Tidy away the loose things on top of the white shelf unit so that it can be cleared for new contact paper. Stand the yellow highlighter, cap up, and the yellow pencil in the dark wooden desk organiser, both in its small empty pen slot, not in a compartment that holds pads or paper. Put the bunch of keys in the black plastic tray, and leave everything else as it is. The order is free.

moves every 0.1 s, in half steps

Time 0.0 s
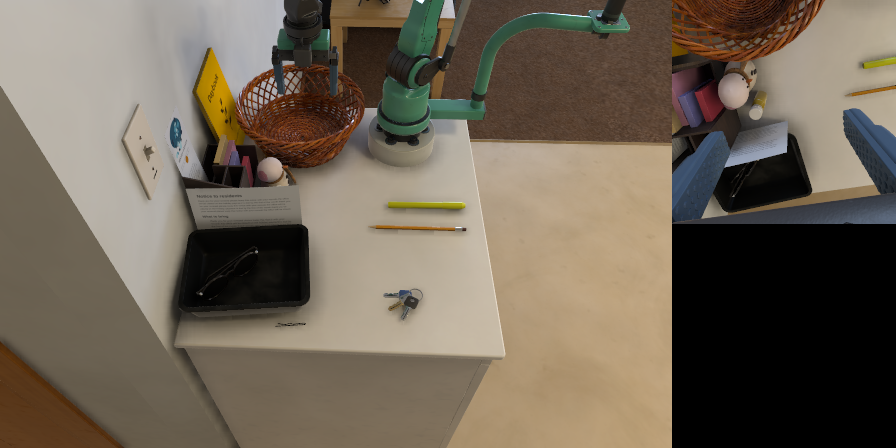C551 R481634426500600500600500496076

hold
R501506489500506500500
R503518472500518500497
R506528456500528500500
R508534447500534500496
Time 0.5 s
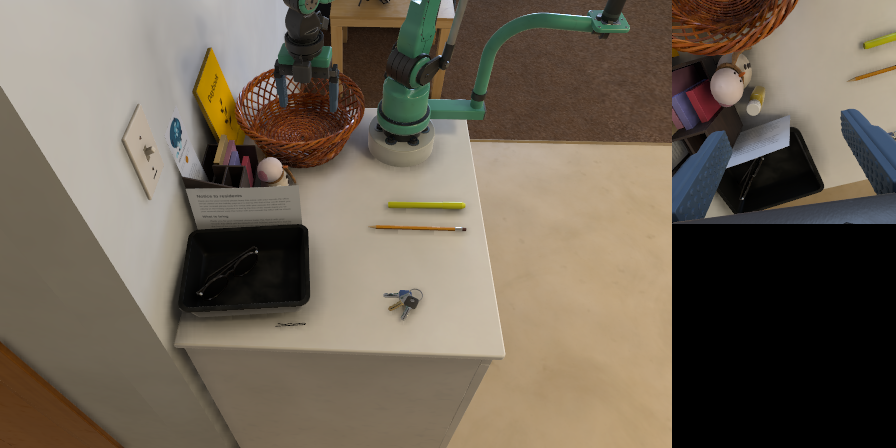C551 R482639420500600500598500482069

R511536441500536500500
R516538438500538500496
R520540439500538500500
R523540440499538498496
R526542440499538498500
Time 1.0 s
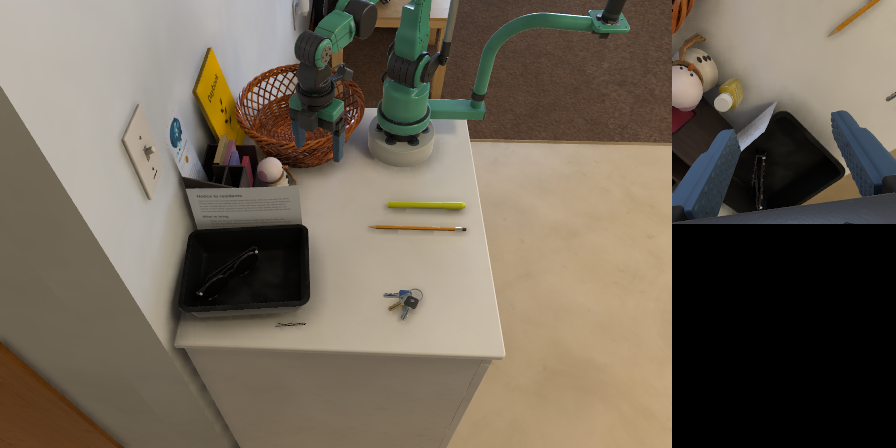C551 R487649403500600500586500449061

R530542442500538500497
R533542442498538501500
R537544441498538501500
R539544444500536500500
R544546443500538500500
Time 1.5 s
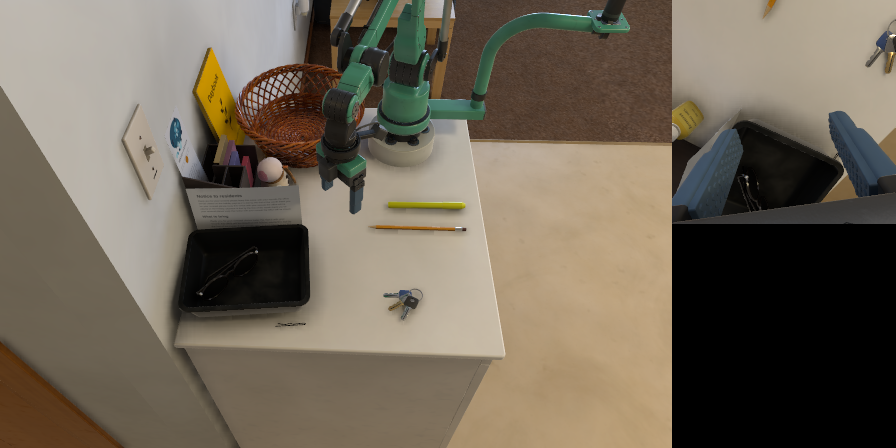C551 R497661388499600500564501423058

R548548445499538498500
R550546448499538498500
R555548450500538500500
R557550450500538500500
R561552452500538500500
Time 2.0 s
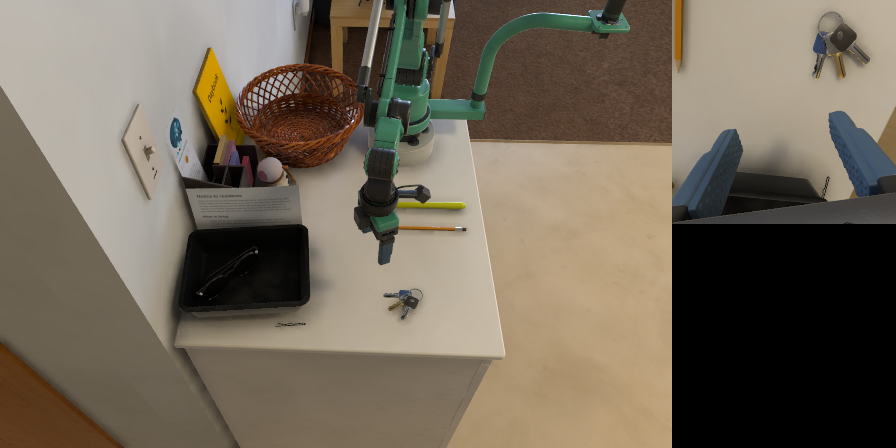C551 R511674374500600500534500406058

R565552457500536500500
R568554460499536498500
R563558463499534498500
R545558473500526500500
R524550485500514500500
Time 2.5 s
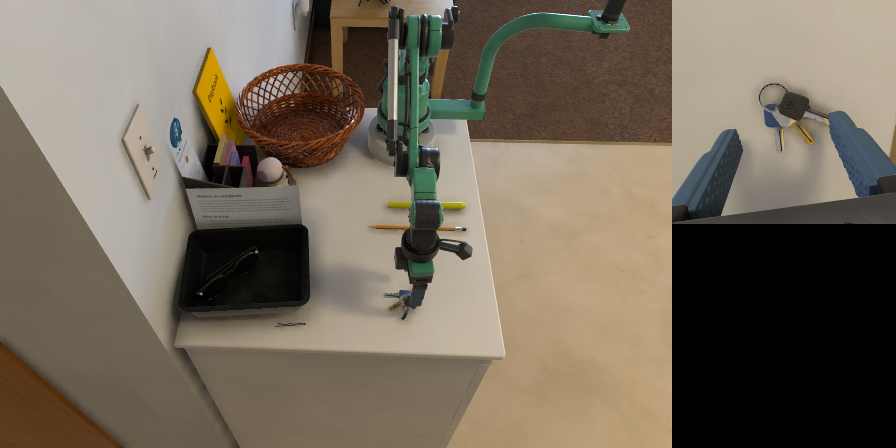C551 R526689365500600500506500400058

R509532495
R504514499
hold
R500500500
hold
R500502500500502500500
R504506499
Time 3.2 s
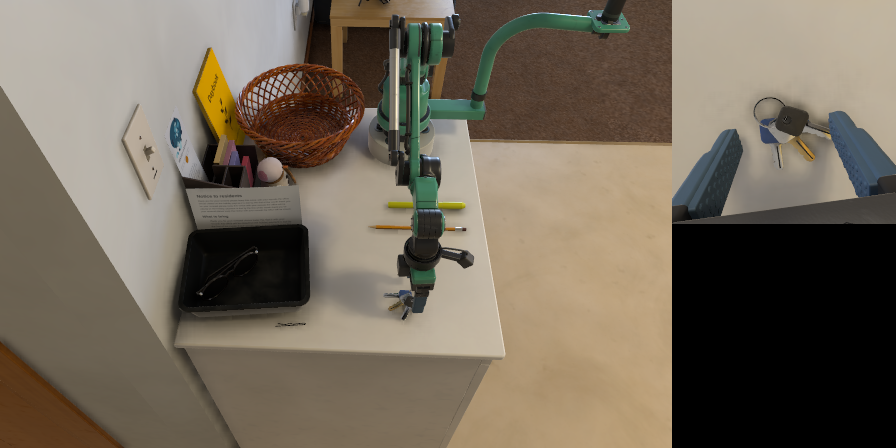C551 R527693364500600500505500400058

R506512501500502500500
R503520500
R502522499
R500522500
R500516500
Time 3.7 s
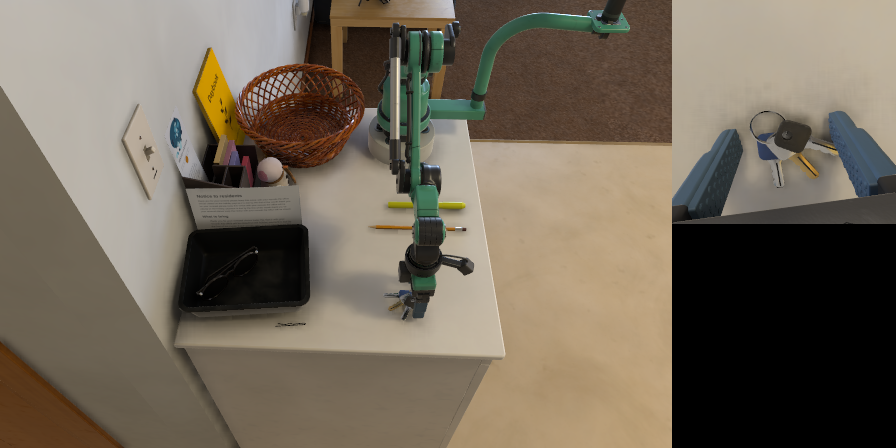C551 R528697364500600500504500400058

R500510500
R500506500
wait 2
R500500500500500500460
R500500500500500500460
R500500500500500500460
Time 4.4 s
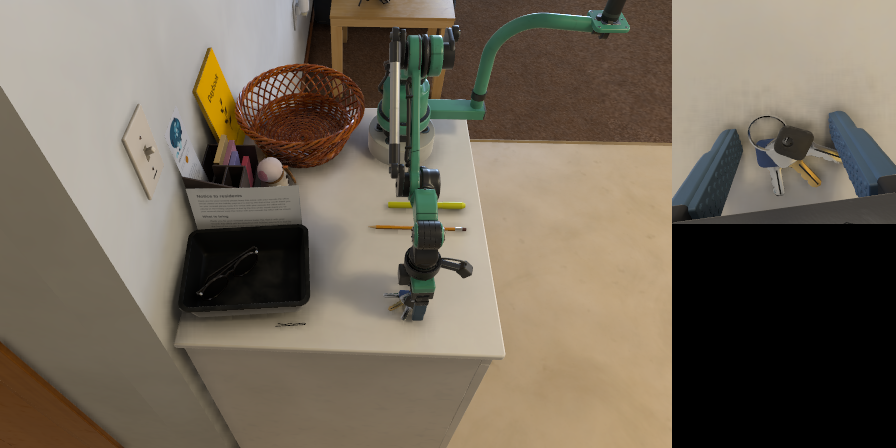C551 R527699364500600500504500400058

hold
R500500500500500500460
R500500500500500500490
R500500500500500500490
R500500500500500500490
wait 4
R496472498
R487444497500504500500
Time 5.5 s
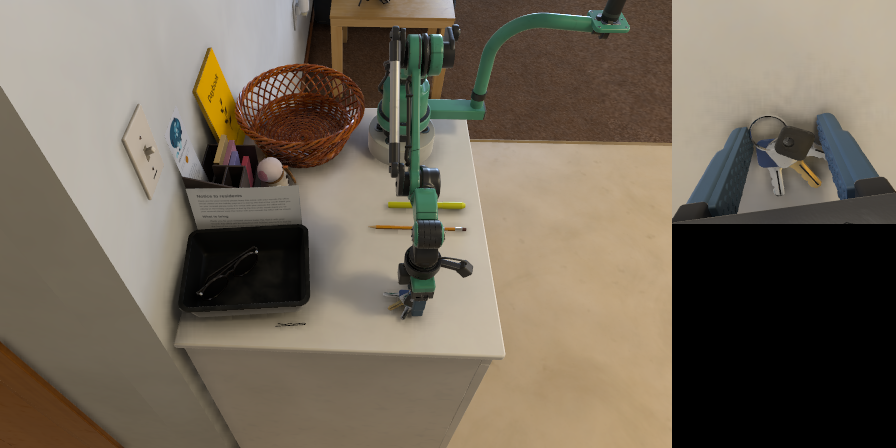C551 R527697364500600500504500400043

R459440495500510500500
R430448490500518500500
R413458489500520500500
R408464493498522501500
R405470498498522501500
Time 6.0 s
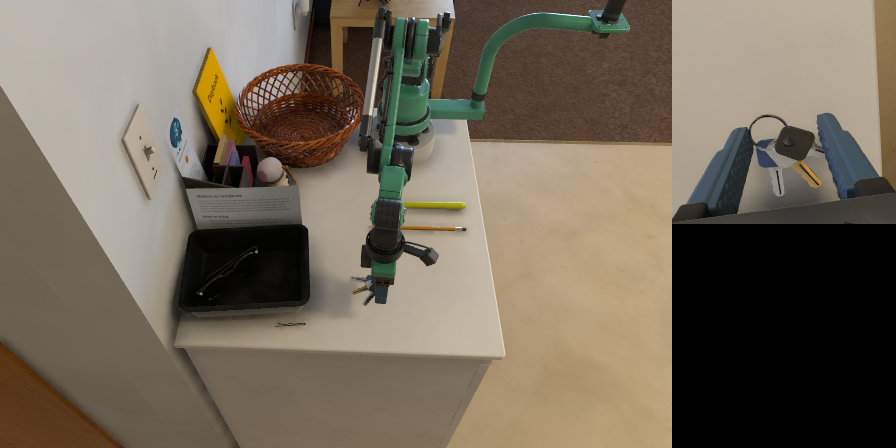C551 R510684362500600500489500401043

R405474501500522500500
R404480506500522500500
R404486512501524502500
R405492516501522502500
R403498521500522500500
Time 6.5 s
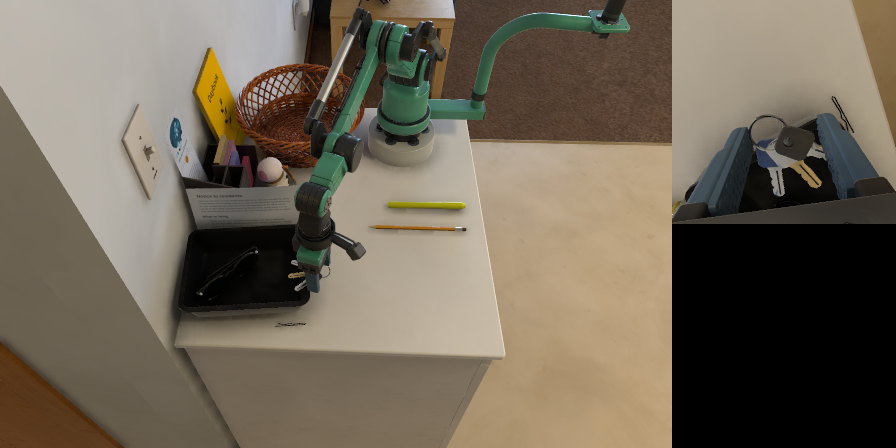C551 R484679365500600500468500405043

R411504524498520501500
R421506524498518501500
R437506521500516500500
R457506517501510502500
R476504509501506502500
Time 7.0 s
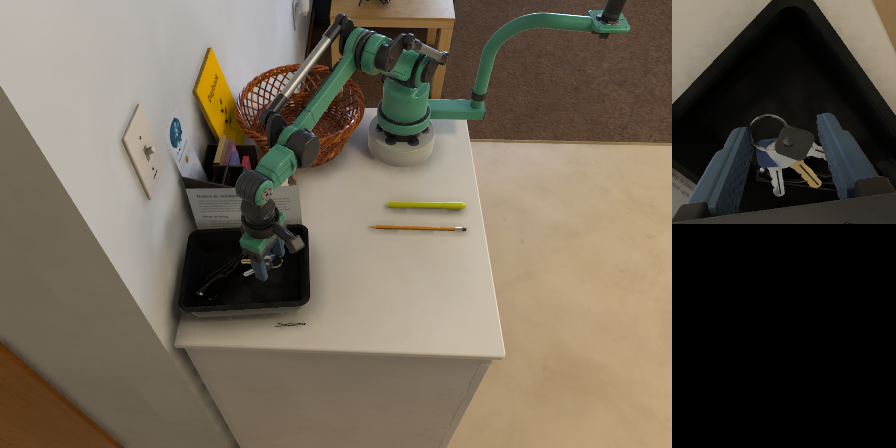C551 R465680371500600500454500411043

hold
R500500500
hold
R500502500
R500522500
R500544500
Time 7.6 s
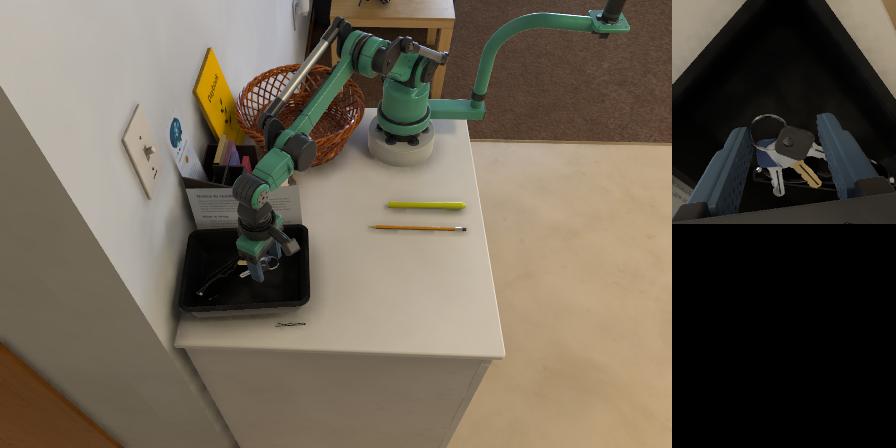C551 R464684371500600500453500411043

R500558500
R500560500
R500550500
R500536500
R500522500
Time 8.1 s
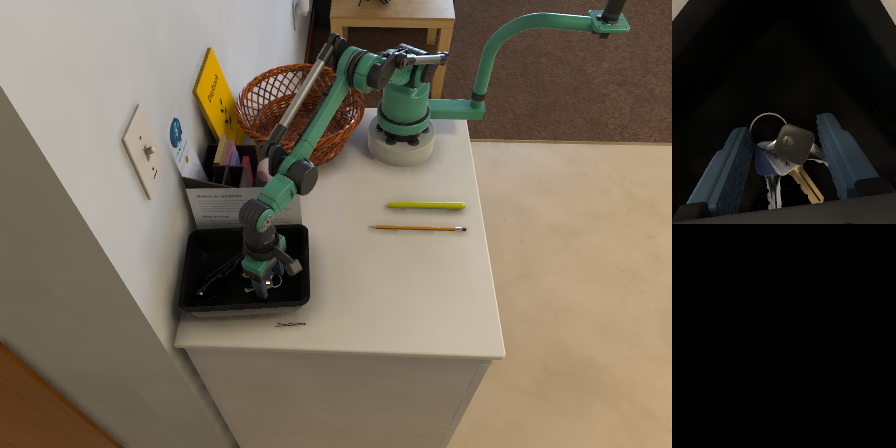C551 R464696371500600500453500411043

R500512500500500500512
hold
hold
R502504499
hold
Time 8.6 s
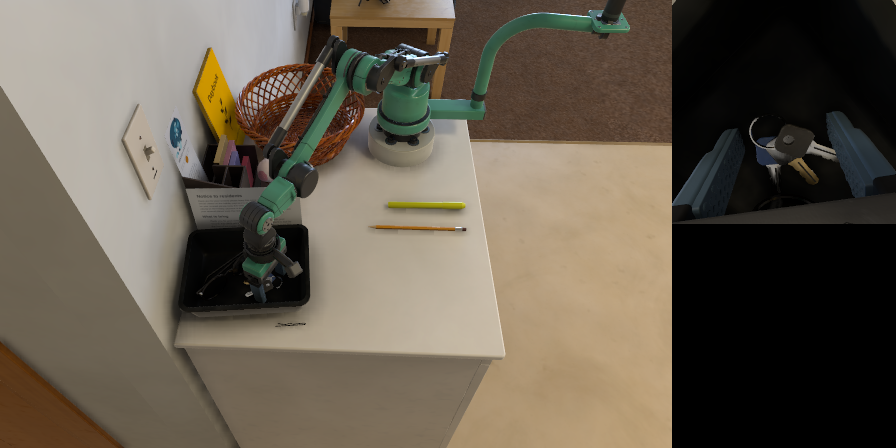C551 R464697371500600500453500411055

hold
hold
hold
R500466500
R501432502
R512412498
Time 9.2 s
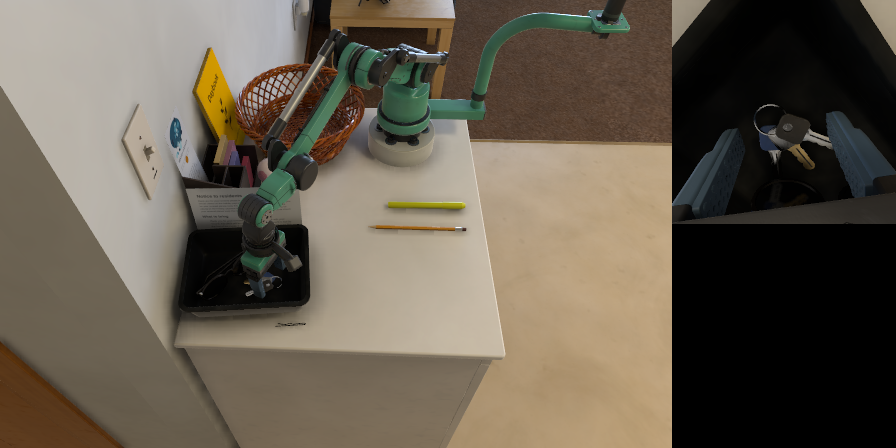C551 R464691371500600500453500411055

R527410496503498500500
R559442493506494501500
R590478490510490502495
R606498493511490504500
R607504497509490505489
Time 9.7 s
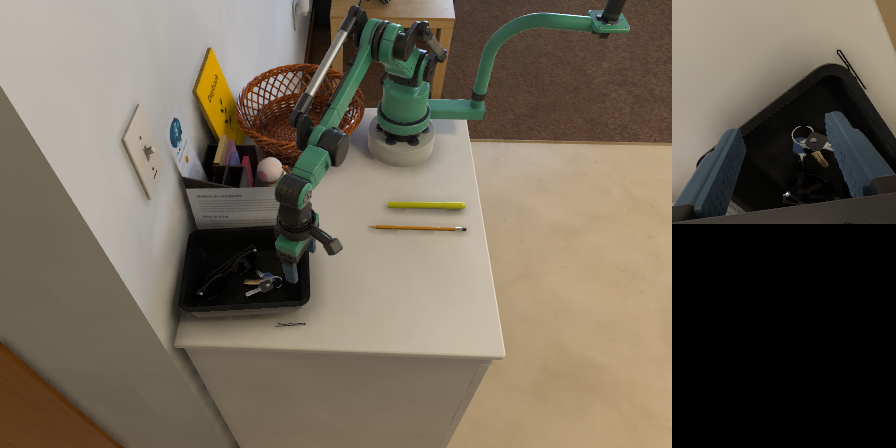C551 R482678369498600506459505409050

R609506503509488505500
R607504510509488505494
R606504519509490508500
R606506524509490508493
R601508531508488509500
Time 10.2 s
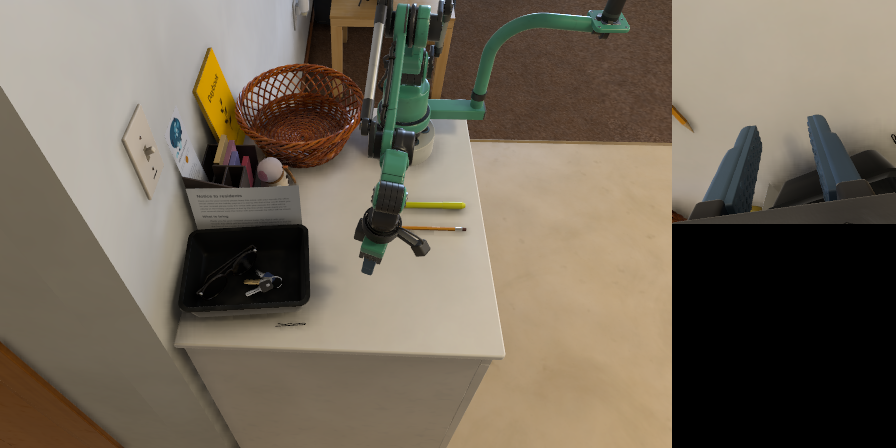C551 R511679372490599514468510406031

R599508538509488511495
R597508545507488512500
R592508549506488513500
R587508558504488515500
R585510565501488514500
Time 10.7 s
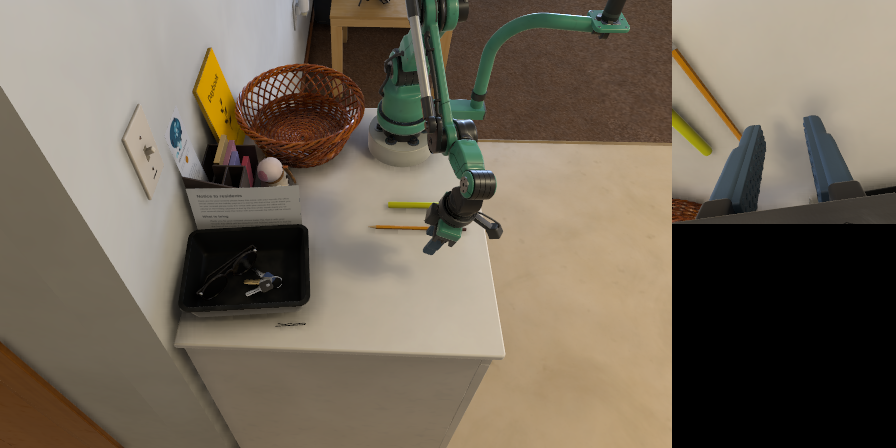C551 R536681384476596517477512403026

R577510571500486516500
R571512576500486518500
R562514581497486518500
R554516585494484518500
R541520588490484519500
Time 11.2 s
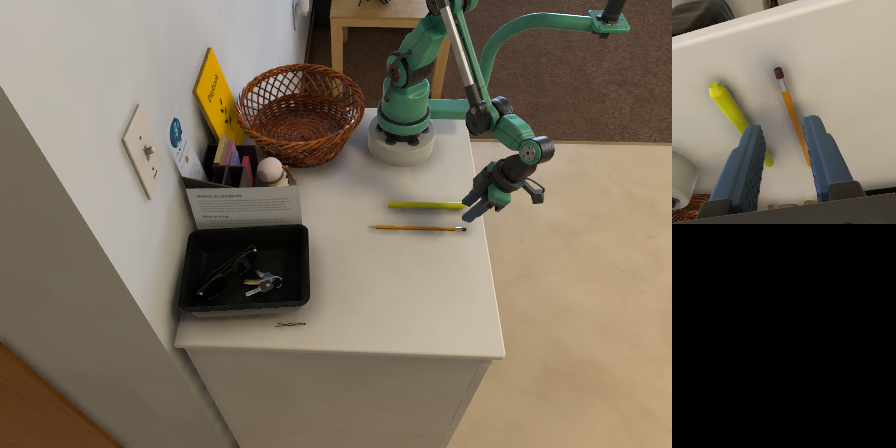C551 R554685405459590510489506401026

R527524579490486516500
R507532556493490511500
R492534528497496505500
R492524509
hold
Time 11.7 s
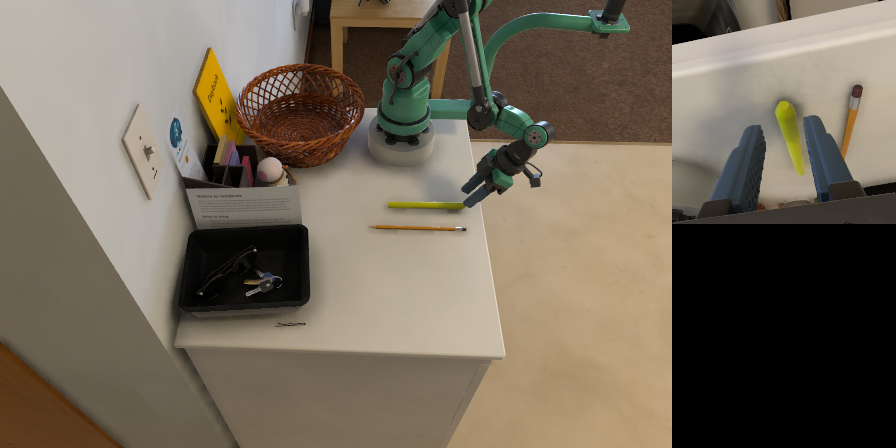C551 R556692418450587501496499400026

hold
hold
R494512499
R490524498
R489526496
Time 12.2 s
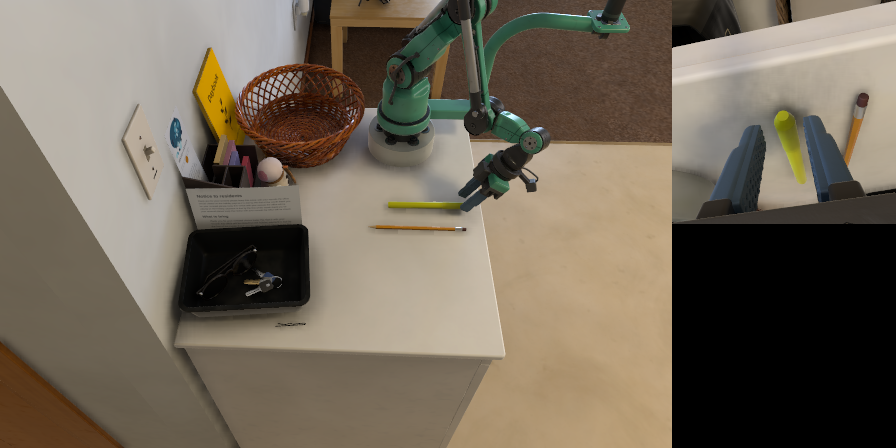C551 R555695418450587502496500400026

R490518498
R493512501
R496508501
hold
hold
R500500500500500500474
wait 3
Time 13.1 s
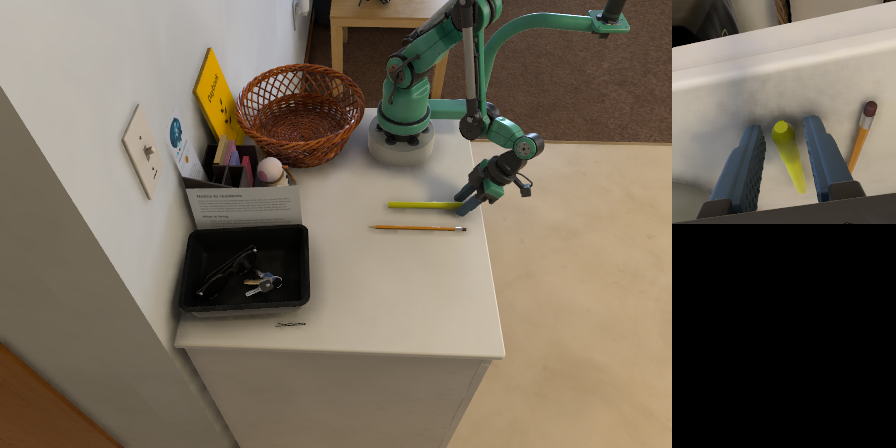C551 R553698417450587502496500400026

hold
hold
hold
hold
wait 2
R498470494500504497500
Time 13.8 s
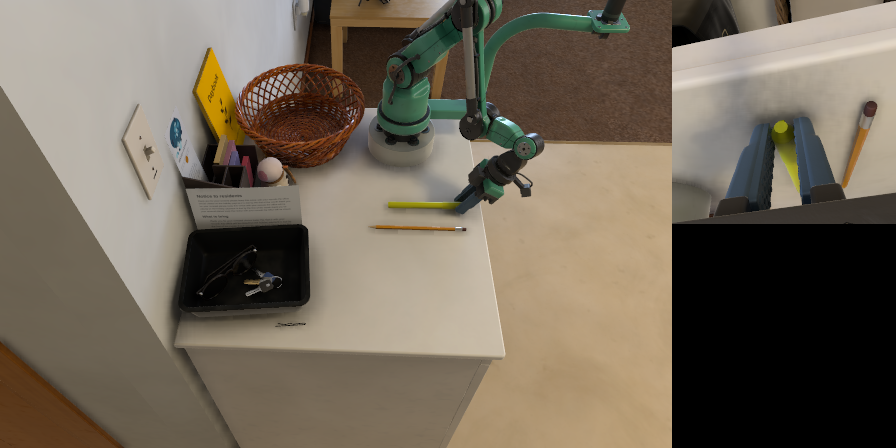C551 R554697417450587502496500400014

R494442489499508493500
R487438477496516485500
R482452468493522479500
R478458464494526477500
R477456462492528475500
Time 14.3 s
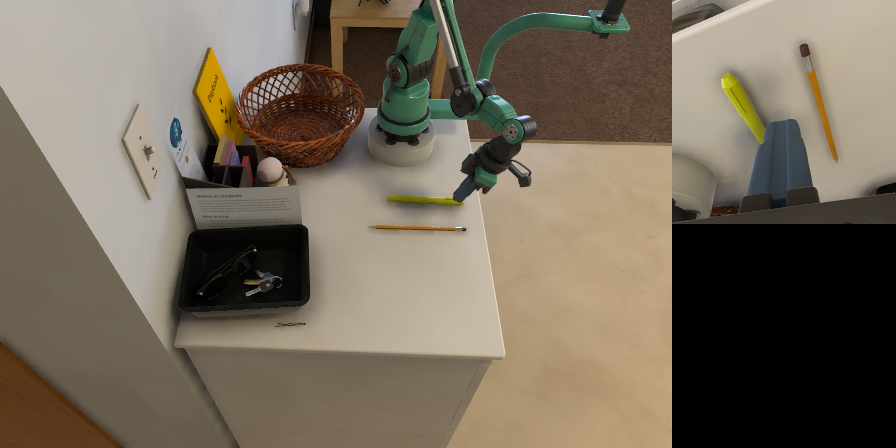C551 R549683410467594506477498403000

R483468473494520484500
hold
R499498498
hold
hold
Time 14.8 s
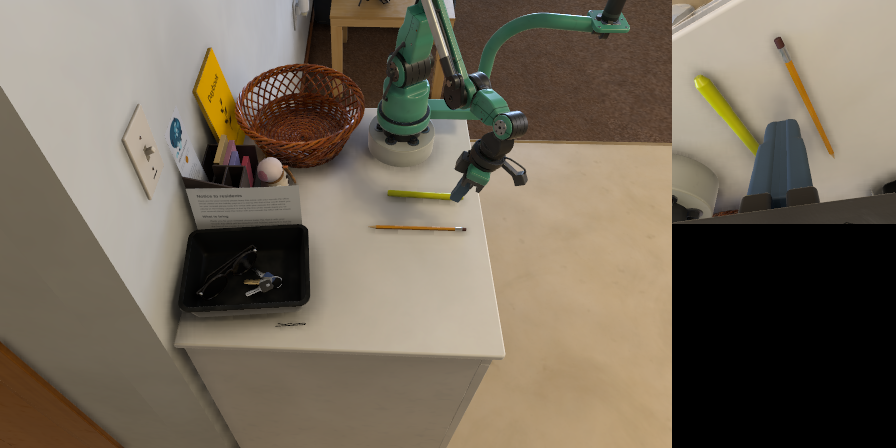C551 R548680408471596506472498404000

hold
hold
hold
R516508523504492502520
R532518549507482502526
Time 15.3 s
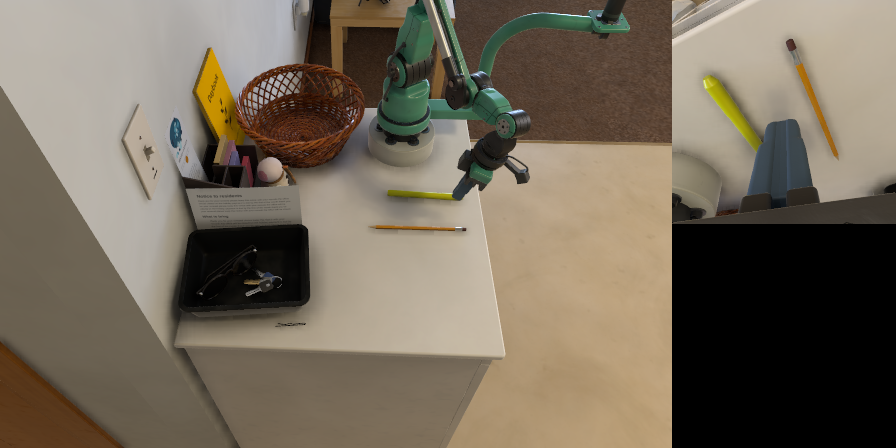C551 R550681411470595506476499403000

R535534562510478502500
R530546558511478504500
R521546547508482504500
R513536531505488503500
R506520516
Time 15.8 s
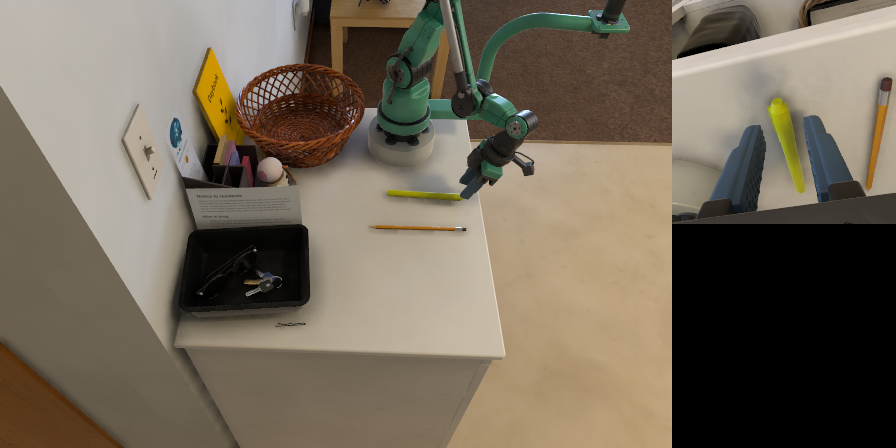C551 R556691423466594508491505401026

R502508506
hold
hold
R497514500
R493526501
R491526502
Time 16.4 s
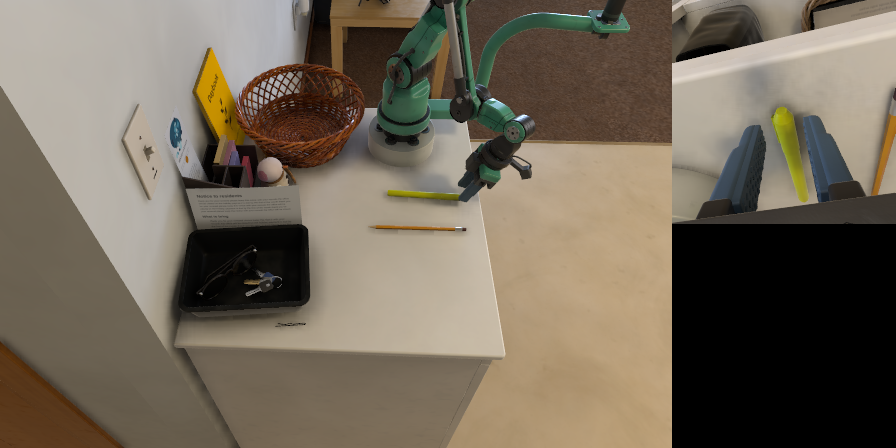C551 R555695423466594508491505401026

R493520504
R496514501
R497508500
hold
hold
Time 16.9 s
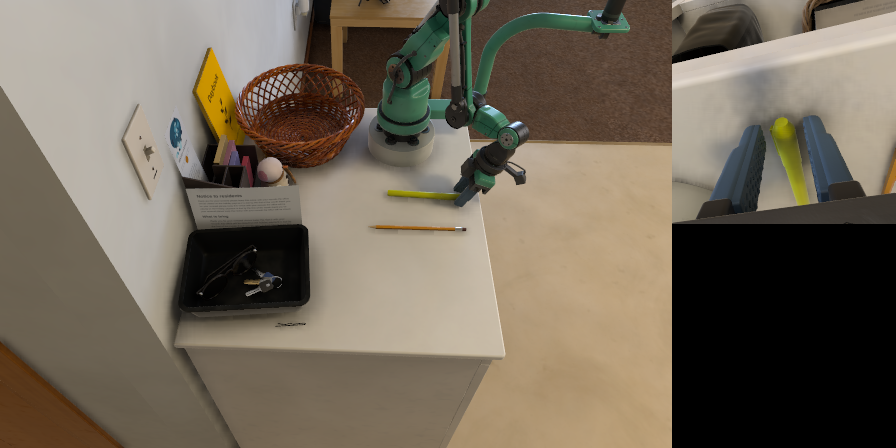C551 R554698424466594508491505401026

R500500500500498500474
hold
hold
hold
hold
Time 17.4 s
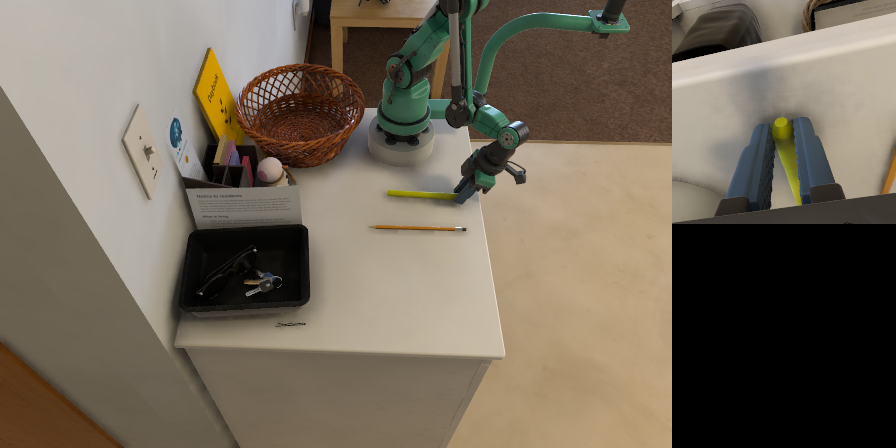C551 R554698424466594508492505400014

hold
hold
hold
R499470496499504496500
R497442487498510491500
R495444475497516484500
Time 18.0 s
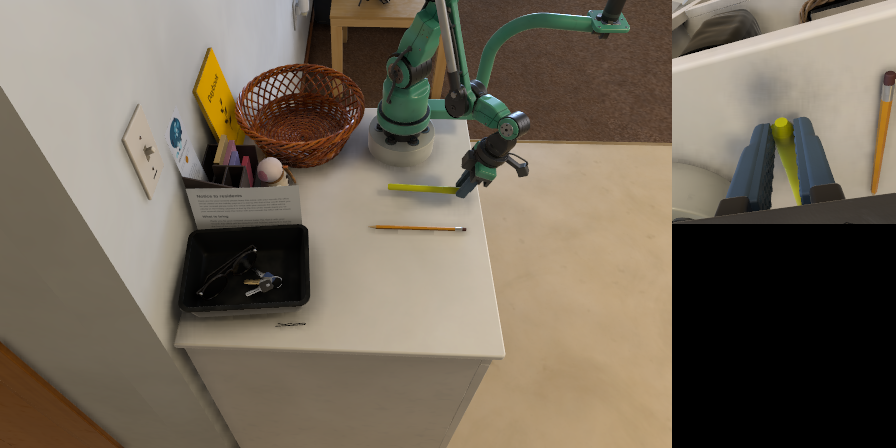C551 R554690422471595509487505401014

R493456467497522477500
R491460461494524474500
R488458458491526474500
R486456457490526475500
R483456457488528476500
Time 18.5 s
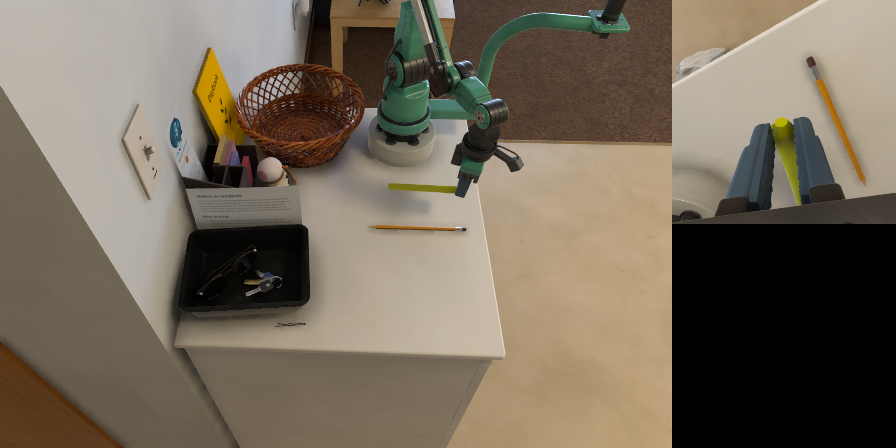C551 R551679411496600505466504406014

R480454457488528479500
R477452457486526480500
R473452455485526479500
R470450455483528480500
R466450456483530483500
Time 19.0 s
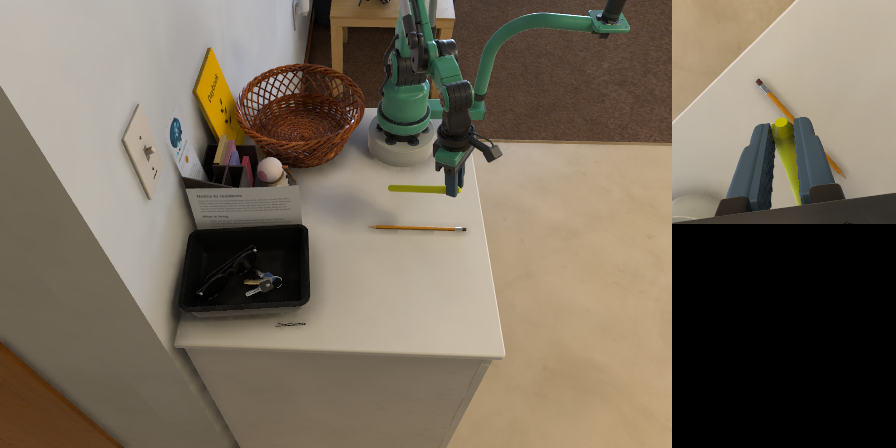C551 R544665399515598490443500418014

R463452458483528483500
R457454460482528484500
R453452459480530485500
R450454461481530487500
R448456465480528488500
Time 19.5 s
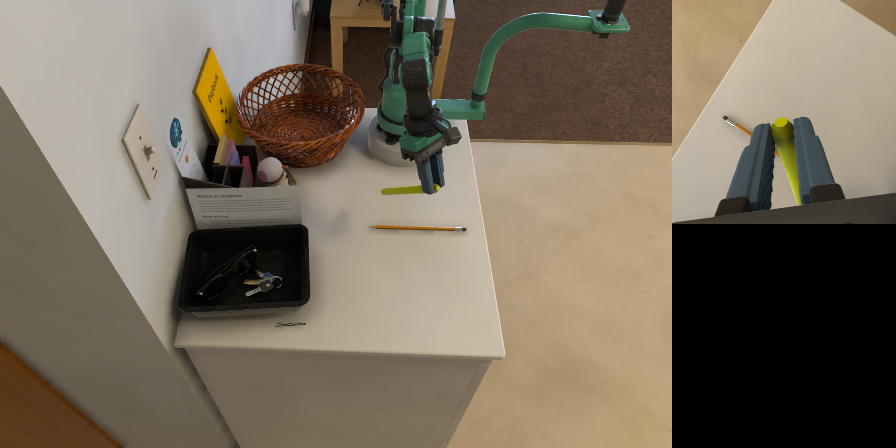C551 R531653389523592469423498436014

R443456469480530491500
R439456470480530491500
R436458473480530491500
R434460477480530491500
R431462482479532494500
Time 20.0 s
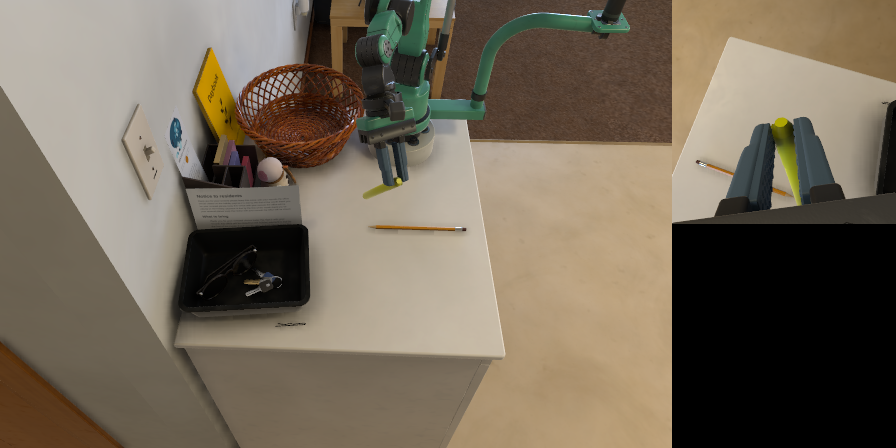C551 R514641382519582446408495461014

R426464486481532495500
R424466490479532497500
R422468494479532497500
R422470500480532498500
R420472504480532498500
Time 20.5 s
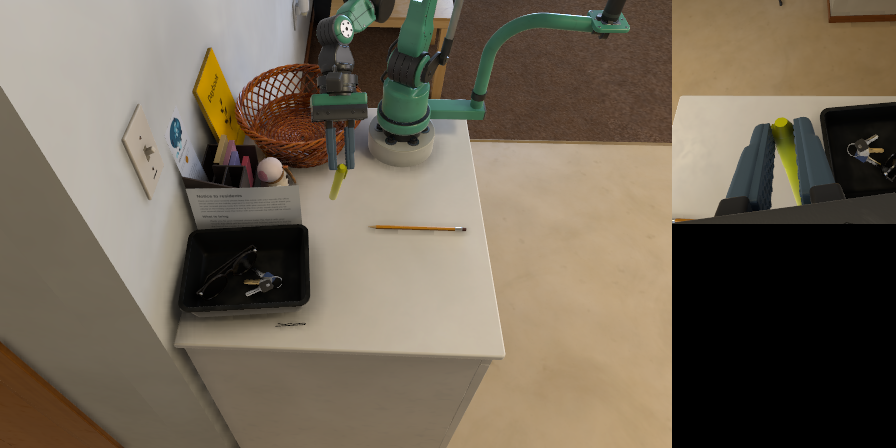C551 R494633380502570429401493490014

R420474509480532501500
R416478515480534501500
R418482521482534500500
R418482526483534501500
R419486531483532504500
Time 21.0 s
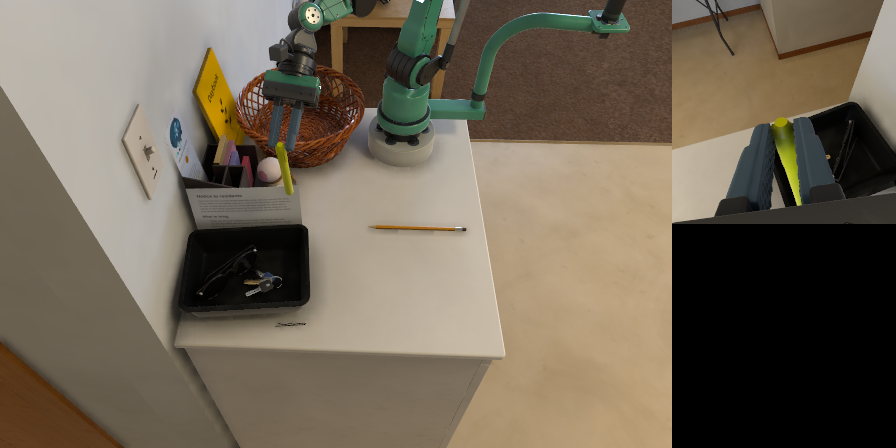C551 R472627386479557421403494522014

R421490536483532504500
R422492544483534504500
R423494548483534504500
R427498550485532504500
R434500549487530503500
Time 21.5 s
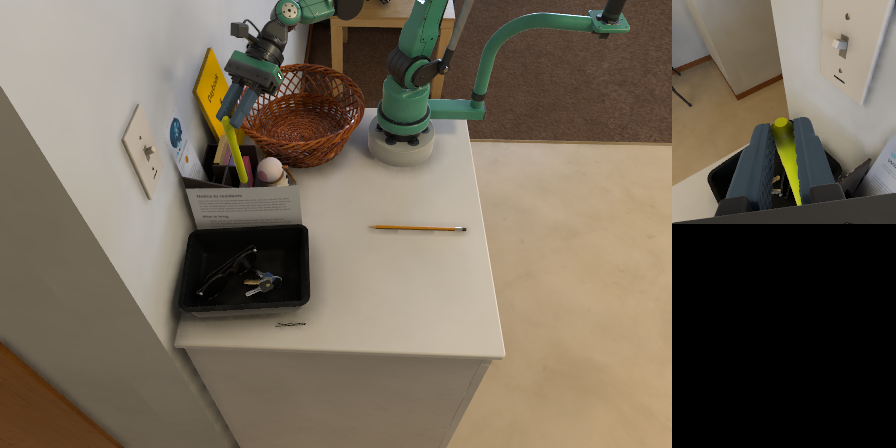C551 R451626398453543423414496550014

R449502542490526503500
R463502531493518504500
R480500517496510501500
R494500505498504501500
hold
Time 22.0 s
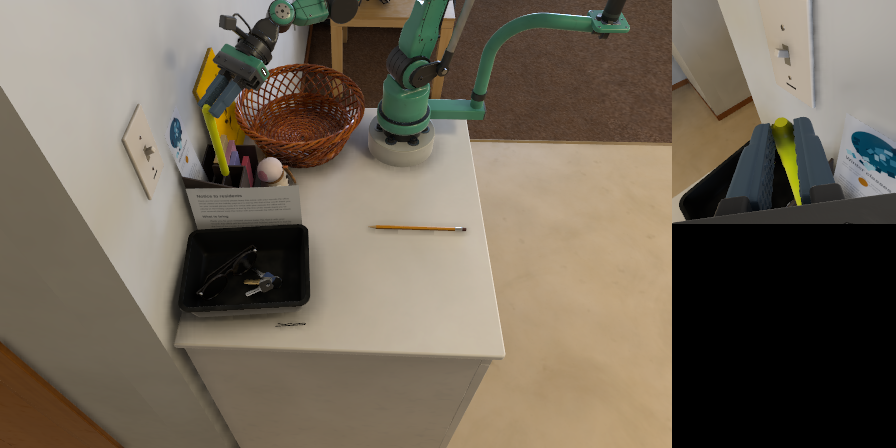C551 R445626404444538427420497560014

hold
R508516501
R516532500
R511544501
R504554502500500500500
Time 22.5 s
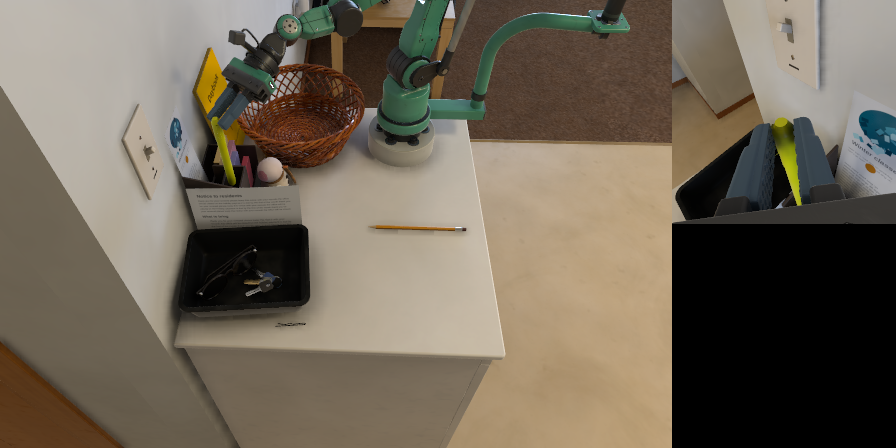C551 R447633404443538427420497560014

R501574504
R499592506
R499596506
R501590504
R501574504
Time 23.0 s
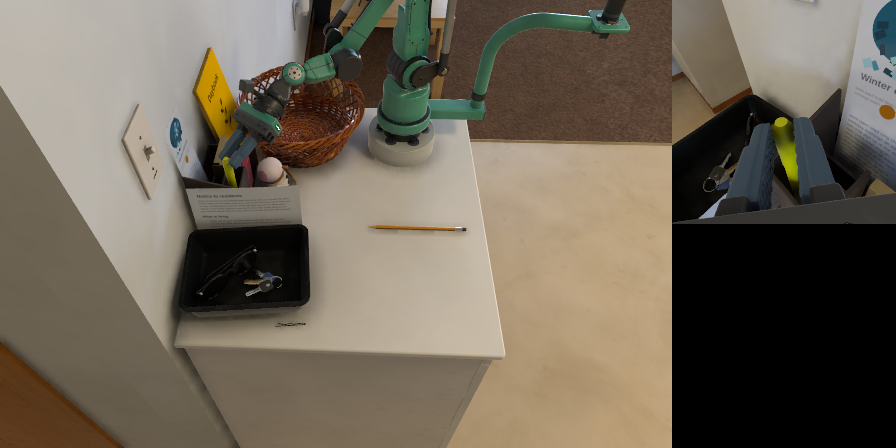C551 R447656405443538427420497560014

R501554504
R501530502
R500516500500500500512
hold
hold
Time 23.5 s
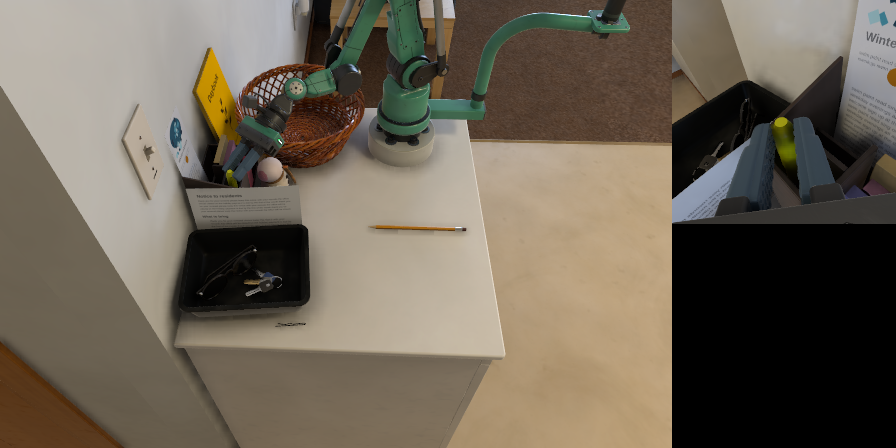C551 R447662405443538427420497560019

hold
hold
hold
hold
hold
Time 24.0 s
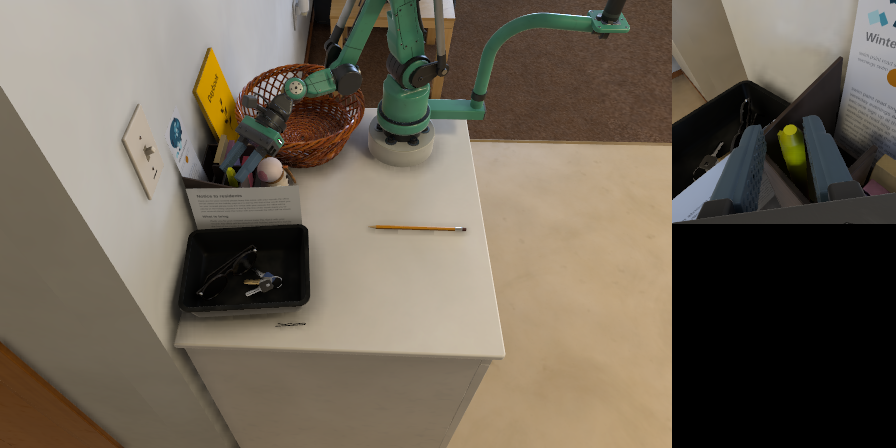C551 R447662405443538427420497560026

R512476518
R528454531502498499500
R542450517504490499500
R548460489510482500500
R552486465513474500500
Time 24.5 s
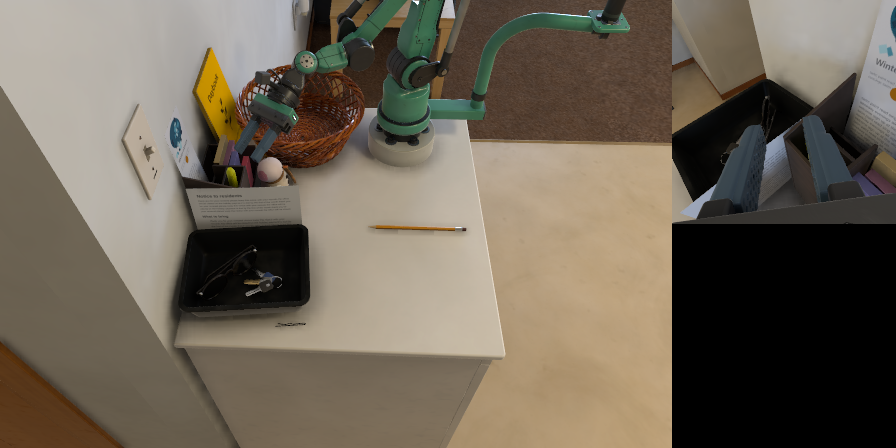C551 R456652407450542424415494552026

R556508451514468499500
R559520449517466499500
R559524452517466499500
R561524458517466499500
R563524461518466500500
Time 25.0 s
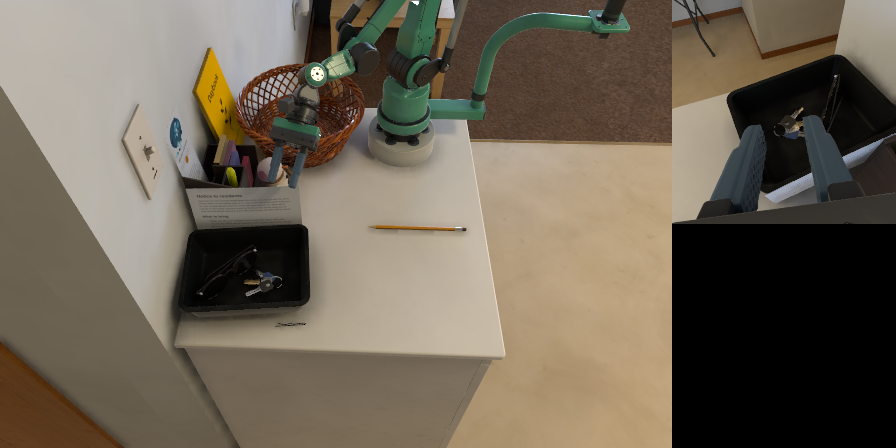C551 R472658394475555420403489523026

R564522465518468500500
R564524468518468500497
R565524472520466502500
R565524478518466503500
R566524482518468503500
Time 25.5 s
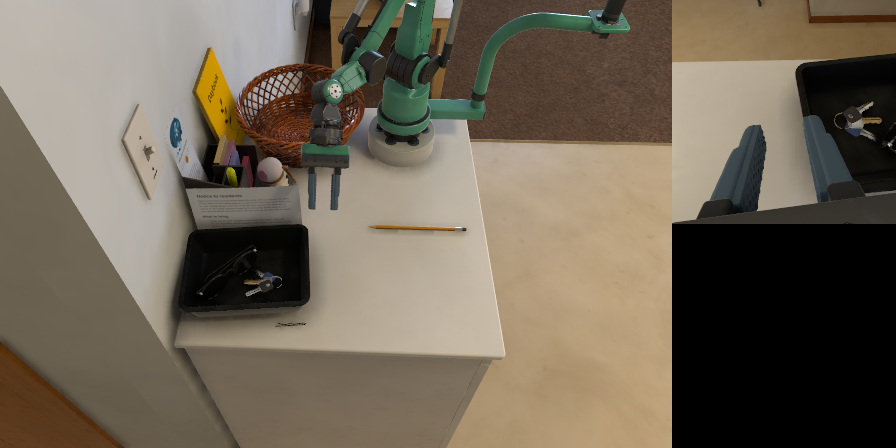C551 R489664386497568427401486491022

R565524485518470503500
R566524489519468505500
R565524493521466506500
R563522497521468506500
R561522499519470508500
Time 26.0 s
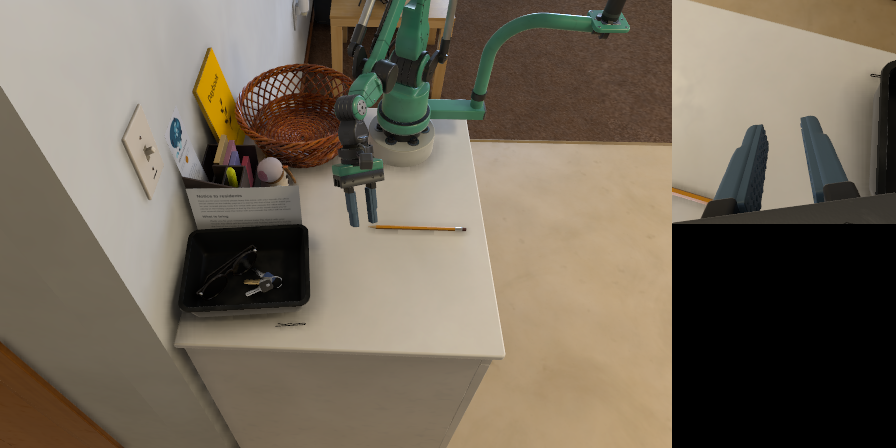C551 R506671384513581442409486460023

R561522502519468508497
R559522506518468509500
R557522510519468510500
R556522511519470510500
R553520514517470512500
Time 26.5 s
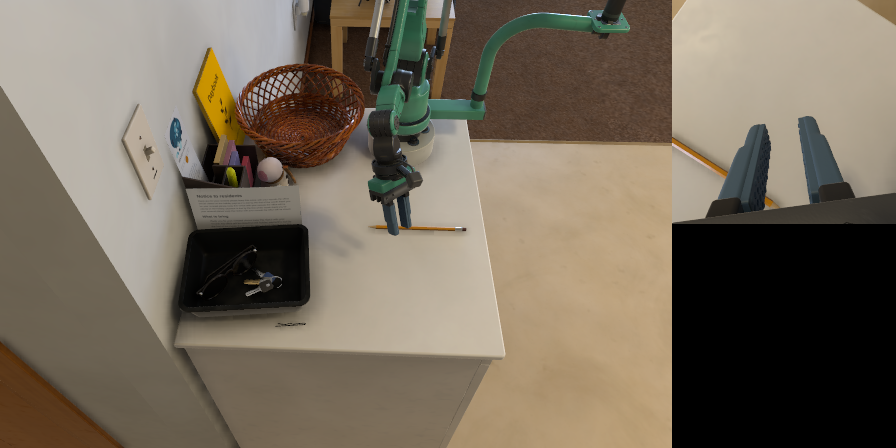C551 R522677386519591462426487434020

R552518516519470513500
R551518518519470513500
R548518520517470514500
R543516521516470516500
R543516521517470517500
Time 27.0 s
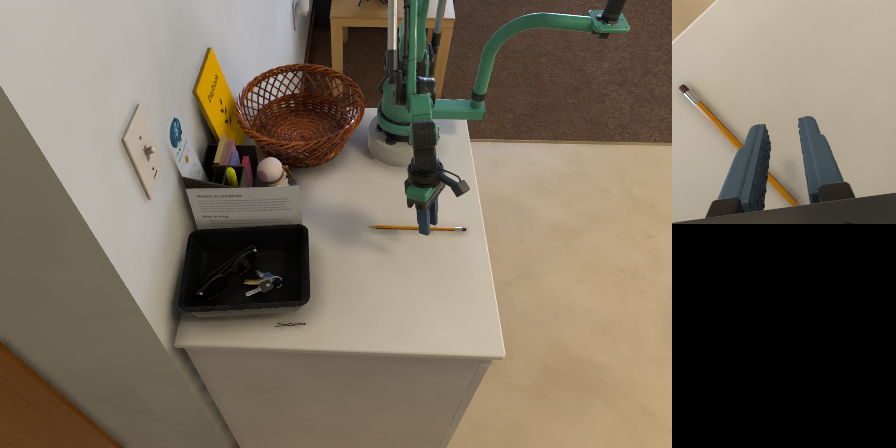C551 R535681391513597482449491414020

R542514522515472519500
R539512525515472519500
R536512525514472520500
R534512526512472521500
R534510526511472522500
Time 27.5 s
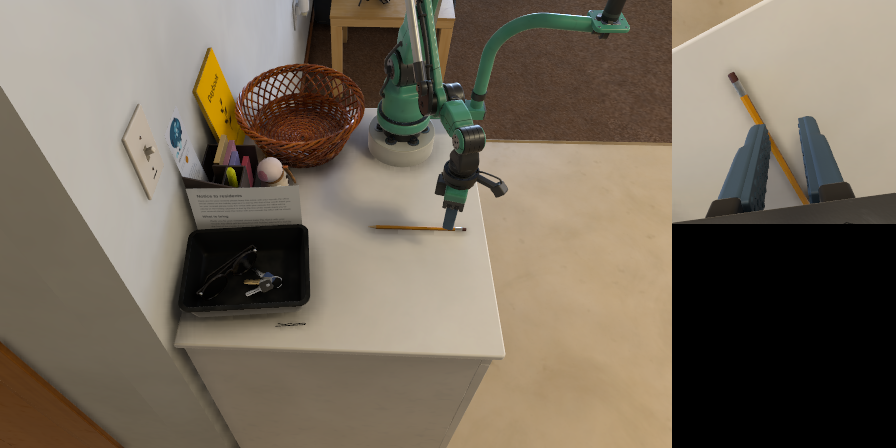C551 R545685398497600496475495403020

R532508526511472522500
R529512525509474521500
R525518524507476521500
R515528519506482516500
R505534509505490509500
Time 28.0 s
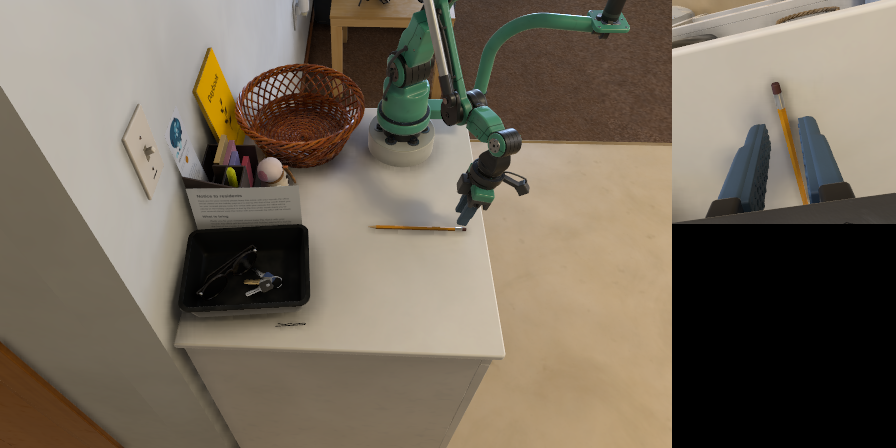C551 R551690404480598501495500400020

R500524503503496503500
R498510501
hold
R500500500
R500502500
R497514500
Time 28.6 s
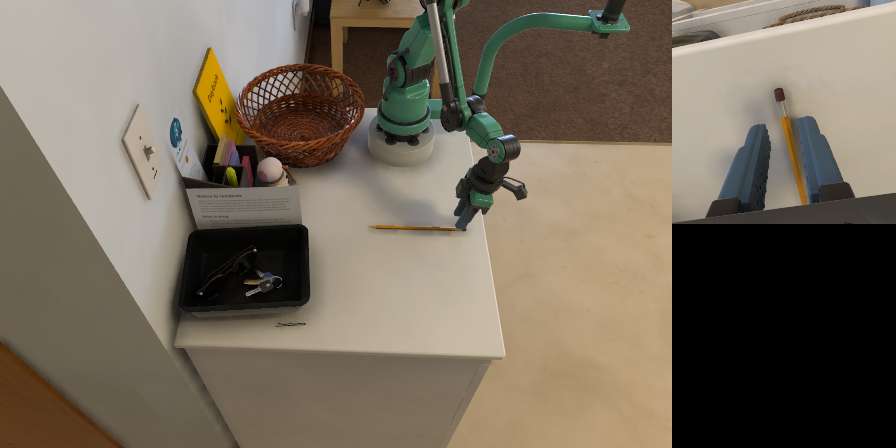C551 R551692404479598501496500400020

R496526501500498500500
R496526501
R496520501
R497514500
R497508500
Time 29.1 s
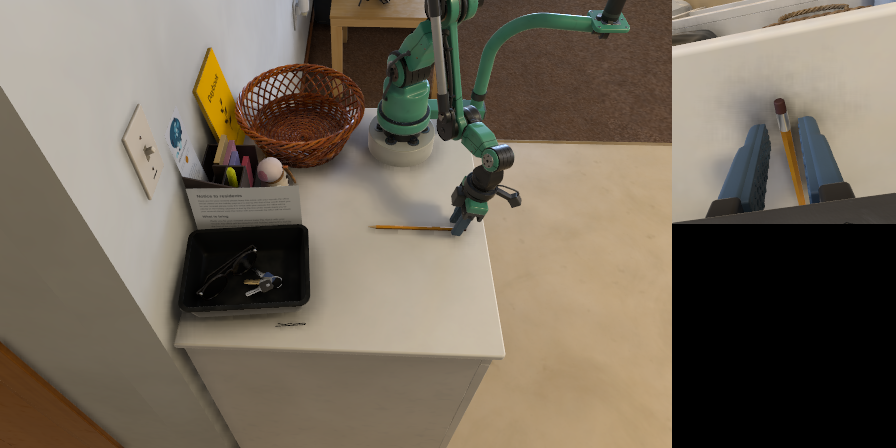C551 R550698404479598501497500400020

R499504498
hold
R500500500
R500500500500500500480
hold
hold
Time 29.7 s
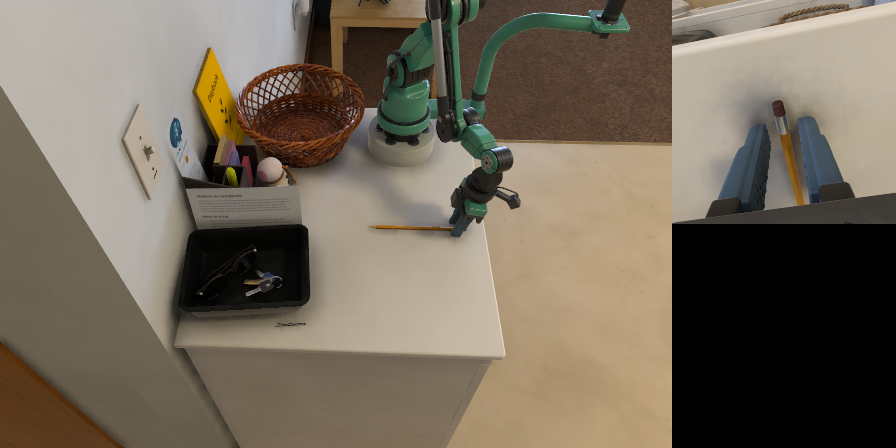C551 R550698404479598501497500400014

hold
hold
hold
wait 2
R493468498501496502500
R484438493501490504500
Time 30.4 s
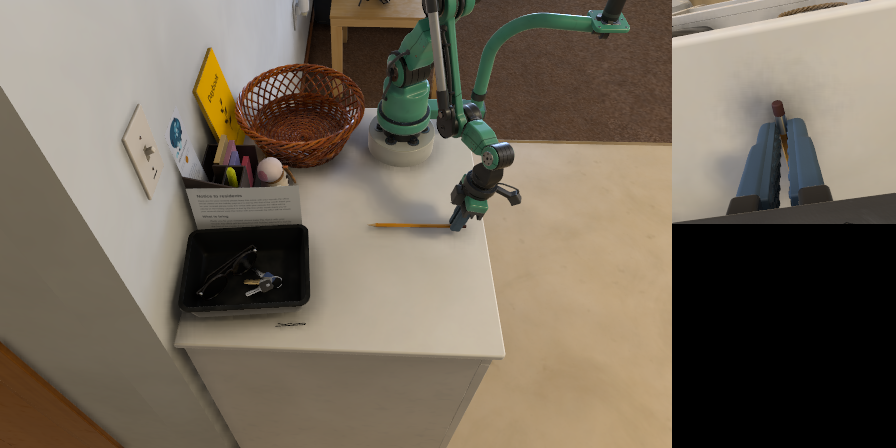C551 R549694403478598501499501400006

R468434483505480509500
R456442474509470514500
R450444474510466515500
R447442476511466517500
R445442478511468517500
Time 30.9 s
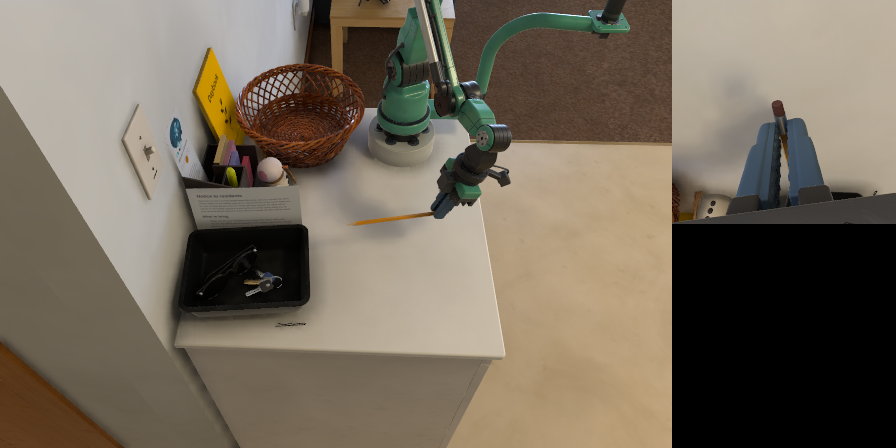C551 R537678397466594501526510404006

R447442479513470515500
R445440481516468516500
R445440483518470516500
R444440486520470515500
R446440488521470513500
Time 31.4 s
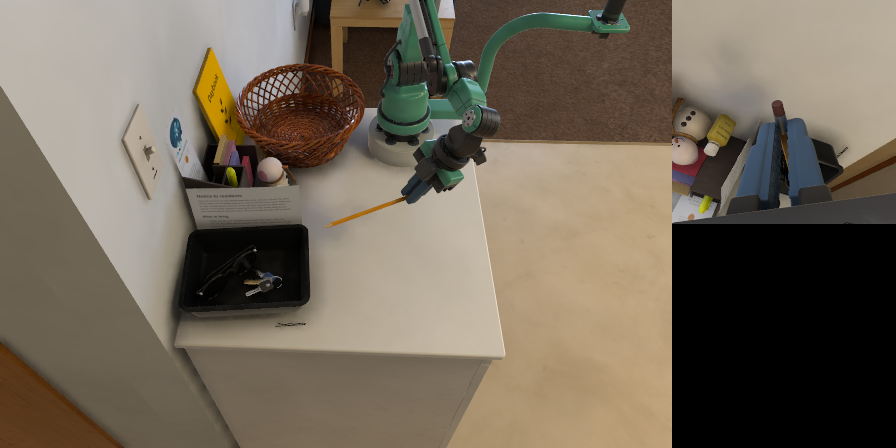C551 R522662393453588505548530418006

R447442489523472515500
R446440491524474514500
R447444495526474512500
R445444496527474511500
R446446498527476511500
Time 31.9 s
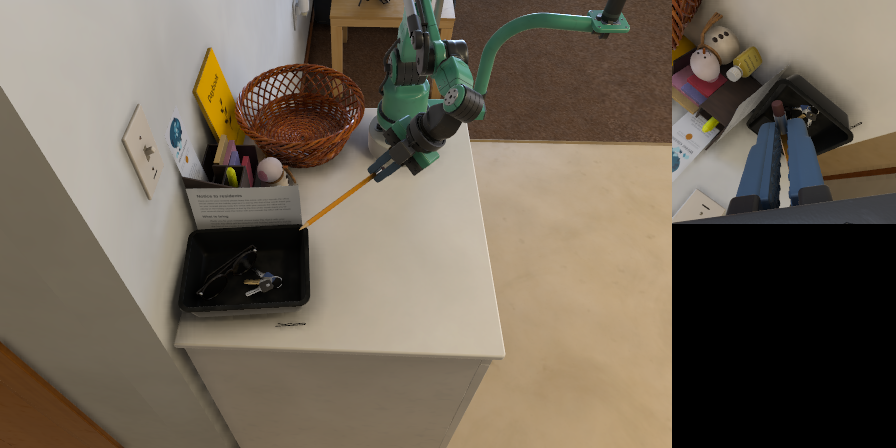C551 R507646391442581512561553441006

R448448499529478510500
R447448502530478509500
R449452504530478509500
R450454505532480507500
R450456505534482506500
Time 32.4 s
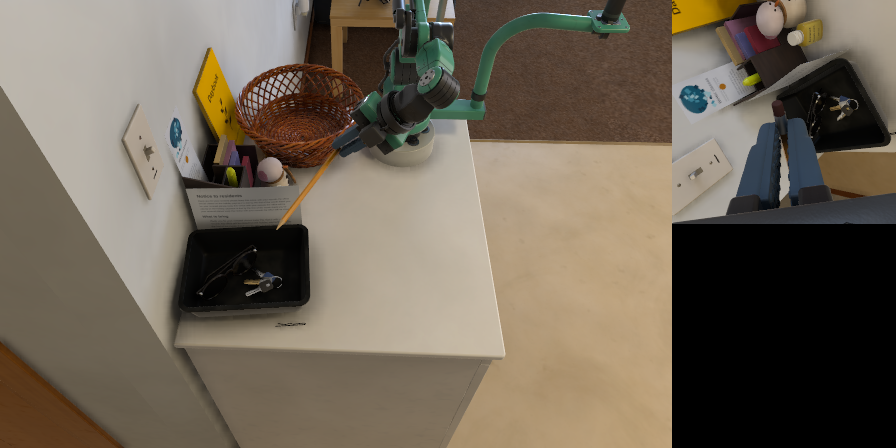C551 R493633392433571522566570472006

R450458508532482505500
R451460509534482503500
R452462511535484502500
R453464513535486502500
R455468514537486501500
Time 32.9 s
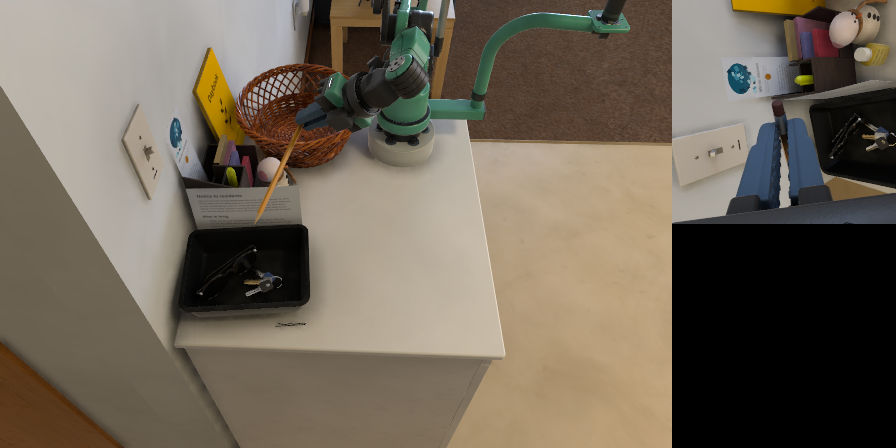C551 R480623395428561533566575505006

R456472516536488499500
R454474517537488498500
R456476518537490498500
R458480519537490495500
R460482517536492494500
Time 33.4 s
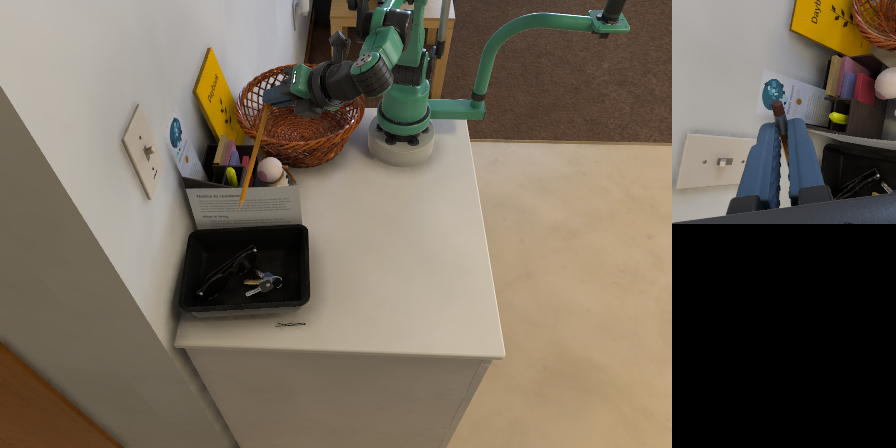C551 R469617400426551545567565536006

R460484520536492494500
R461488522538494492500
R464492522538496492500
R464496522536496491500
R465498524535496489500
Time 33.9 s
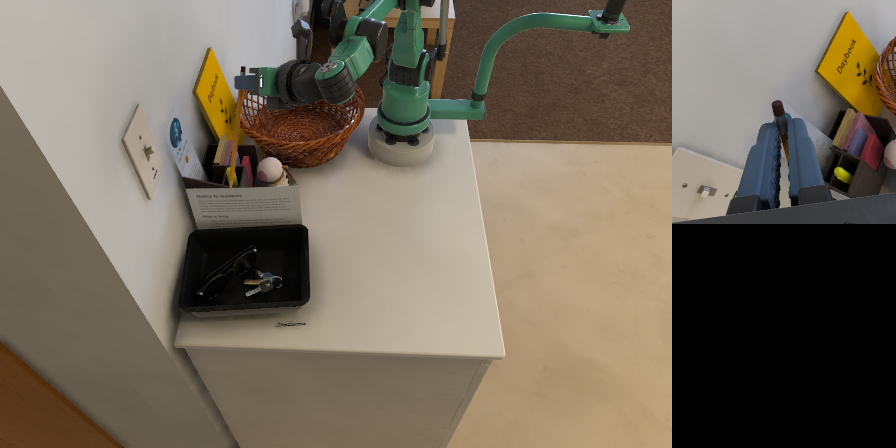C551 R459614406428539557569544558006

R467502522537498488500
R468506524535498486500
R469508525535500486500
R471510524533500486500
R472512523533502486500
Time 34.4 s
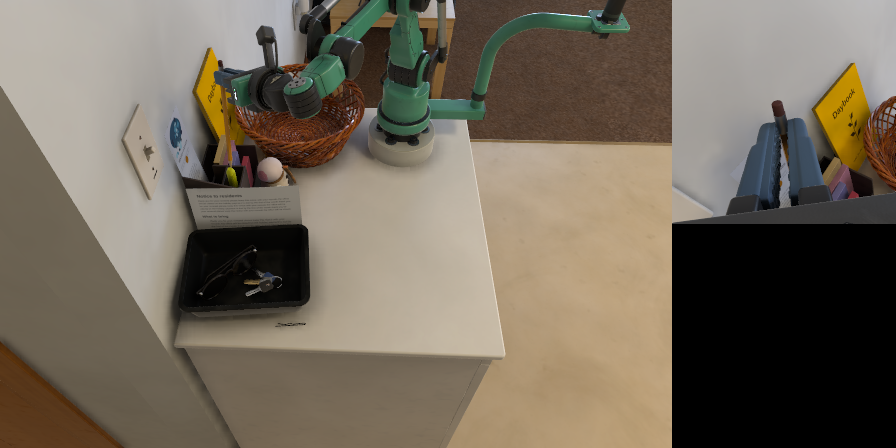C551 R450616412431528567572514568006

R480510519525502490500
R486506514518502493500
R492504506509500495500
hold
R500500500
hold
R500502500
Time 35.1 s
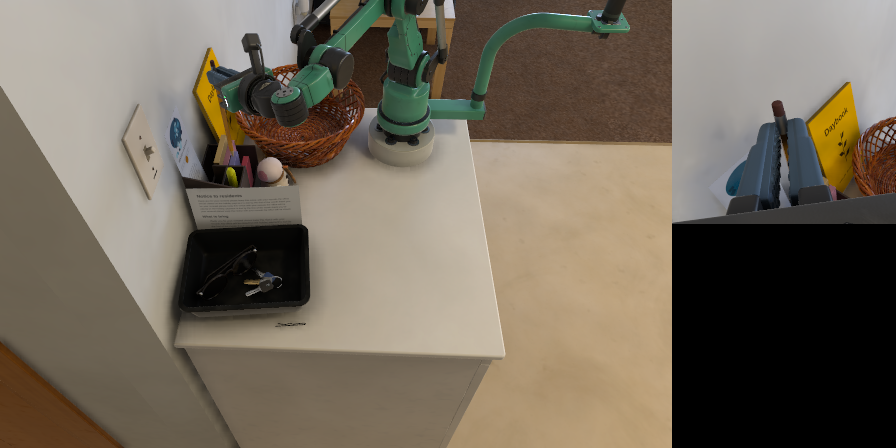C551 R448617415433524571573503568006

R502520499
R500540497
R500550497
R500558497
R500574497
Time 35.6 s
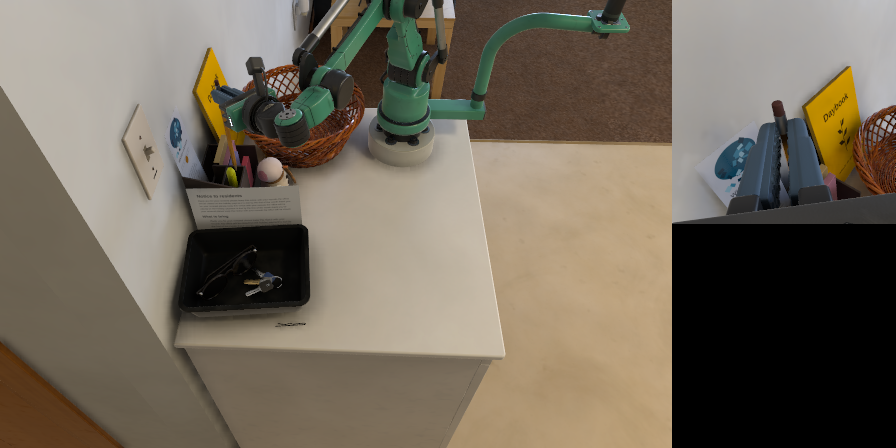C551 R448627414433524571573503568006

R499592496
R499598496
R499592496
R500576497
R500554497
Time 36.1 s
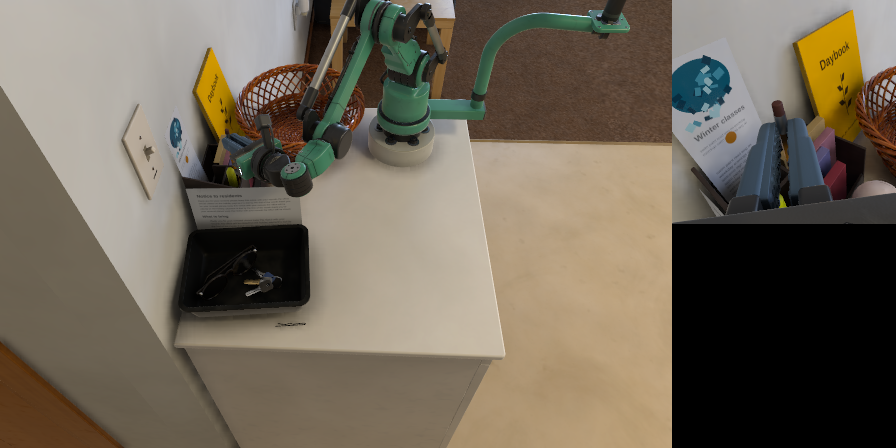C551 R447651413433523571573503568006

R500532497
R502514499500500500513
R500504500
hold
hold
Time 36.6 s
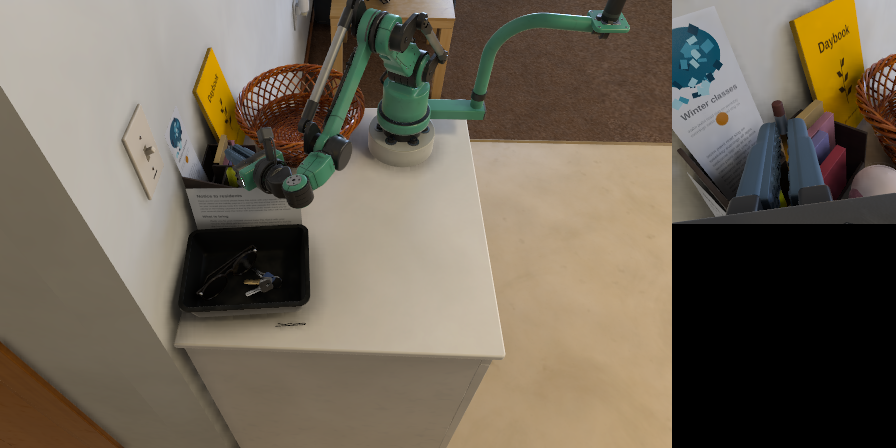C551 R448655413433524571573503568006

hold
hold
hold
hold
R514484486
R527466473500500500525
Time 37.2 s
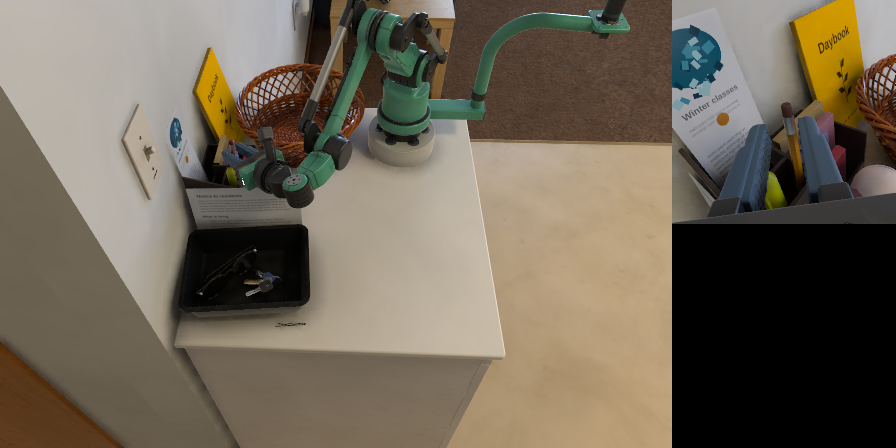C551 R448654412433524571573503568019

R530444470
R524428475500500500540
R519422479500500500540
R516428482500500500540
R514444486500500500526
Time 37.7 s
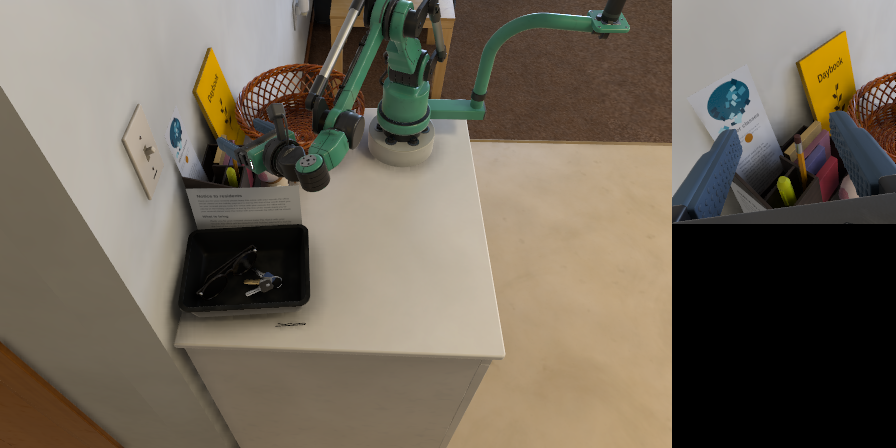C551 R455637406433524571573503568059

R511462488
R506480495
hold
hold
hold
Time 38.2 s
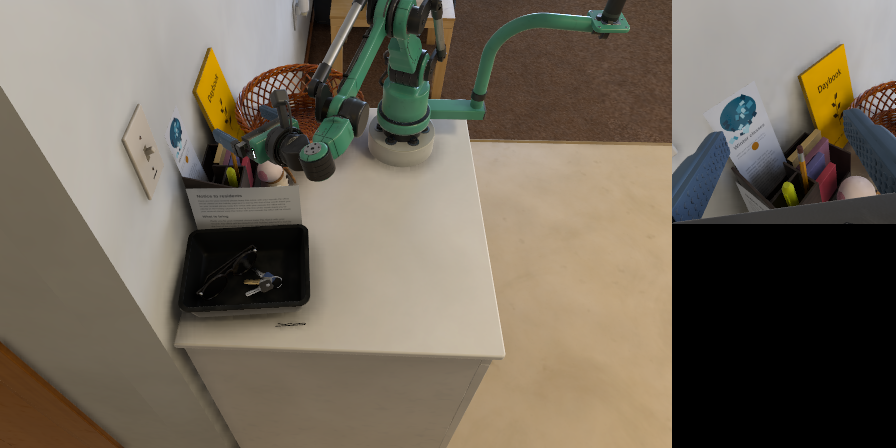C551 R456632404433524570573503568076

hold
hold
hold
hold
hold
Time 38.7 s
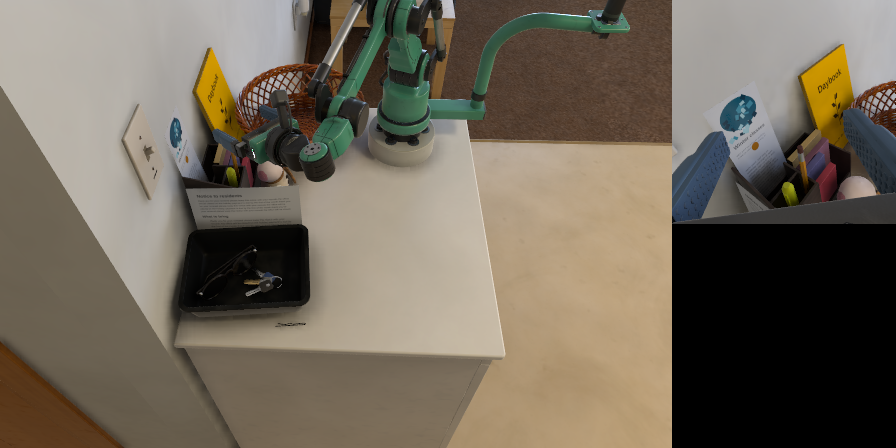C551 R456632404433524571573503568076

done
